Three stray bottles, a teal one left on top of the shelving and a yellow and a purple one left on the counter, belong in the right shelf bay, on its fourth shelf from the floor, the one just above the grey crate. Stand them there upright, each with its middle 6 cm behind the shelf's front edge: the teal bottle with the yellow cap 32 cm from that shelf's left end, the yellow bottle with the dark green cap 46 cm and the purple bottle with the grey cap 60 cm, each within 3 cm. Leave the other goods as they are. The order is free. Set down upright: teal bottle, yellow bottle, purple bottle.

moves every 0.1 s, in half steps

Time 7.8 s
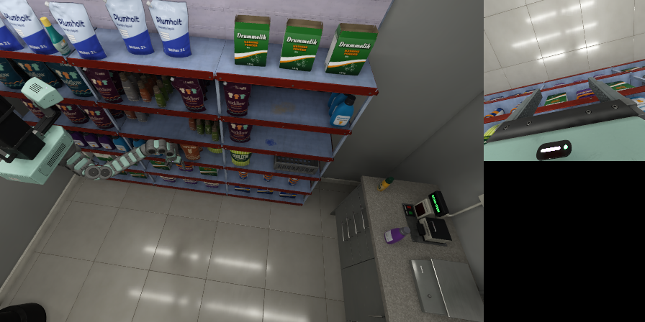C556 R364896488500600500401500514110e312827476

hold
B497502500
B489506500
B478513500
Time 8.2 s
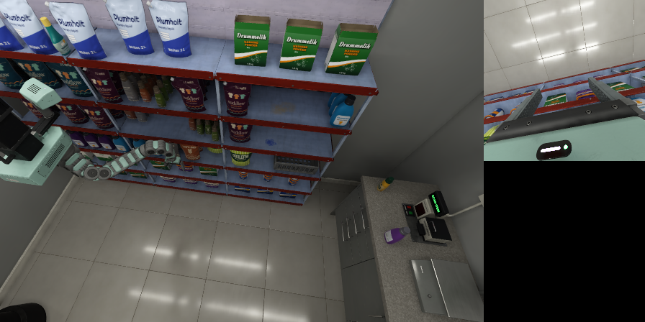C556 R362896486500600500401500514110e311827475

B468519500
B459524500
B453528500
B448531501
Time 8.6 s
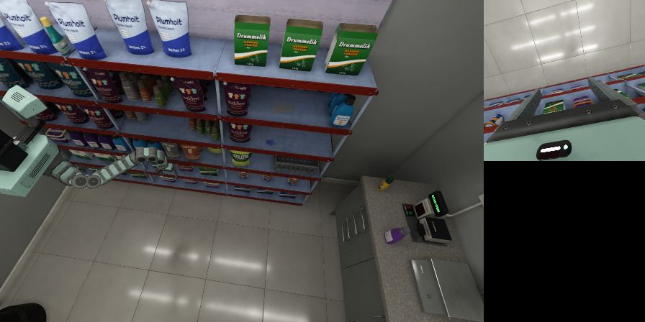C556 R349896469500600500401500514110e298827459

B445533501
B445533500
B448531500
B452528500
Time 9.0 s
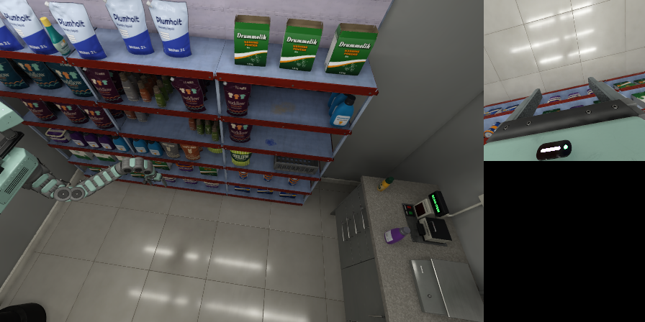C556 R331896447500600500401500514110e281827438

B459524500
B467520500
B477514500
B487508500
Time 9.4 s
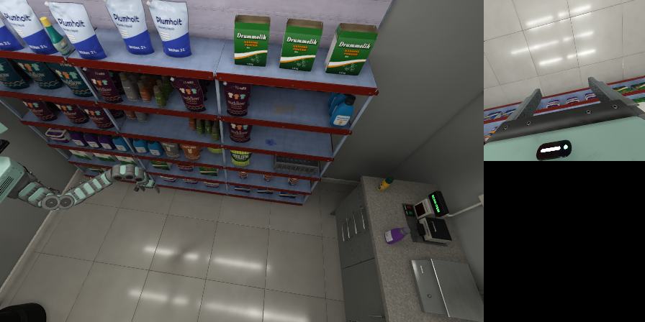C556 R322896435500600500401500514110e270827424

hold
hold
hold
hold
hold
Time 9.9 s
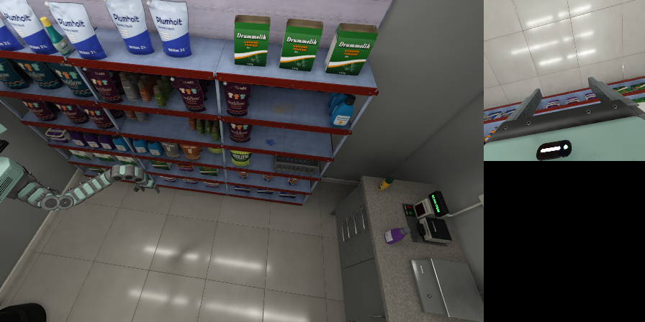C556 R322896435500600500401500514110e269827423

R500498500
R500492500e500492500
R500480500e500480500
R500468500e500468500
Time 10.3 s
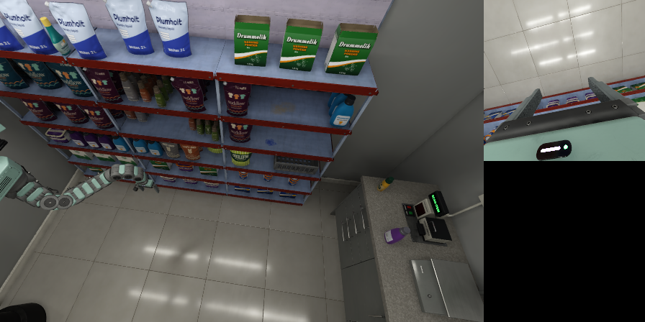C556 R322893435500600500401500514110e269825423

R500460500e500460500
R500452500e500454500
R500448500e500452500
R500454500e500456500
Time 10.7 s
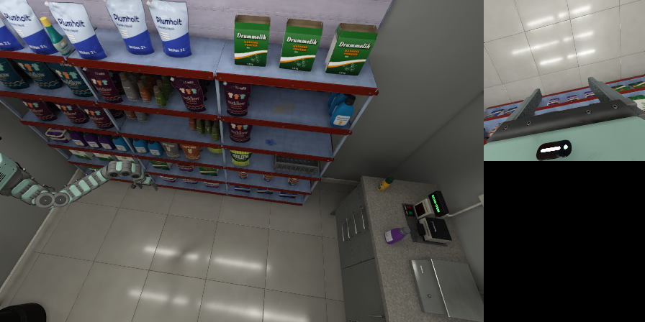C556 R322883435500600500401500514110e269816423

R500458500e500458500
R499458502e500458500
R500460500e500460500
R498460499e500460500
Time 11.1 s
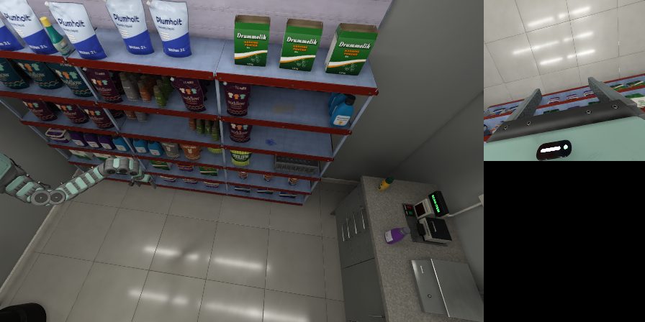C556 R322874435500600500401500514110e269807423

R500460500e500460500
R500462500e500460500
R500456500e500456500
R499458502e500456500
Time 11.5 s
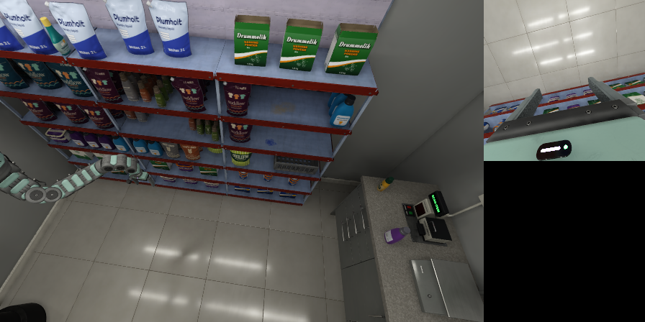C556 R322865435500600500401500514110e269799423

R500456500e500456500
R500456500e500456500
R500454500e500456500
R500462500e500460500
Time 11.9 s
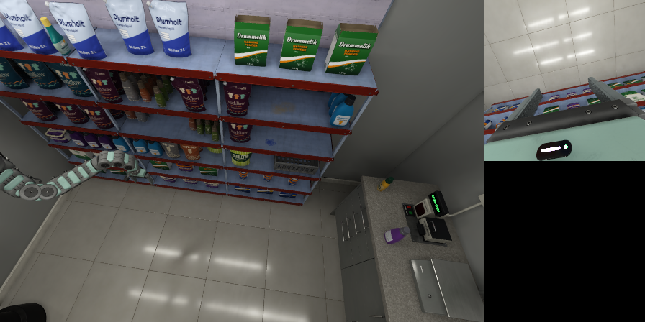C556 R322856435500600500401500514110e269789423

R500460500e500458500
R500456500e500454500
R500456500e500454500
R500464500e498460499
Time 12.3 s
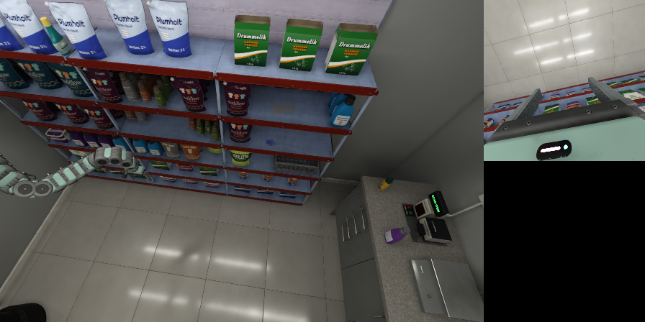C556 R322847435500600500401500514110e269780423

R500472500e498470499
R501484498e500482500
hold
hold
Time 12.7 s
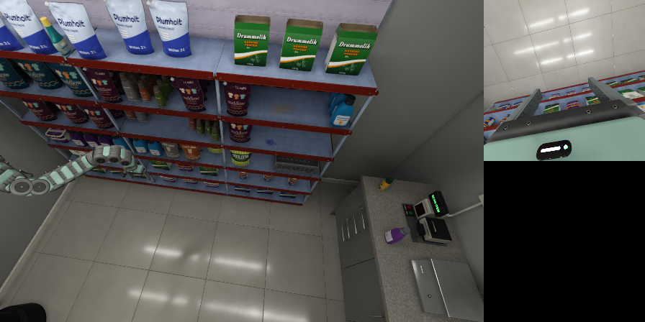C556 R322845435500600500401500514110e269776423

hold
hold
hold
R499498504507498500460
R502498508516498498460
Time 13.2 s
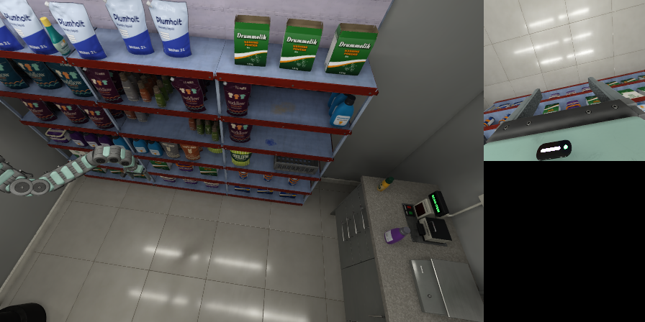C556 R322844436500600502401500514110e269776423

R504498512524496496460
R503496517531494496500
R506496520535494497460
R506496516530494498465
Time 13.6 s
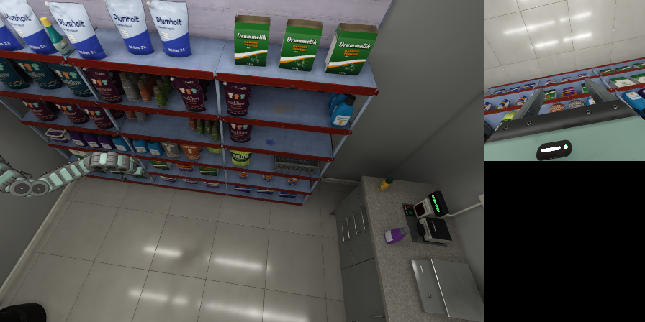C556 R323844439502597522401500510090e267778419

R506496516529494500500
R505494518533494500500
R502494518537494498500
R500492519540494497500
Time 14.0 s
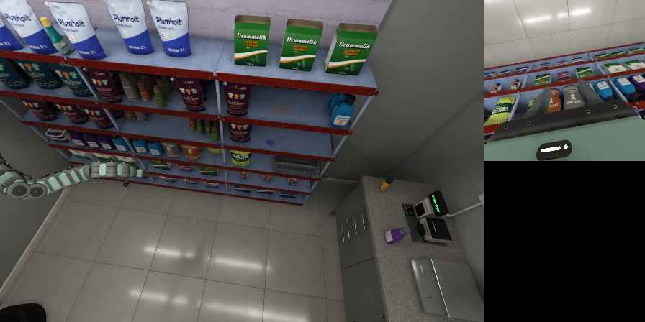C556 R324843442502590544400499506064e268782409

R500492519539494499500
R502490516538494501500
R501490517538494501500
R502490516540494500500
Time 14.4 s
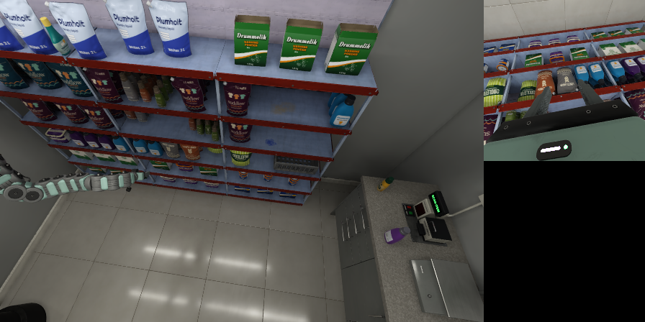C556 R324841446500575566400499501064e270788397

R501490517540494500500
R500486514539494502500e515532419
R495482518538494503500e517530430
R490480520538494503500
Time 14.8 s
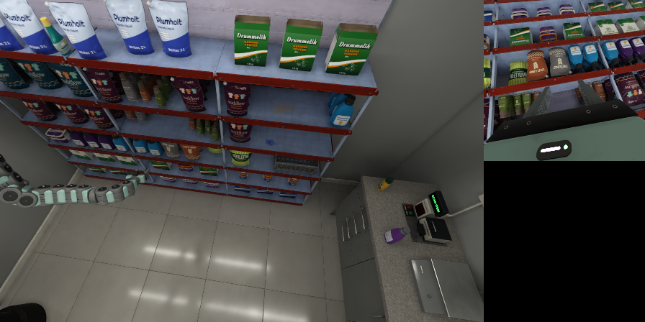C556 R324838450496554584400499496064e273794381

R484476521538494503500
R480472523540494505500
R475466527540494505500
R470462531538494503500
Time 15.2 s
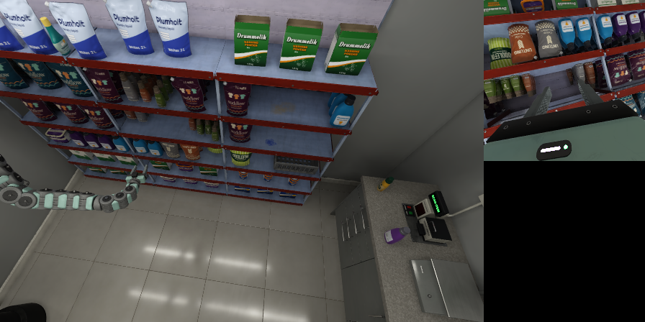C556 R320832455491528596400498491064e274801374

R463456535538496503500
R458452535537496505500
R452448540539494506500e481526511
R448444543539494506500e481518511
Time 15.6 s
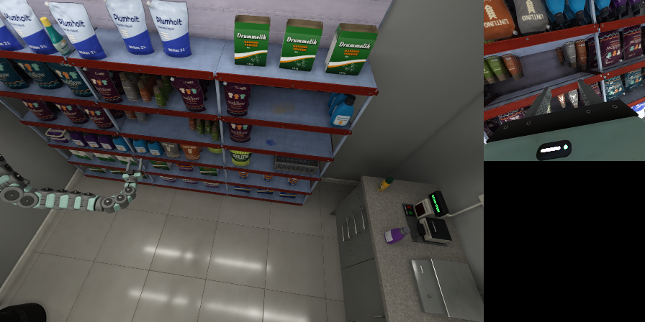C556 R312822463487501599401499487064e270808376

R440440544538494508500e479510510
R433434547538494508500e469510518
R428432548536494507500e465510525
R421428551536494507500e464508526
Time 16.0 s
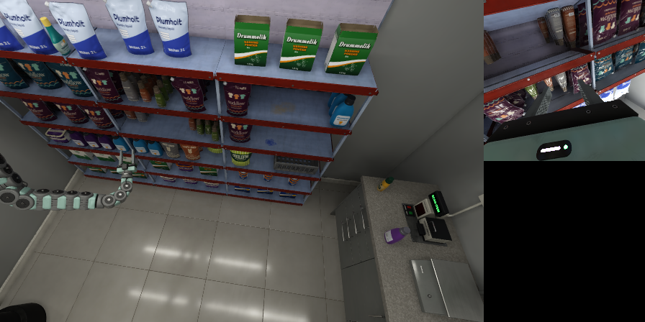C556 R299809473484473595401498483064e264810380

R421424551534494506500
R425426549532494506500
R425428549529496507500
R424428551529496507500
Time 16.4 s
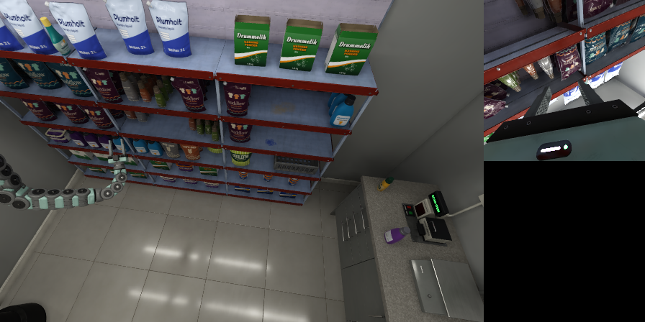C556 R283793484483451585402498479064e258811386

R425430549524496506500
R428428551523496505500e469510540
R431428551518498505500e468514539
R435424553515500503500e470514538
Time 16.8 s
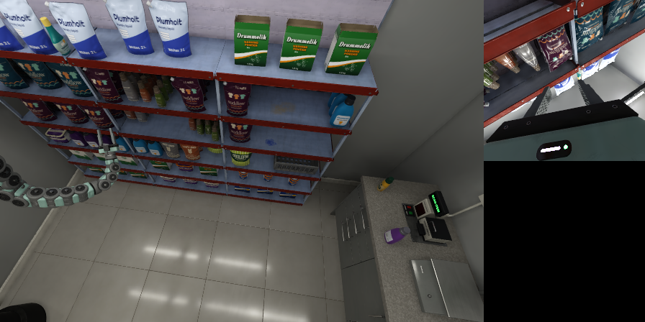C556 R268778495484436575403497477064e251813394

R435424553509500501500e474512536
R438422555504500501500e477510535
R442422556503502499500e478508538
R443420554498504499500e483498541
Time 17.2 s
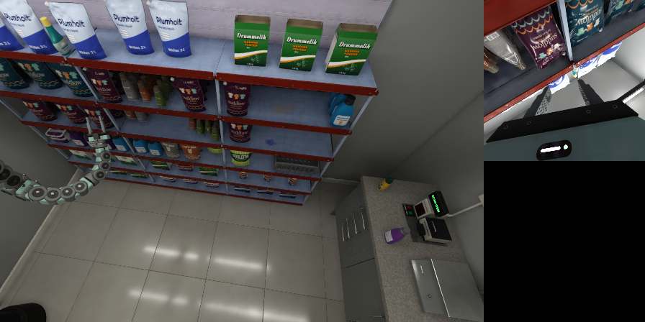C556 R256761507486431571402498478064e246815403

R446418553494506498500
R451418554491506496500
R453418558486508496500
R456420560482510498500
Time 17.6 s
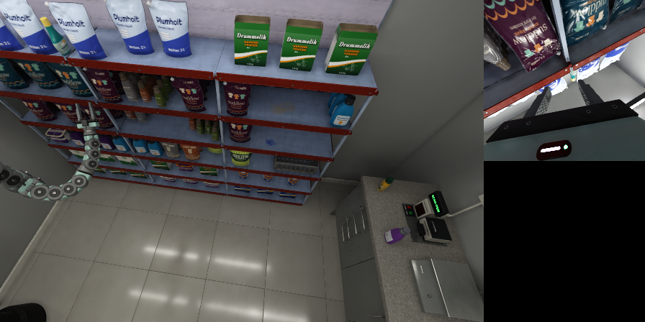C556 R246743519488435575401499483064e246809411

R457418558478510497500
R460416558475510498500
R466418559471512498500
R469414559469512496500e525384552
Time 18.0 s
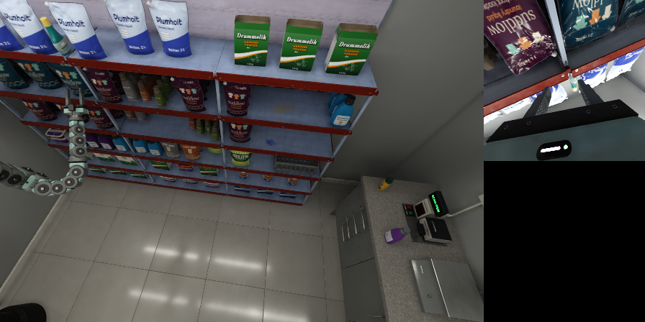C556 R237725531493449585400498490064e248793422

R470414557466514497500e518380567
R467418557465514499500e507380581
R465418558465514499500
R470418557467514500500
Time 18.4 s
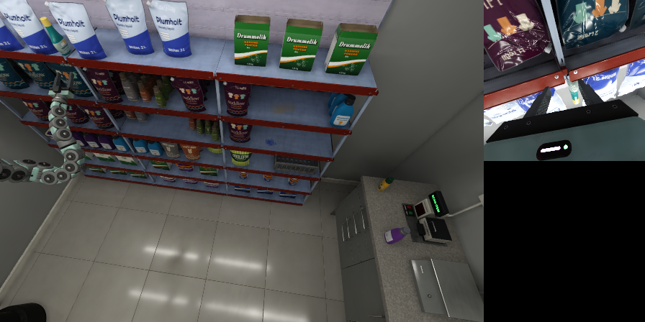C556 R231707543500469595400500500064e251768437

R469414554467514503500
R469414554467514503500e439378620
R471416552467514503500e415384626
R466424549469512504500
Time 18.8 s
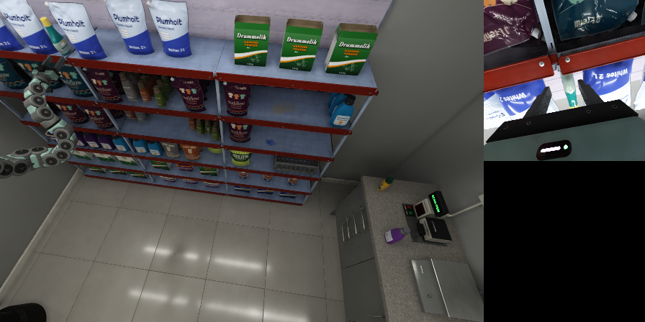C556 R225689554509491599400500509064e241742460

R475442539476512504500
R481460526482510502500
R490482515489506502500
hold
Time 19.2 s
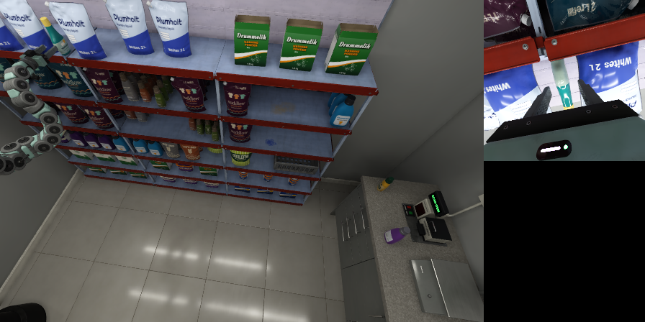C556 R221680560514504599401500514064e225728472

hold
hold
hold
hold
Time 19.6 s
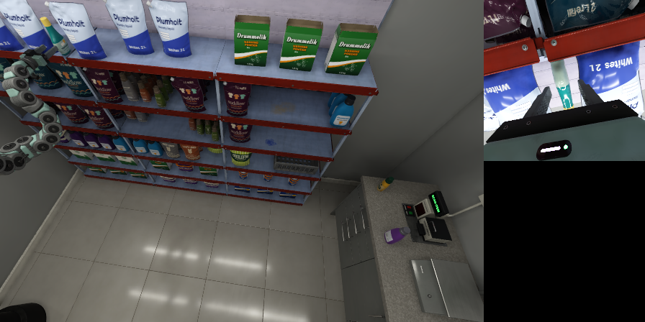C556 R221680560515504599401500515064e225728472

R510502518503500499500
R517502540507500500500
R516502556507500500500
R513502564
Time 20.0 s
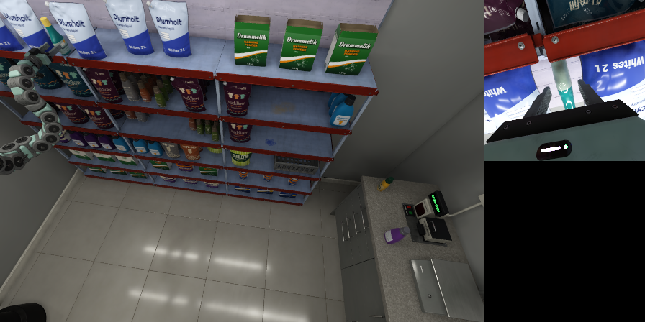C556 R224680567514501599401499514064e222731476

R512502565503500499500
R511502564503502499494
R508502558
R505500547
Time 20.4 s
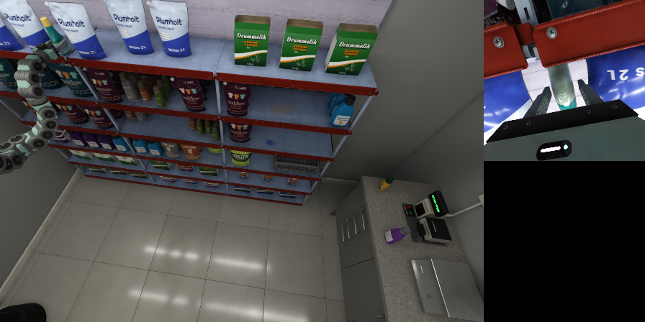C556 R226681581514501599401499514064e214731485

R504502527
R500502512500500500500
R502500501500500500494
hold
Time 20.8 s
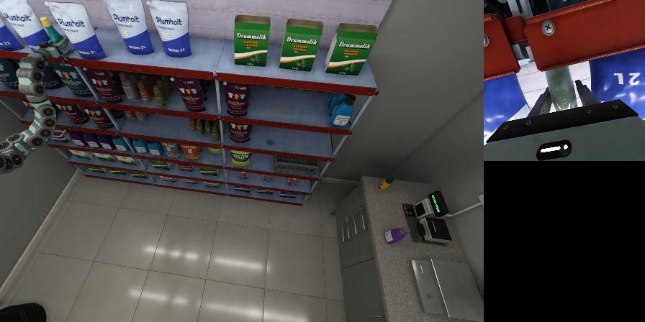C556 R227681584514500599401500514052e212730487

R500500500500500500494
hold
R500500500500500500494
hold
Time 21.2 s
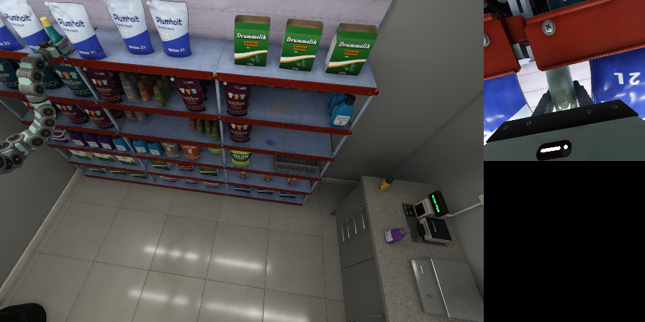C556 R227681584514500599401500514043e212730487

R500500500500500500494
hold
R500500500500500500494
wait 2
R500482500501500498500
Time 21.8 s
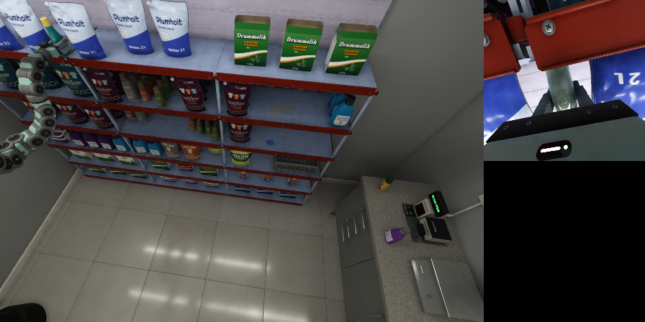C556 R227681584514500599401500514042e212730487

R498464496
R497458483
R497466465
R496482440
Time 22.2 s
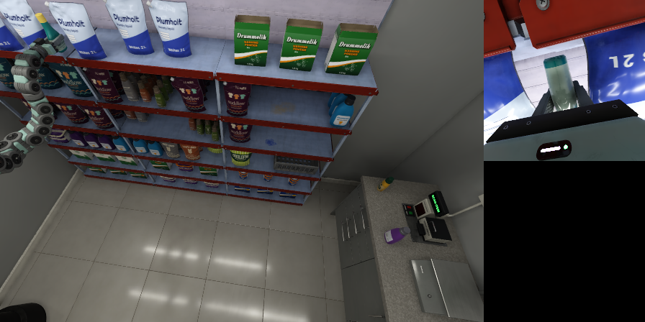C556 R226674580515500599401500515042e211725486

R492494421
R487496403
R488502397
R493514405
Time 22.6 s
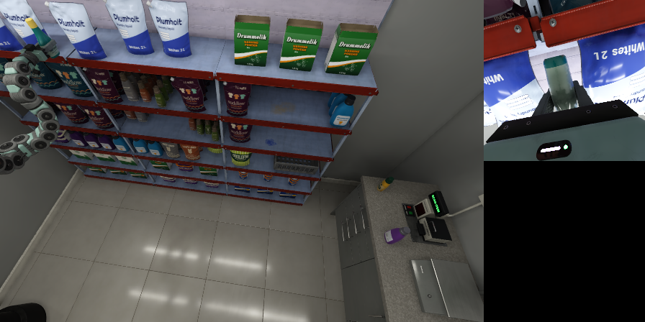C556 R224673561515499599401500515042e223726474

R500528419498496499500
R512544438498494499500
R524564456497494501500
R535584475499494502500
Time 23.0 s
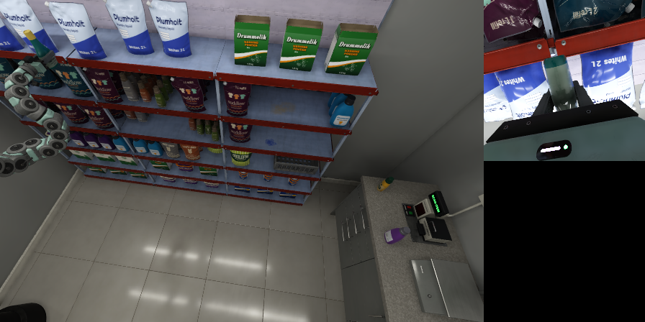C556 R225682547513500599401501513042e240729459

R544596488499492502500
R547604495e559582436
R544604495500494500500
R540608493500494500500
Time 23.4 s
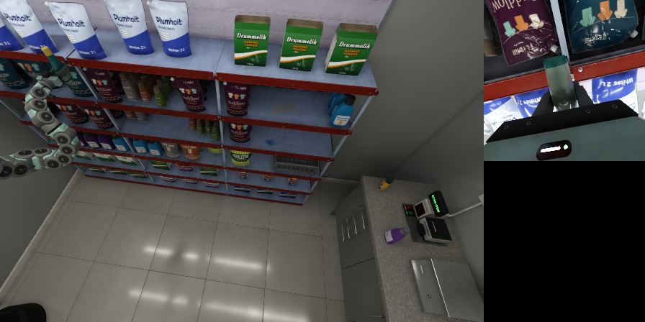C556 R234703545509499600400501509042e252745446

R542606491
R539606492499496502500
R534608491
R532608492498498499500
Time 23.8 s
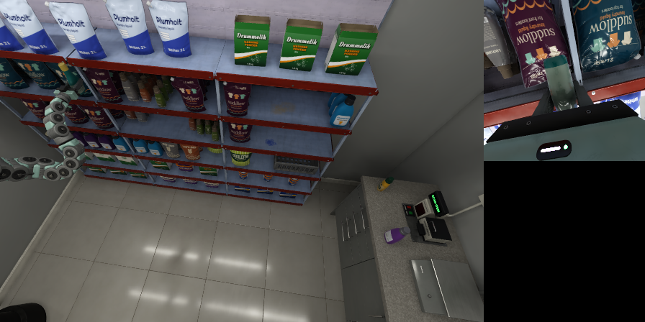C556 R242725543507499600400500507042e255764434

R527608491
R521608490
R518610488499502502500
R513610487
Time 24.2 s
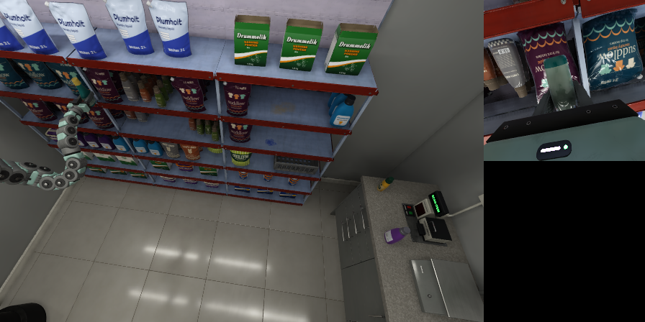C556 R247748541507500600400500507042e253780424

R506610487497504501500
R500610486498506499500
R497610483
R496608481499504502500
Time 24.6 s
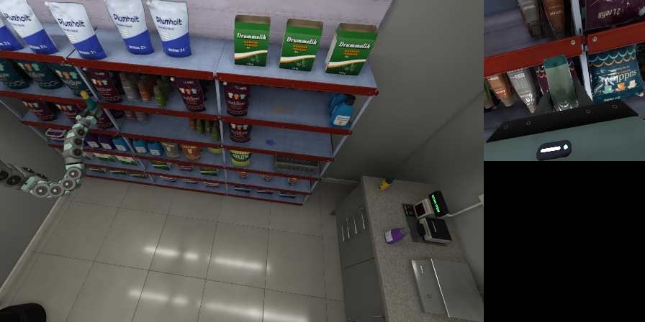C556 R247771538510500599401501510042e246796415

R500610478497504501500
R498608477
R496606476500502500500
R495606475500504500500
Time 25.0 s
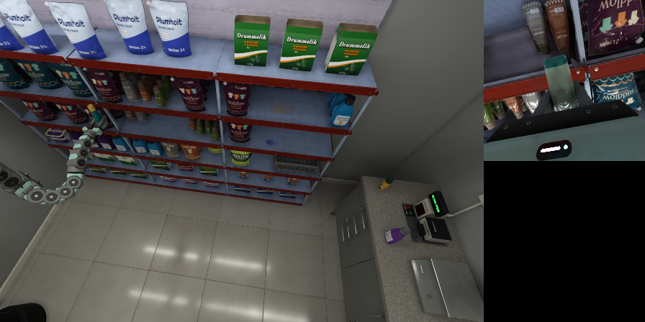C556 R246794533512501599401500512042e238811407

R498608475
R499608473
R499604473
R500608471
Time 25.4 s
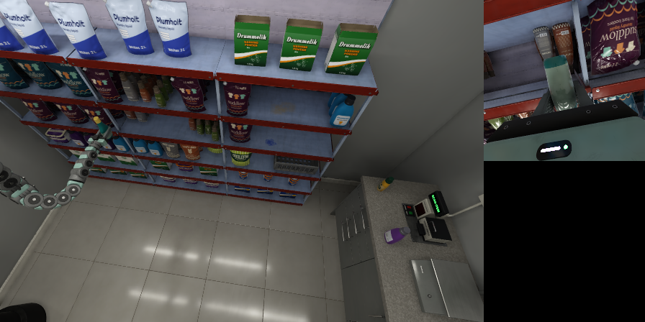C556 R246817527513500599401500513042e230823399

R499606473500502500500
R500604471
R497596472
R497572479
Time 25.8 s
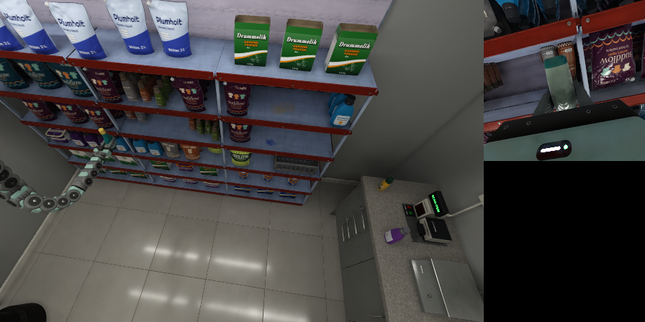C556 R245839521514500599401500514042e225832394

R500552486
R499524494
hold
hold
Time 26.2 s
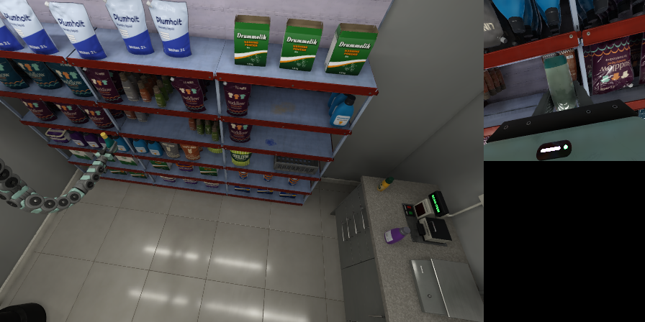C556 R245846519514500599401500514042e224834393

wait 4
R502498501
hold
R502498501
hold
hold
B500499500
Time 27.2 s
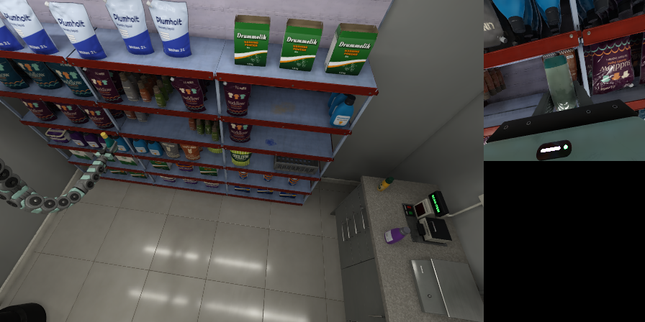C556 R245846519514500599401500514042e224834393

B501496500
B501492500
B501487500
B501483500
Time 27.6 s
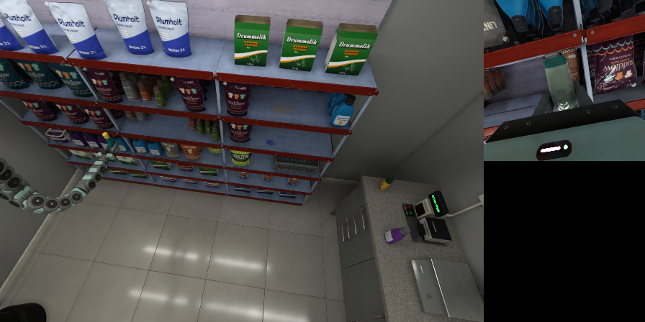C556 R249846519514500599401500514042e228834393

B502479500
B503475500
B503471500
B503467500
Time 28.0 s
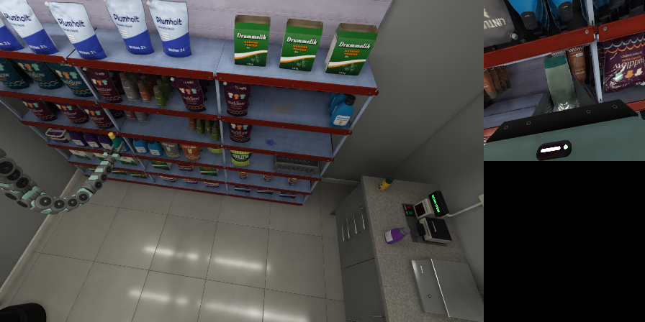C556 R261846519514500599401500514042e238834392

B504464500
B504460500
B504456500
B504453500
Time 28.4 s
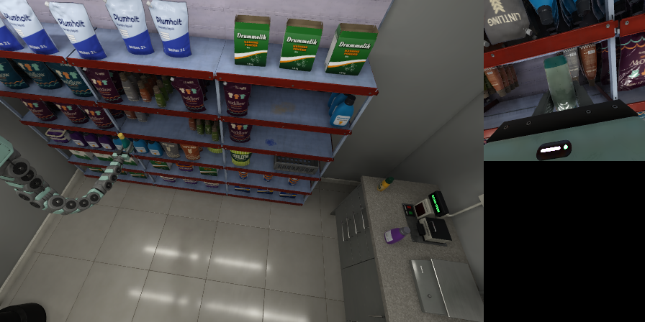C556 R279846518514500599401500514042e256834392

B505450500
B505446500
B506443500
B506441500
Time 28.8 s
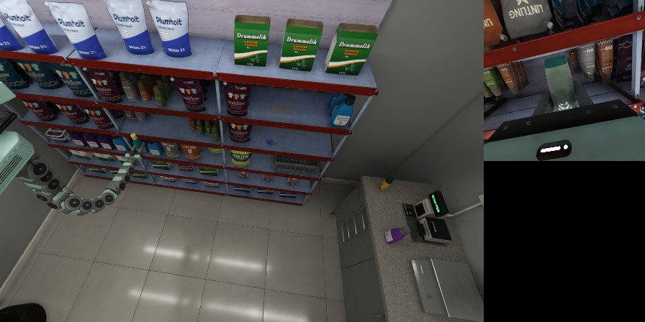C556 R303846517514500599401500514042e279834390

B506439500
B506436500
B506434500
B507432500
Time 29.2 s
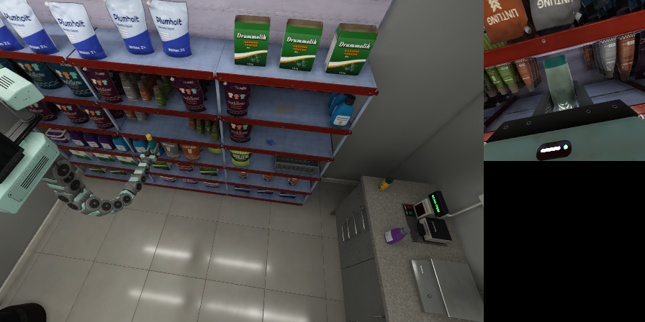C556 R332846515514500599401500514042e307834389

B507430500
B507429500
B507428500
B507427500
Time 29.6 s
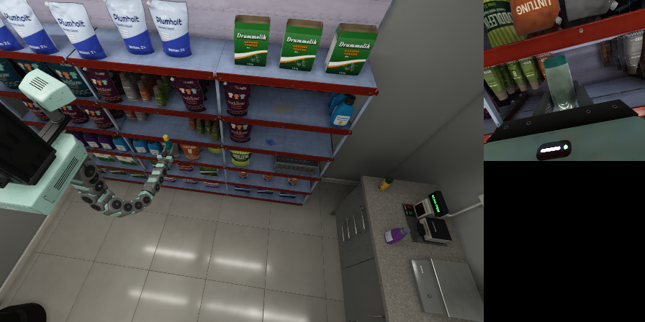C556 R363846514514500599401500514042e338834388

B507426500
B507425500
B507425500
B507425500
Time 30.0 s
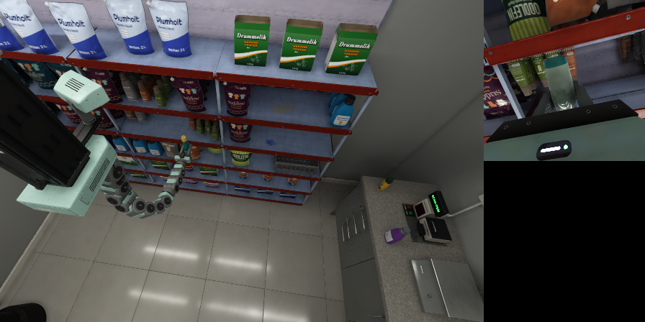C556 R396846513514500599401500514042e371834386

B507426500
B507426500
B508427500
B508428500
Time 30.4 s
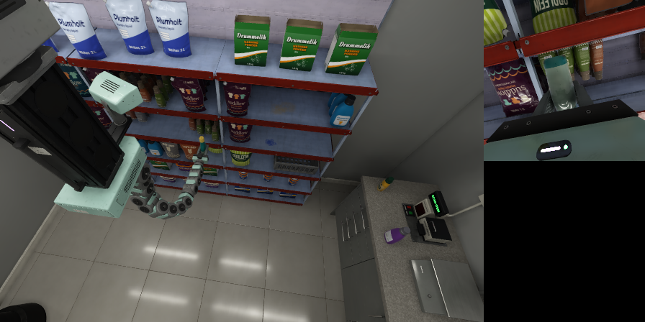C556 R429846511514500599401500514042e404834385

B507429500
B506430500
B506432500
B506434500
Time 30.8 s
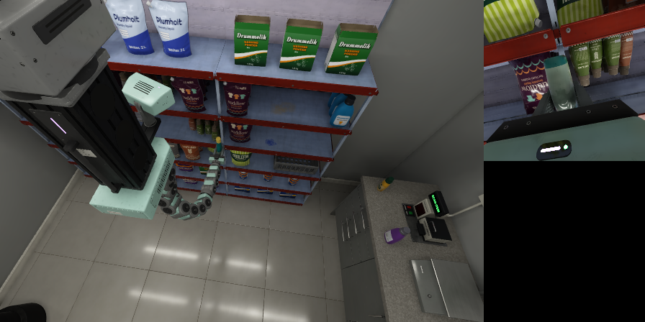C556 R460846510514500599401500514042e435834384

B507436500
B506438500
B506440500
B505443500
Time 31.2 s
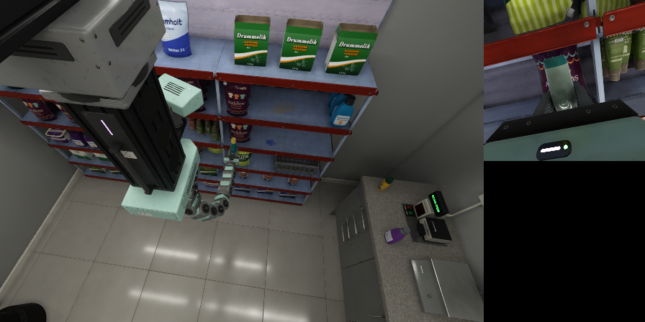C556 R487846509514500599401500514042e463834382

B505447500
B505450500
B505453500
B504456500
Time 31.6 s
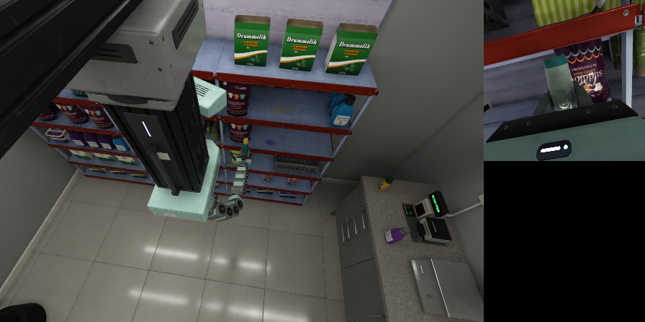C556 R508846508514500599401500514042e485834381

B504459500
B504463500
B503467500
B503471500
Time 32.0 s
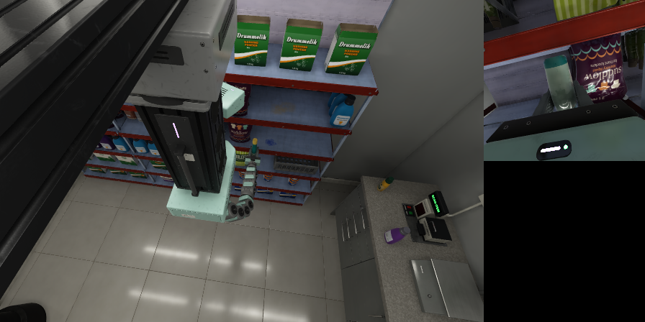C556 R524846507514500599401500514042e502834381

B503475500
B502479500
B501483500
B501487500
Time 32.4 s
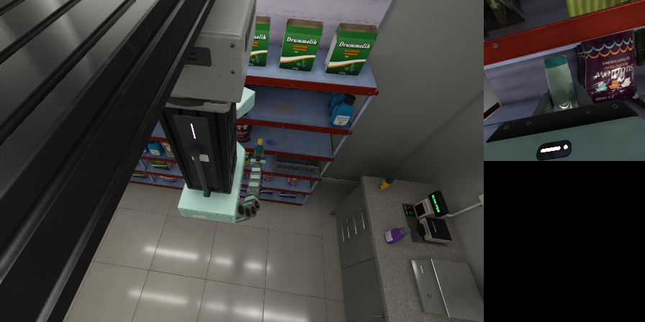C556 R533846507514500599401500514042e511834380

B501492500
B501496500
hold
hold
hold
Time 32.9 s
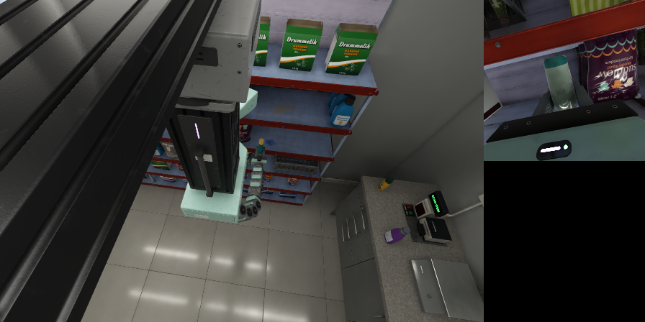C556 R534846507514500599401500514042e514834380

hold
R502500518
R503500540
R506500568
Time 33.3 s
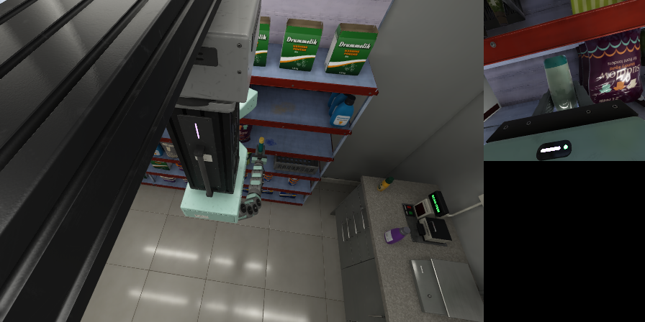C556 R535846512514500599401500514042e514834384

R506502583
R507504595
R506502597
R506506585
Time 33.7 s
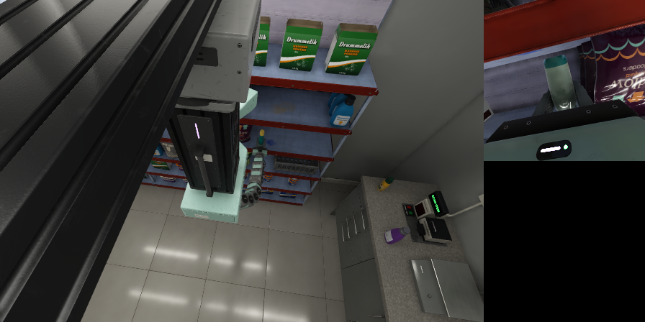C556 R537847532514500599401501514042e516834403

R506510568
R505524544
R503530528
R501530510
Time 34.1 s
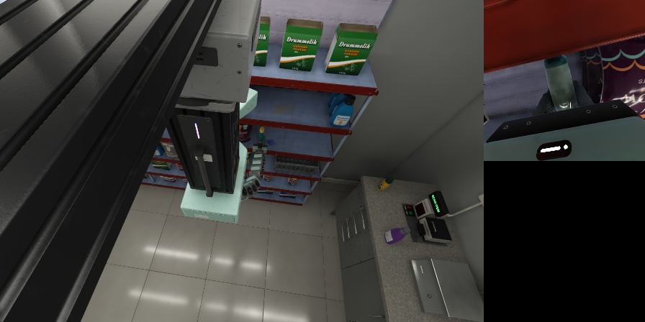C556 R538852540514500599401500514042e514833416

R501524503499500502529
R502512501
hold
hold
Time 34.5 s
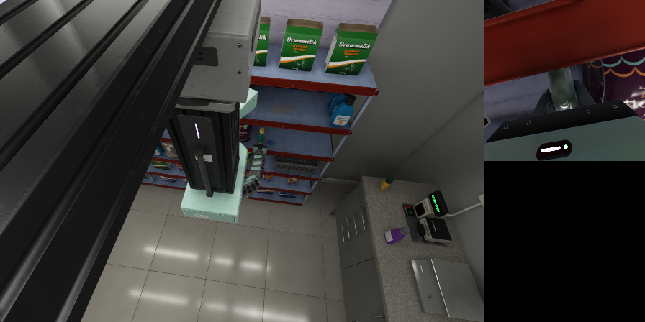C556 R538854540514501599401500514050e513833417

hold
hold
hold
hold
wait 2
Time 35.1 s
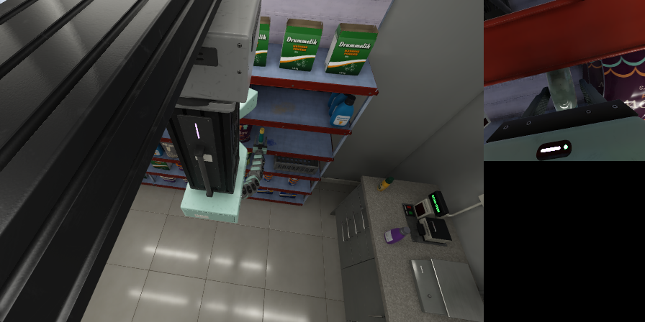C556 R538854540514501599401500514071e513834417

R497498479
R493496455
R491496425
R488492409500500500539
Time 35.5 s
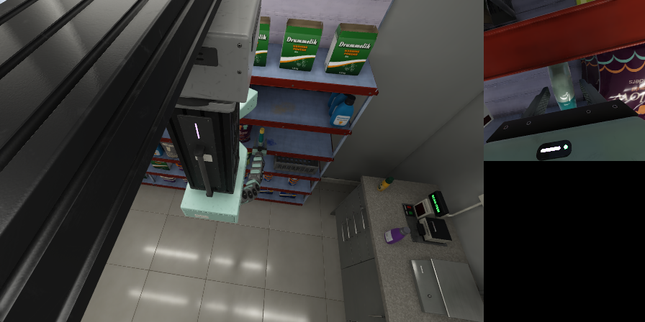C556 R537853532514501599401500514071e514835407

R487490396
R486492393
R488498409498500499500
R491506422496504499500
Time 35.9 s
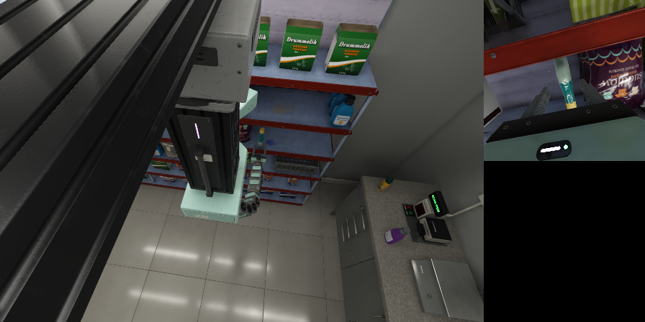C556 R534851511515502599401500515075e512837385

R495522435490508501500
R497538436486512503500
R501550429480518506500
R500556416474522507500
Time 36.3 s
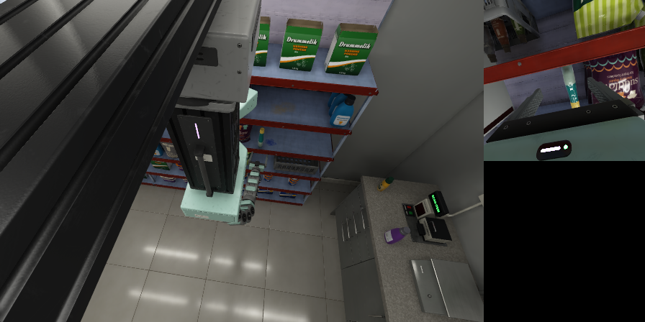C556 R533858497524513596403500525110e501839373

R501558410473524509500
R501558410473522509500
R500560412473522511500
R499552421476520511500
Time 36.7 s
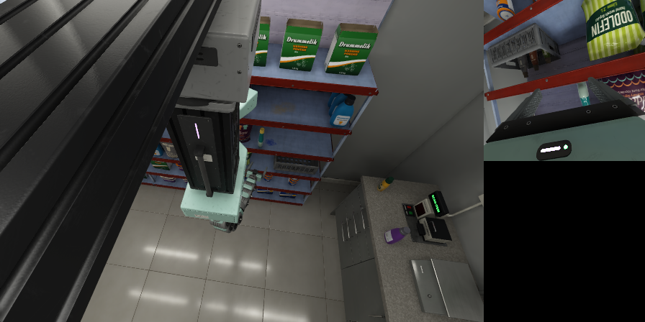C556 R533870478538532587409500541110e482840364

R499546435480516509500
R501528455487512506500
R501514479
R498506492
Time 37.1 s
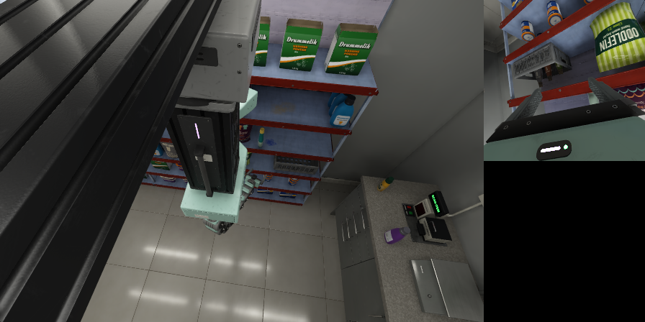C556 R532877468544543579413500549110e473839362

hold
hold
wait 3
R498502499
hold
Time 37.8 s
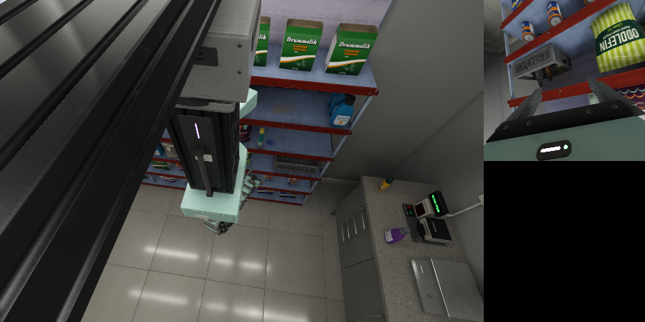C556 R532878468544543579413500549110e472839362

hold
hold
B501499498
B505495493
B510490484
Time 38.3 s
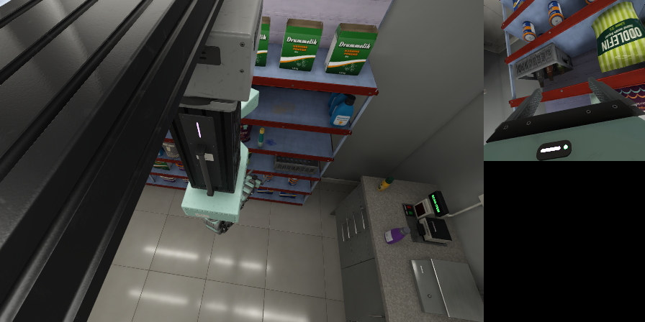C556 R535878468545543578413500550110e473839362

B515484476
B519478468
R502498501 B524473460
B528469452
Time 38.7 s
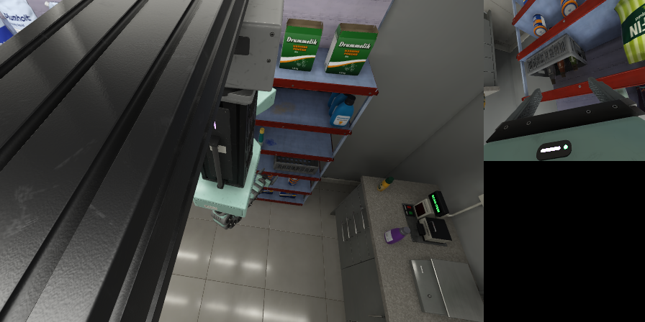C556 R559877468553543573419500559110e485839369

B532464446
B535460441
B538456435
B540453431
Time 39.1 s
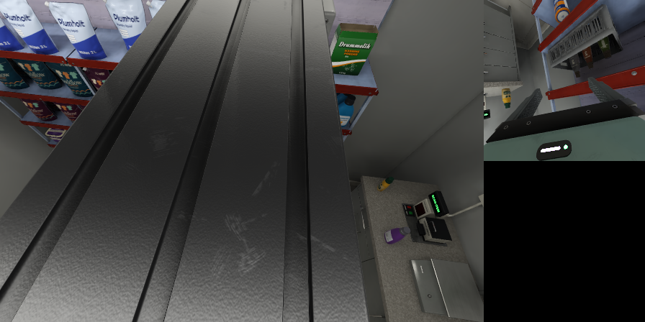C556 R600877462566543562431500573110e507839378

B542450427
B543448424
B545446422
B546445421
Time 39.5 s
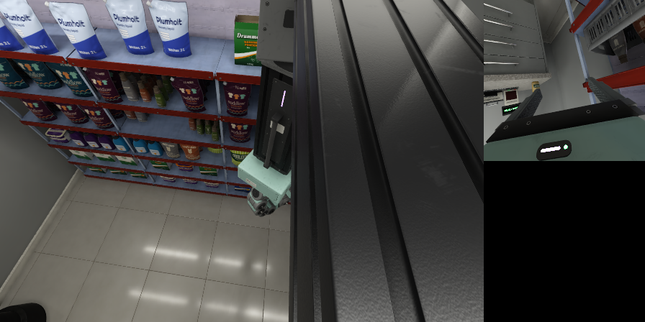C556 R649877443578543545450500587110e538839383

B541443420
B538442420
B540444422
R500500500500502500500 B542448425
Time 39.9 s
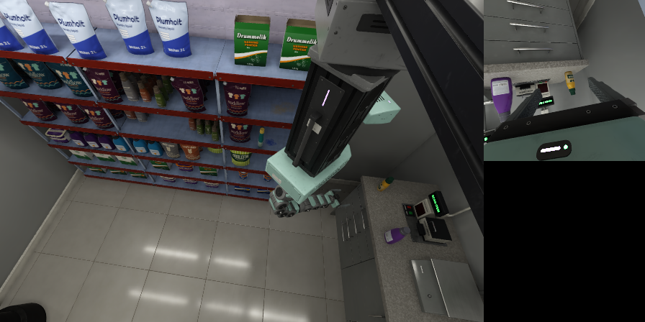C556 R692877411587543525472500596110e571839379

R500500500 B542451428
B539454432
B537457437
B534461443
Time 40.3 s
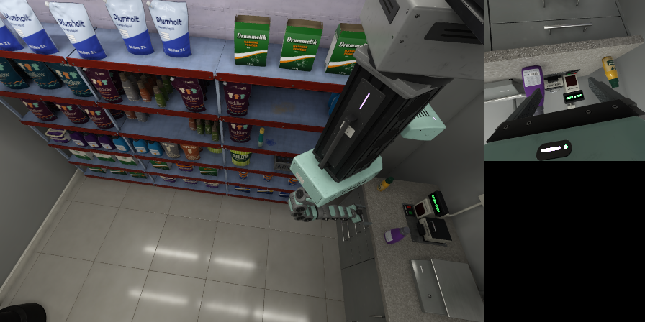C556 R723877378590543507493500600110e599839371

B530466449
B526470455
B522475462
B518481470
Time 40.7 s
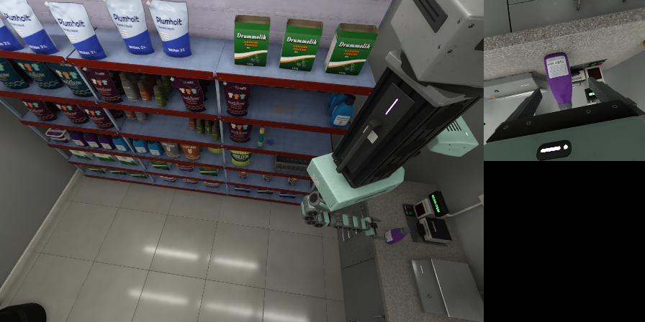C556 R739877353590543495506500600110e616839363

B513486479
B508491487
hold
hold
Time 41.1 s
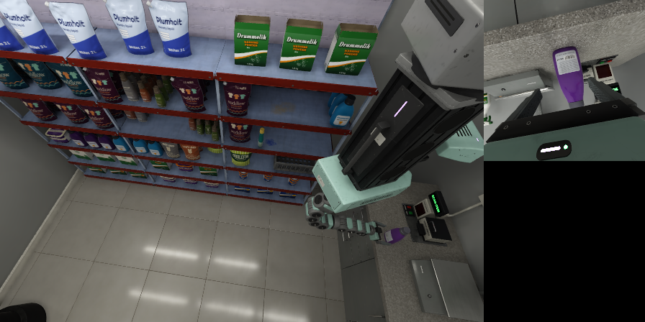C556 R742877347590543492509500600110e621839359

hold
hold
hold
R516506508
R532514516
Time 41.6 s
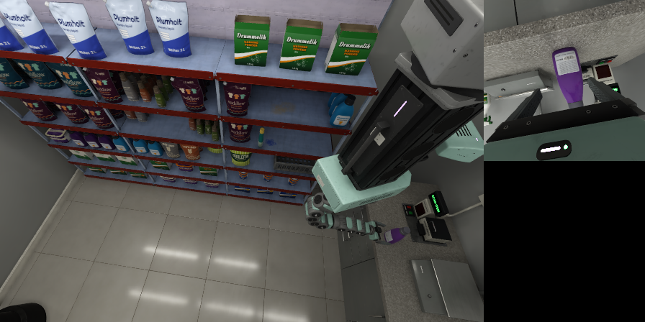C556 R743878348590543492509500600110e622839361

R552516519
R563516517
R567512510
R561512502
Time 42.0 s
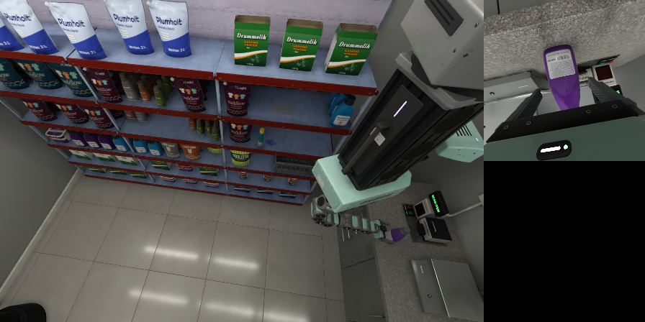C556 R755882351590543492509500600110e634843364

R561506494
R557508494501500503494
R551506495
R543502497
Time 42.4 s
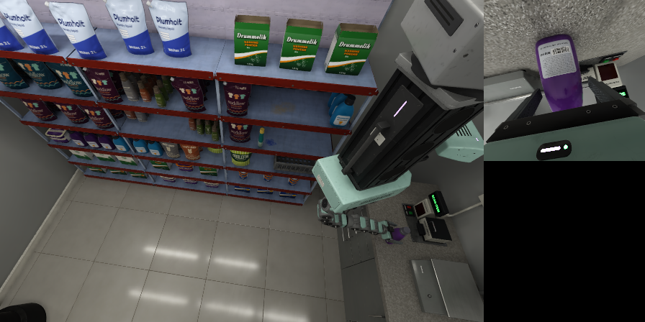C556 R768883350590543492509500600110e647844363

R523502498
hold
R497502501500500500494
hold
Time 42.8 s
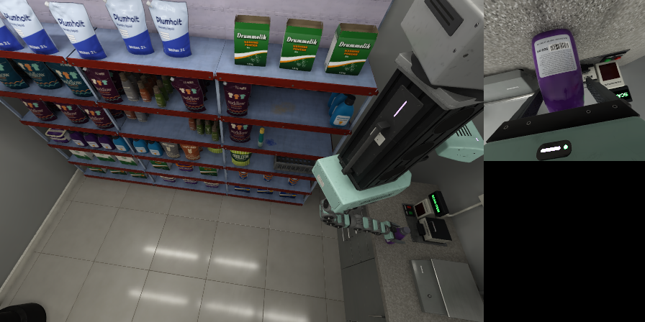C556 R770883349590543492509500600098e650844363

R500500500500500500494
hold
R500500500500500500494
hold
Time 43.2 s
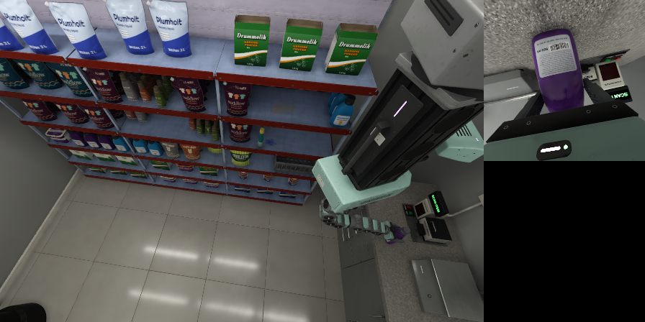C556 R770883349590543492509500600086e649844363

R500500500500500500494
hold
R500500500500500500494
hold
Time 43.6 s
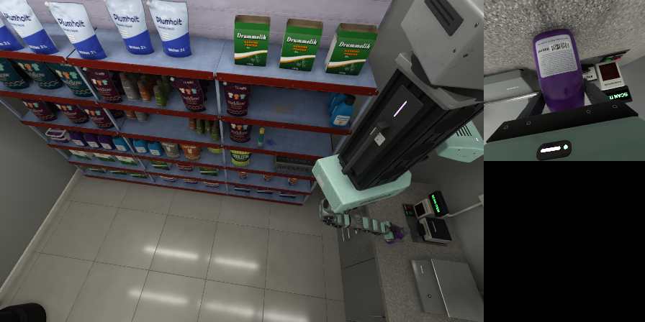C556 R770883349590543492509500600080e649844363

R502500501500500500494
hold
hold
R500480500500498500500
R498458503
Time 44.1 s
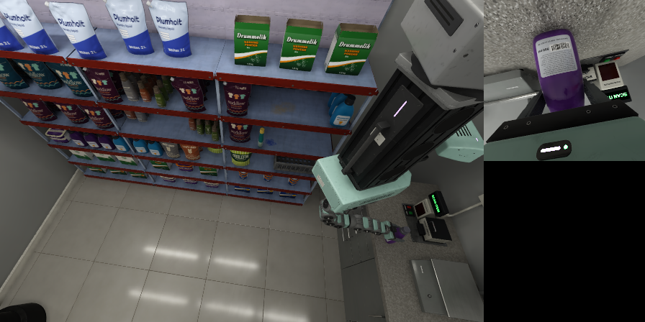C556 R770881350589544492509500600080e649844363

R493442514498496499500
R483440530498492499500
R466454552500484500500
R450468573500478500500
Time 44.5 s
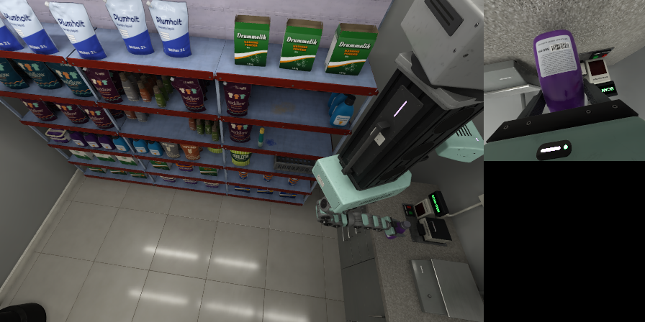C556 R765872358589545499501500600080e645840362

R439478589501476498500
R436476594501474498500
R431480598500472500500
R429480597500472500500
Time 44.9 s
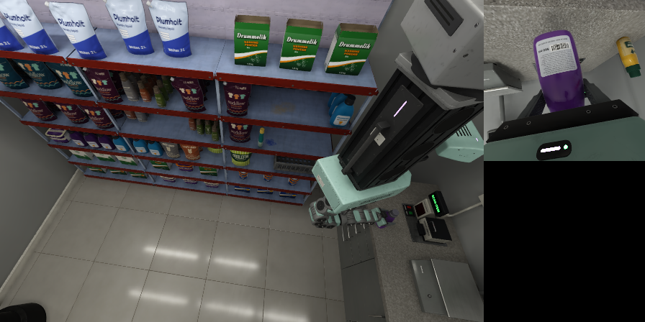C556 R751867377588545515483501599080e632838361

R427480598500472500500
R424484594500472500500
R426480595501472498500
R423482593503472499500
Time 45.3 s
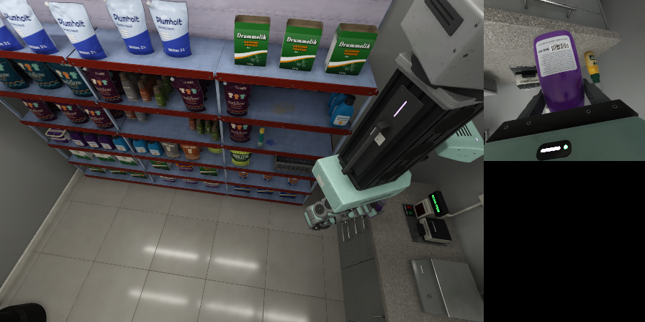C556 R736864397583545531465501593080e622835359

R420484593502472501500
R418484592500472500500
R419484591501474498500
R421484585501476498500
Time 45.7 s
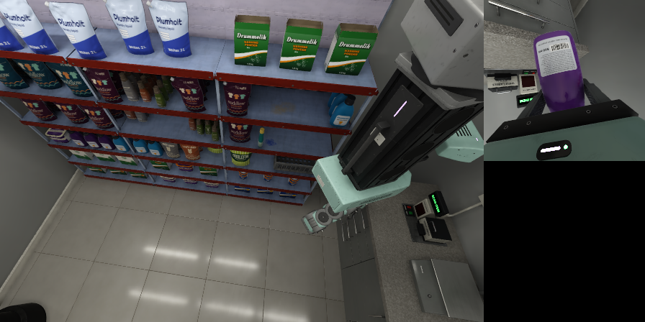C556 R719862415576545546448500585080e614831357

R423486581501476498500
R422490576500476500500
R423492574500478500500
R423490571500480500500
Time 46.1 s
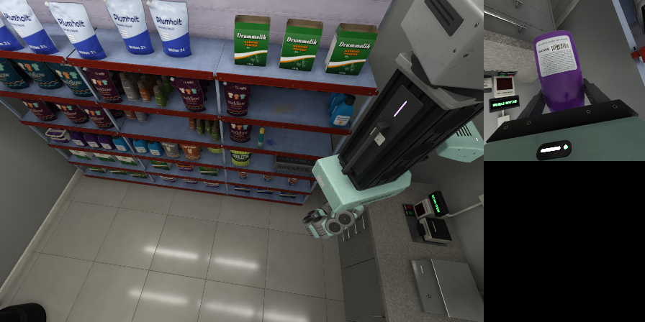C556 R703860431568546558435500576080e608826357

R421490573503478499500
R416490574502476501500
R410488575500476500500
R406484578501476498500
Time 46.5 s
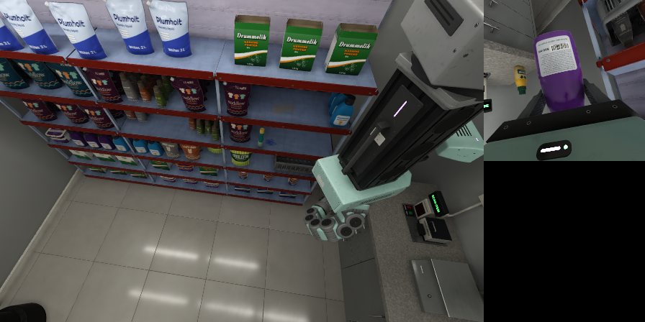C556 R686858447558545568424500565080e603820359

R406484575501478498500e483478508
R405484572500478500500e494492501
R403480573502478501500e500502500
R404478571502478501500e503508502
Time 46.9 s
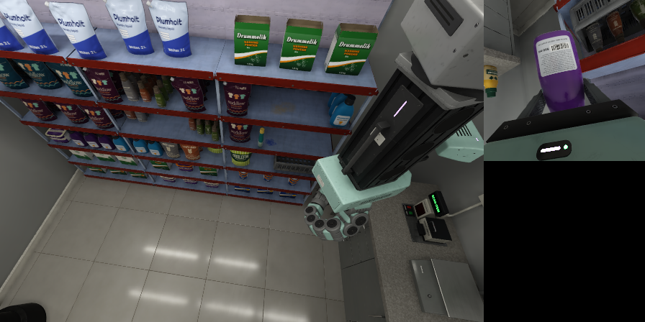C556 R666855463547545576415500552080e601817360

R404478566500478500500e503510507
R404476566501478498500
R404474564503480499500e494508520
R403474561502480501500e494508524
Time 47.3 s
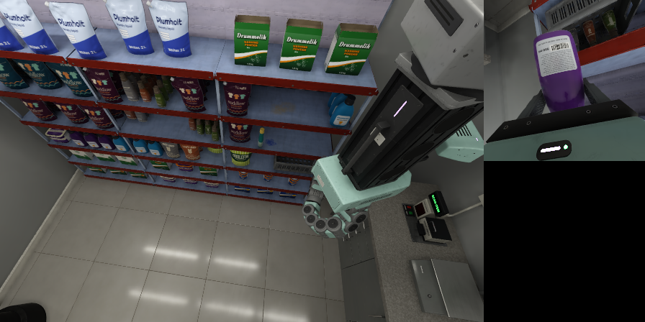C556 R645850476535545582408500539080e599817363

R405468562502482501500e488502530
R404468559502482501500e480496535
R402466558501482498500e473492537
R402468555501482498500e472490539
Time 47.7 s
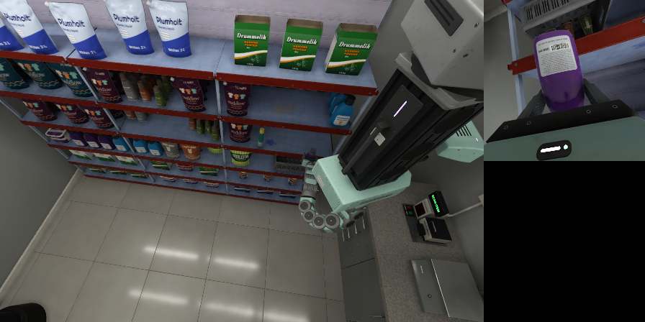C556 R625844489525544586404501527080e594816371

R402466555502482501500e474488540
R407464554502482501500
R419470547500484500500
R435474537500488500500
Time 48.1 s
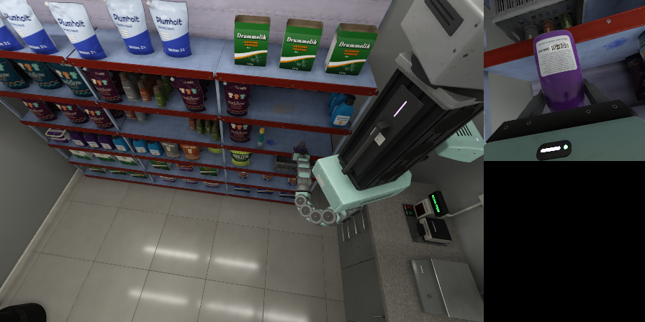C556 R606837500514544589401500516080e589813379

R459484523500492500500
R485492509
hold
hold
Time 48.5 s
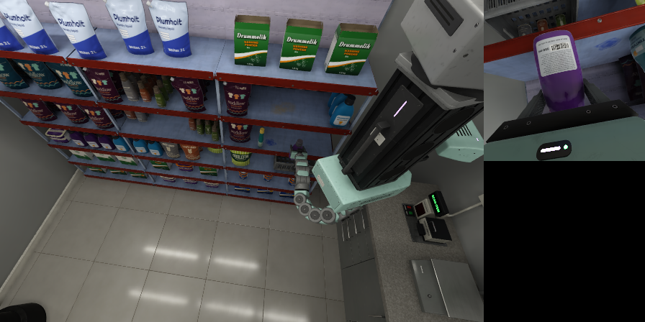C556 R602836501512544589401500513080e587813381

hold
R504498524
R505498547
R509498575
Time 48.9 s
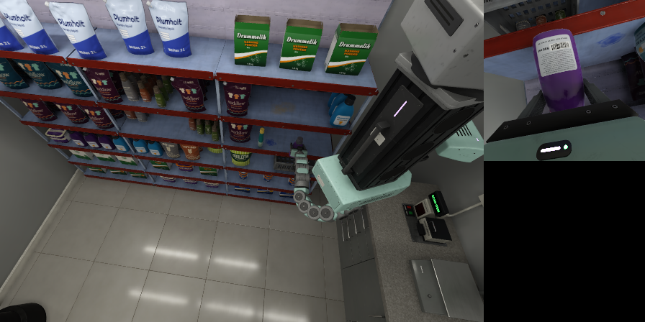C556 R603836508513544589401500514080e588813386

R510504588497500501500
R515504591497500501504
R511506581
R509518556499500502500
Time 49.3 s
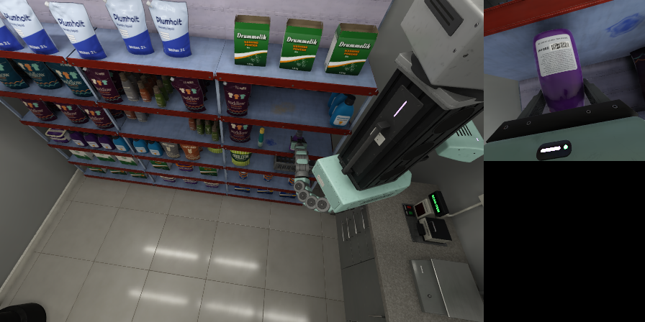C556 R606838526513545589401500514079e592815404

R504528534
R500530514
R499528504498500499531
R498516499
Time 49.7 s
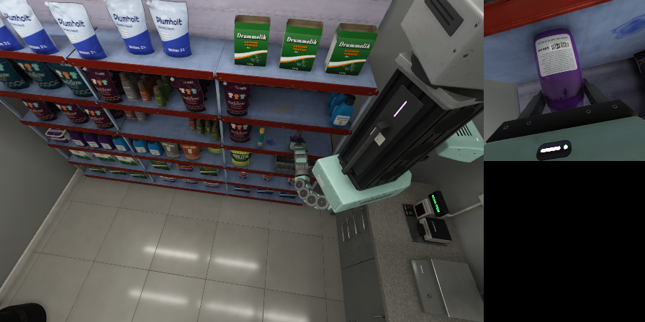C556 R607843529513545589401500515079e594817409

hold
hold
hold
hold
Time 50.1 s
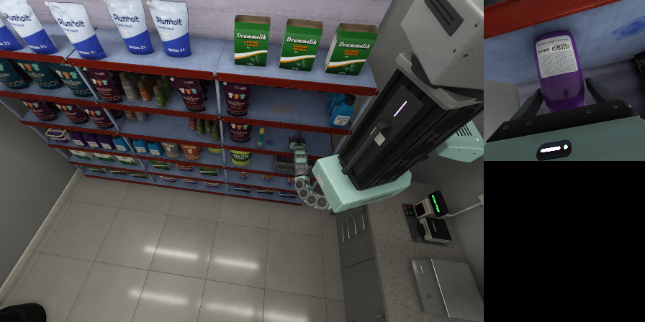C556 R607844529513545588401500515103e595817408

hold
hold
hold
hold
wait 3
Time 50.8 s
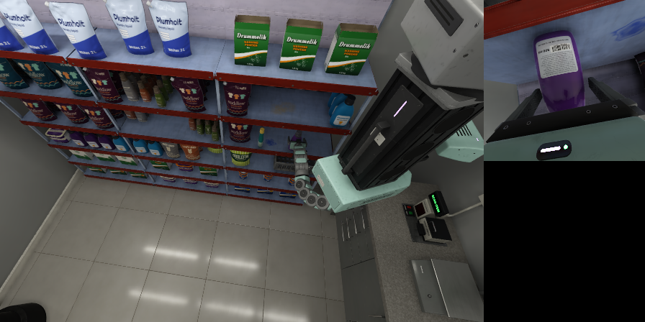C556 R607844529513545588401500515110e594817408

R497498479
R495494453
R490492424
R486490408500500500494
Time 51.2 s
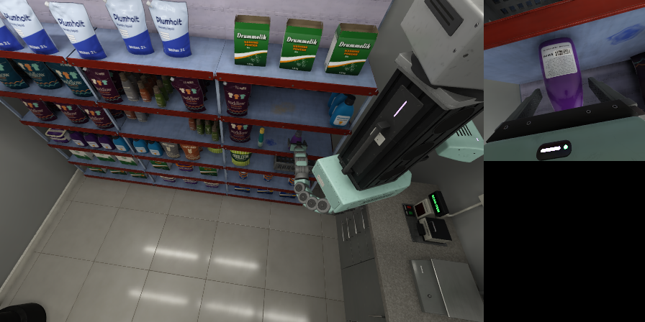C556 R605843520513545588401500514110e592817400

R491494394500500500500
R497494398
R513500418500504500500
R533502443500506500500
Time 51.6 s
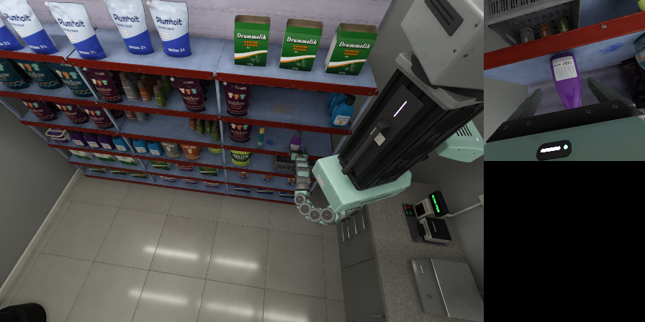C556 R605842500513545588401499515104e589814380

R556510462500508500494
R580516473500510500500
R595520479498510499494
R606522476498510499500
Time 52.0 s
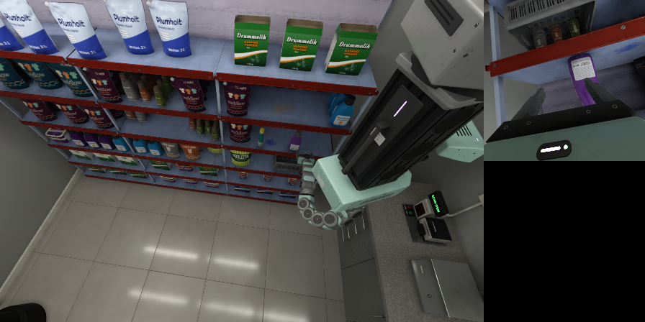C556 R620845493517546587402499520092e595818375

R613522476498510499494
R612522478497510501500
R613522481497508501500
R613524481497508501500
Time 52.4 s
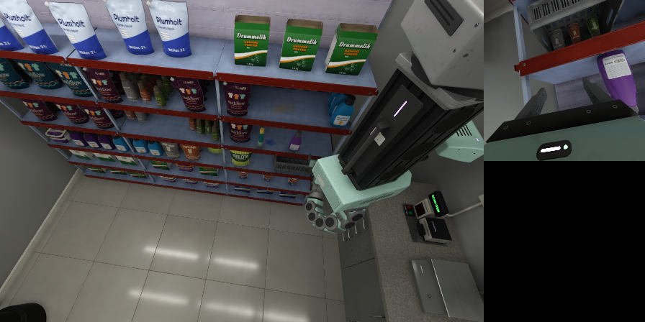C556 R643849488523547585403499526086e610826373

R612522482497508501500
R611520484497508501500
R612522482497506501497
R612524482497506501500
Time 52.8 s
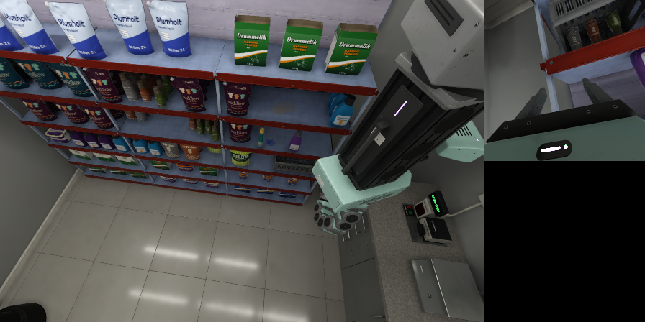C556 R667854484527548584405499531086e626833373

R612524482496506499500
R611524484496506499500
R612524482497506501500
R611524479497506501500
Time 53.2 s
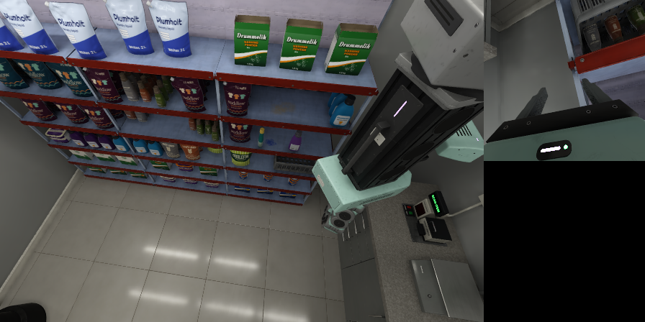C556 R690859480530550581406500534083e644835372

R611524477497506501500
R607528472499508502500
R606528466500508500500
R605526463500510500500
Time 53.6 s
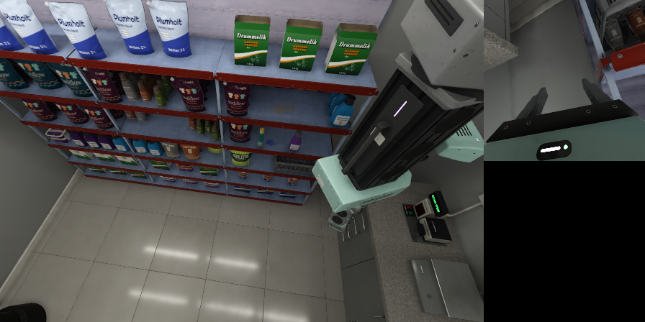C556 R713865474533551580408499539083e660835368

R605534456500512500500
R598534452501512498500
R597538446501512498500
R593534446501512498500
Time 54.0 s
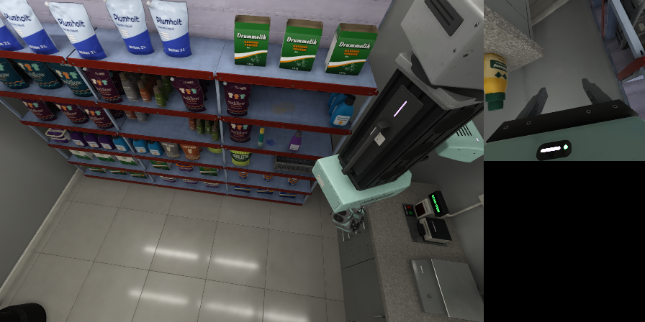C556 R734872464539550577411499546083e673834362

R589540441501514498500
R584540438504516498500
R580544433504516498500
R577546429503516495500
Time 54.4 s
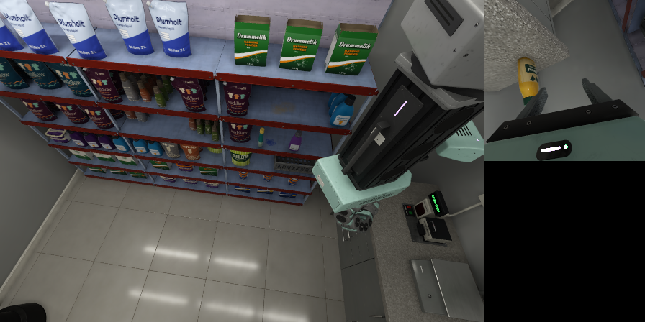C556 R753880450547548574416499555083e682832356

R575546425503518495500
R565546426504518498500
R550536442504514498500
R534524462502510497500
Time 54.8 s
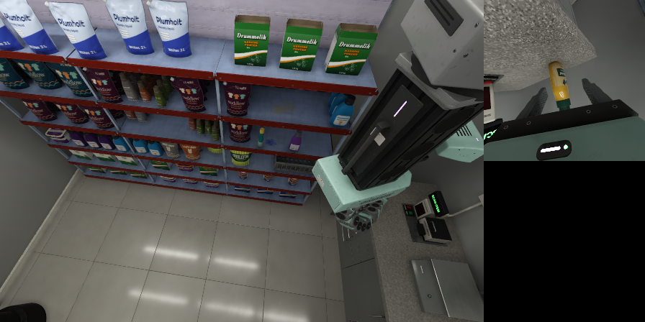C556 R767887436557544570423499564083e681837356

R514516478
hold
hold
R501500503
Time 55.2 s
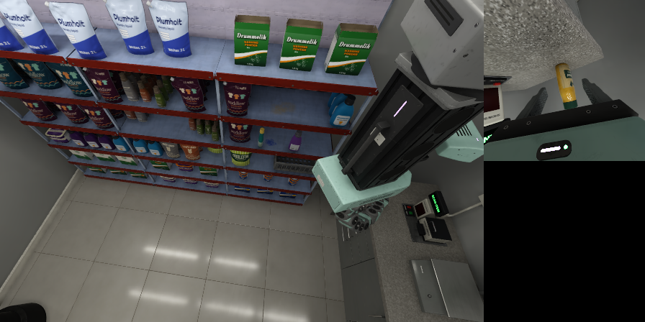C556 R769889433559544568424500565083e680839356

hold
hold
R510500514
R524502530
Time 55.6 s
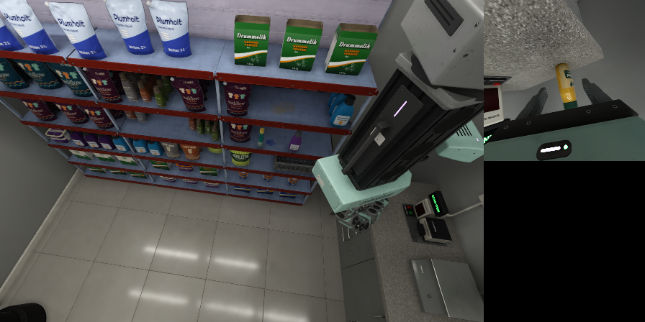C556 R769890434559544568424500565083e681839357

R538504544
R544510550
R544510553
R544508553
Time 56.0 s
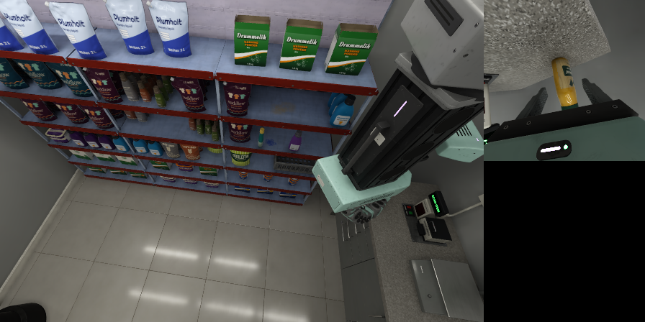C556 R778890444559543568424500565083e688839370

R540510548
R539508547498500499494
R533506541
R525508528499500502500
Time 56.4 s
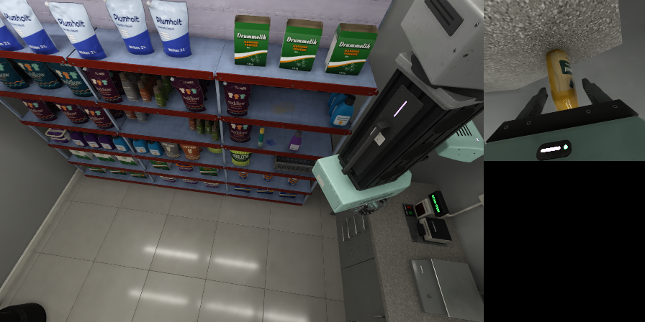C556 R786892454559543568424500565083e697836383

R515504517
R504504505499500502494
R500500500500500500494
R500500500500500500494
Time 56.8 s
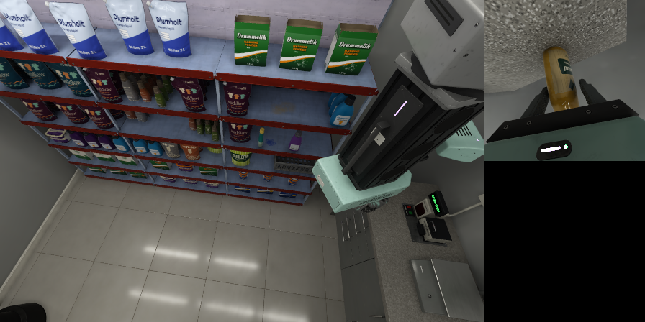C556 R788893456559543568424500565071e700834385

R502500501500500500494
R503498499500500500494
R501498498500500500494
R500500500500500500494
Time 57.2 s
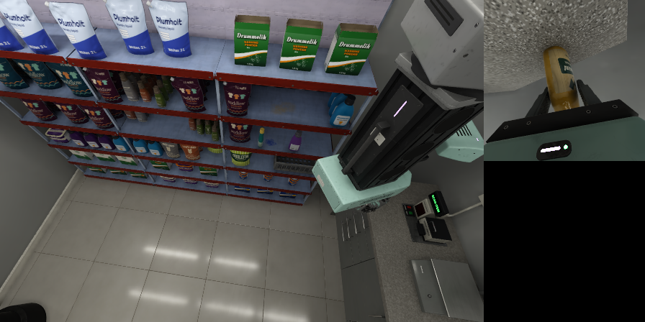C556 R788892456559543568424500565059e700834385

R500500500500500500494
R500500500500500500494
R500500500500500500494
hold
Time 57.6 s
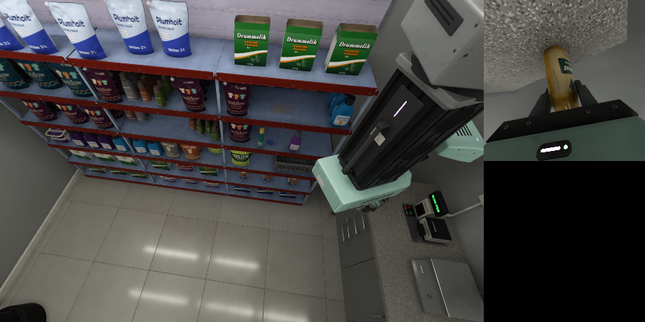C556 R788892456559543568424500565051e700834385

hold
R500500500500500500494
hold
R500500500500500500494
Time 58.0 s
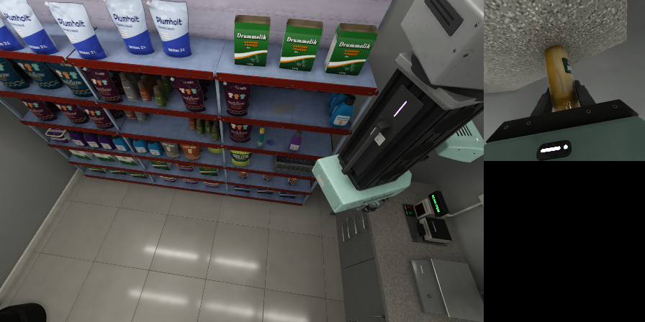C556 R788893456559543568424500565046e700834385

R500500500
hold
hold
R499480497
R496458499499500502500
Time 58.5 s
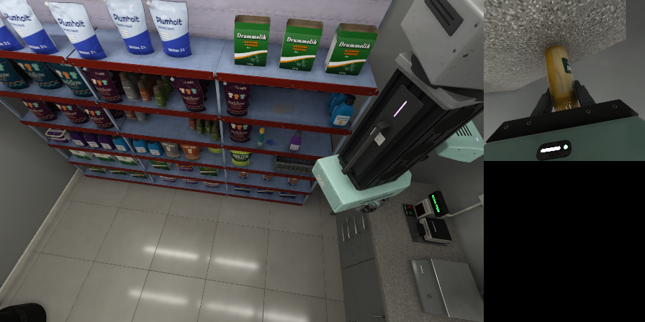C556 R788890455559544568424500565046e700834384

R483446508498498499500
R464446515501496498500
R436456521503490499500e472492455
R416466526503486499500e471494450
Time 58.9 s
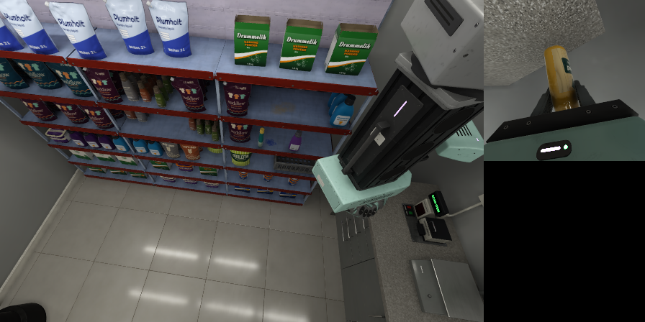C556 R779880459555544571421500561046e695832377

R398472532504484498500e469494449
R389478531503484499500e472488448
R388478529502484501500
R389478531502484501500
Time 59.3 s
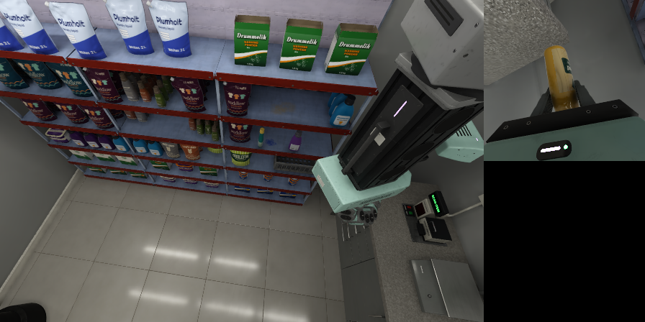C556 R756875465547543577414500552046e690828367

R385480530502484501500
R385474530503486499500
R388474525502488501500
R387478524501488503500
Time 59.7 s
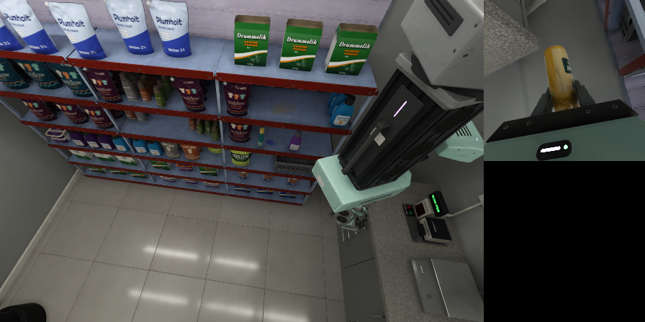C556 R733871471540543581410500544046e677833364

R388480522499488502500
R389480523499488502500
R389478523499490502500
R389484521497490501500
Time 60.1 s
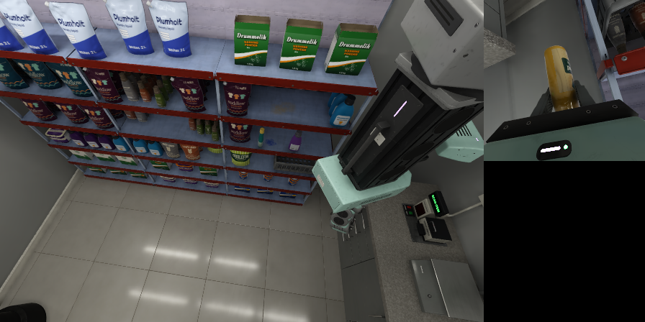C556 R708867476533545583407500537046e661837365

R390482522497492501500
R390482522496494502500
R388484518496494502500
R389486516496494502500
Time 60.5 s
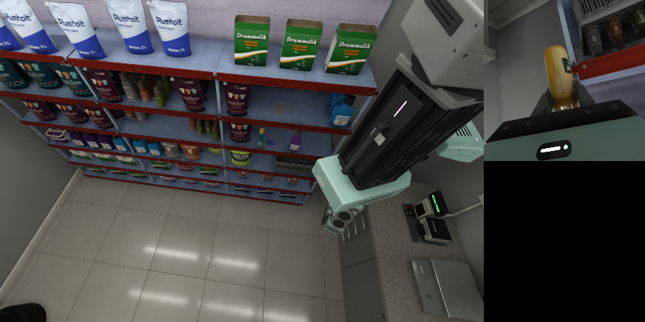C556 R685864480529548583405500532046e641837370

R390484519496496502500
R387488519496496502500
R386488517496496502500
R388484518497494501500
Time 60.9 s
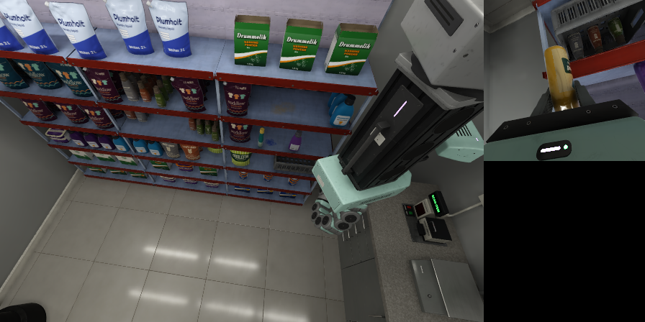C556 R661861484526550583405500530046e621833374

R387484519497494501500
R387484519499494502500
R386482521
R388480522500496500500
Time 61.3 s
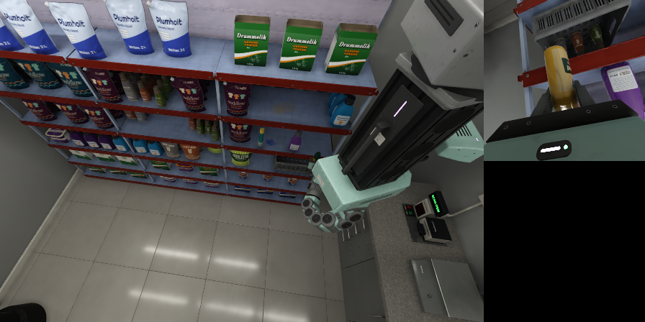C556 R637857489523551583404500527046e602823376

R387482524500494500500e434454507
R387484524501492498500e456476502
R387484524503492499500e468494501
R388478525504494501500e478508505
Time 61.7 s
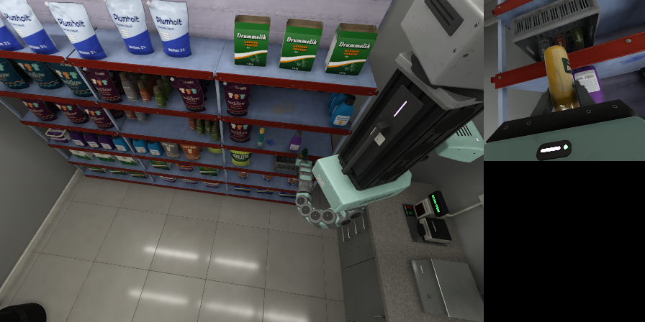C556 R613854494519550584403500522046e590815377

R390480526504494501500e475506510
R392478527504494501500e470498516
R389478528504494501500
R389478528506494499500
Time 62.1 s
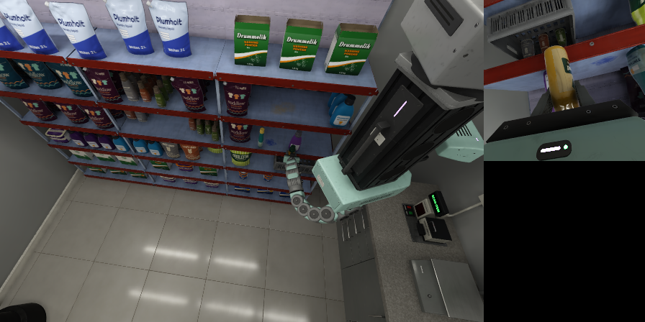C556 R590849500517547587402500519046e584816380

R392476530506492499500
R399480527504492501500
R418484523504494501500
R444488516503496499500
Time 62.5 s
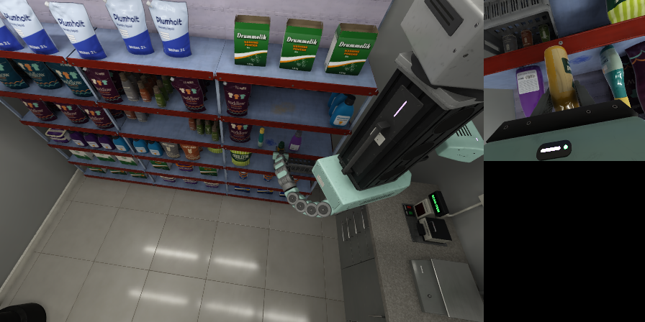C556 R571845506514544589401500515046e579817387

R470494509
hold
hold
hold
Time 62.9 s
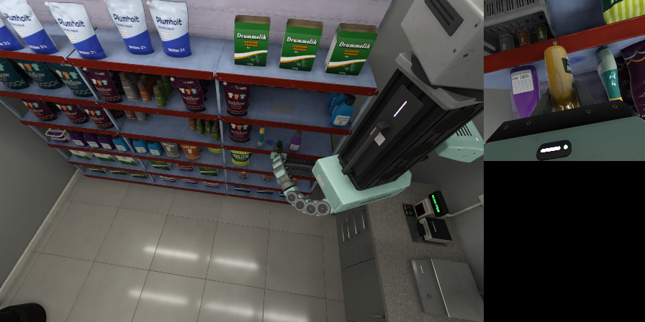C556 R569845507513544589401500514046e578817389

hold
R503500521
R507502545
R509502575
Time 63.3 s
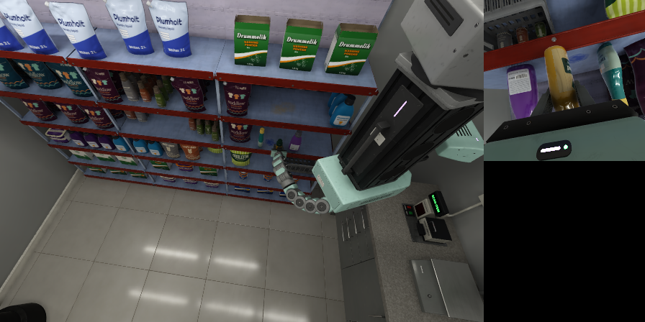C556 R570846513513544589401500515046e579817393

R510504590
R510506595497498501500
R509510582496498502500
R507518559
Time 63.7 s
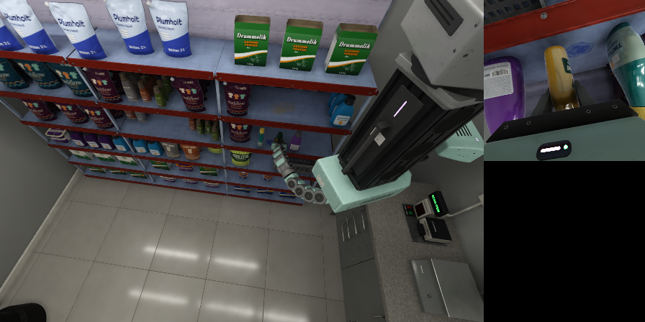C556 R572847531513544589401500515046e582816412

R506530535
R502532516
R501526506498500499532
R498518499
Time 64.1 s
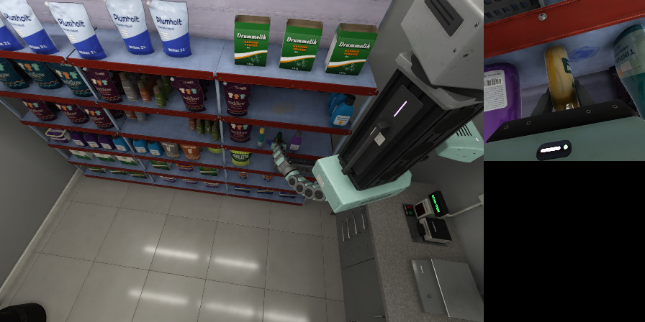C556 R572853534513545588401500515046e585818418

hold
hold
hold
hold
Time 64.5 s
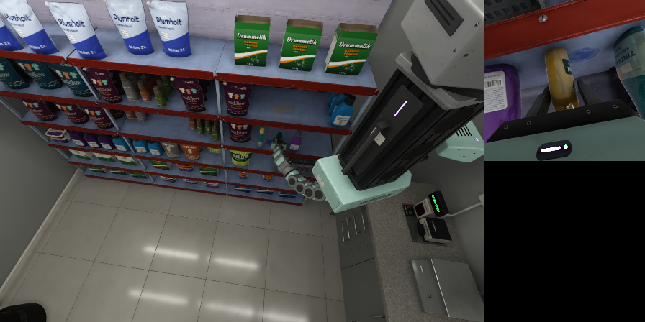C556 R573854534513545588401500515065e585818418

hold
hold
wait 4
R498500499
R497500498
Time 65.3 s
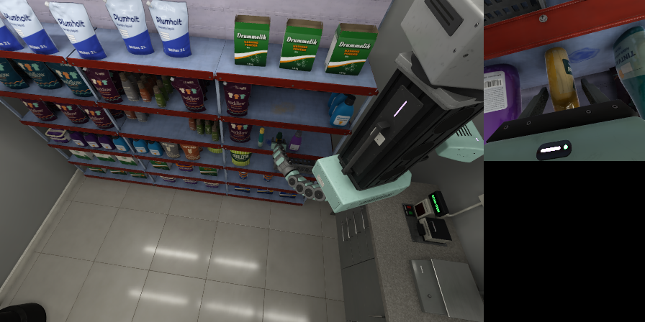C556 R573854534513545588401500515078e585818418

hold
hold
hold
R499496483
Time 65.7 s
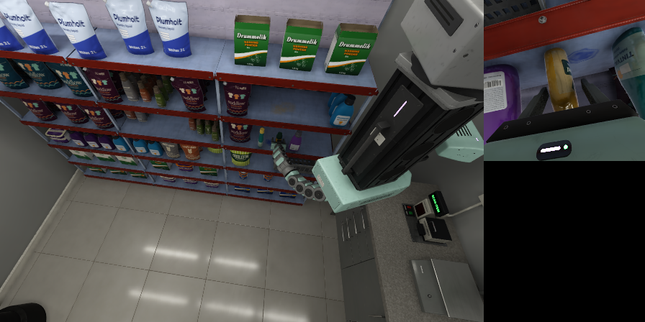C556 R572854534513545588401500515078e585818418

R496494462
R489494436
R488488423502500501500
R488488409
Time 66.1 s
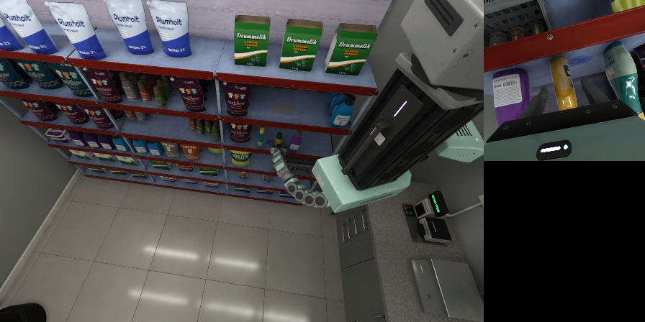C556 R570852520512545588401499514078e582819405

R488488404
R487488406
R489488414
R490492434
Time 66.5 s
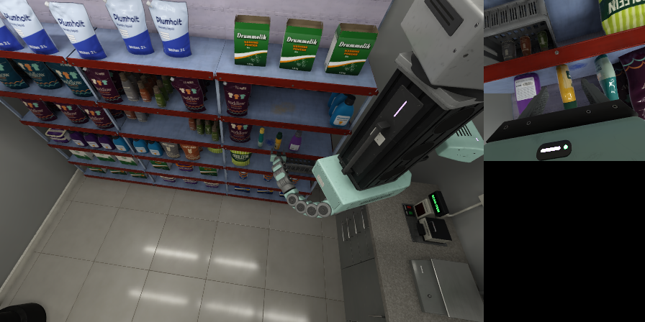C556 R568850501512546588401499514078e579819386

R495492456
R494494480
R495498492
hold
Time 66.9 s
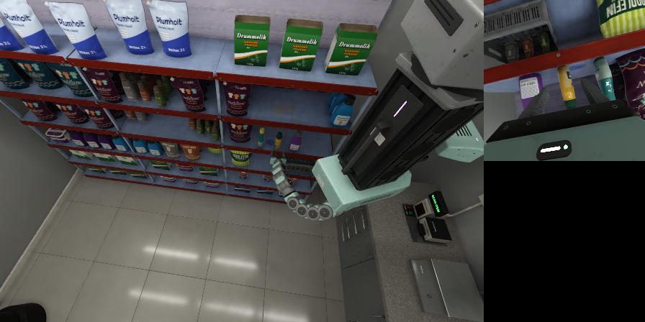C556 R567849497512545588401500514078e579819380

hold
hold
hold
hold
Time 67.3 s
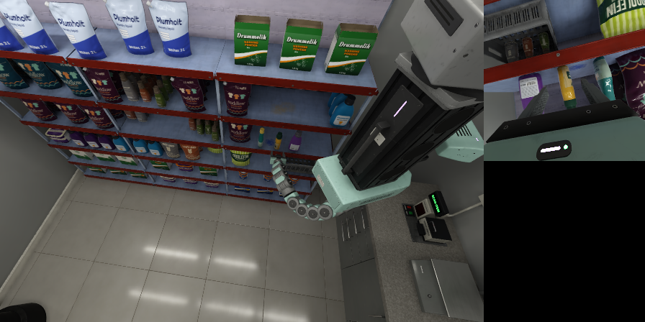C556 R567849497513545588401500514078e579819380

hold
hold
hold
hold
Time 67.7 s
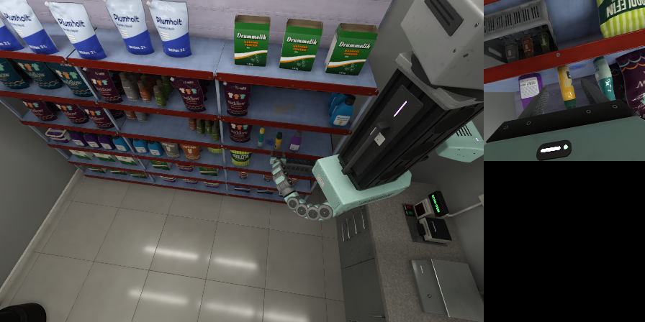C556 R567849497513545588401500514078e579819380

done
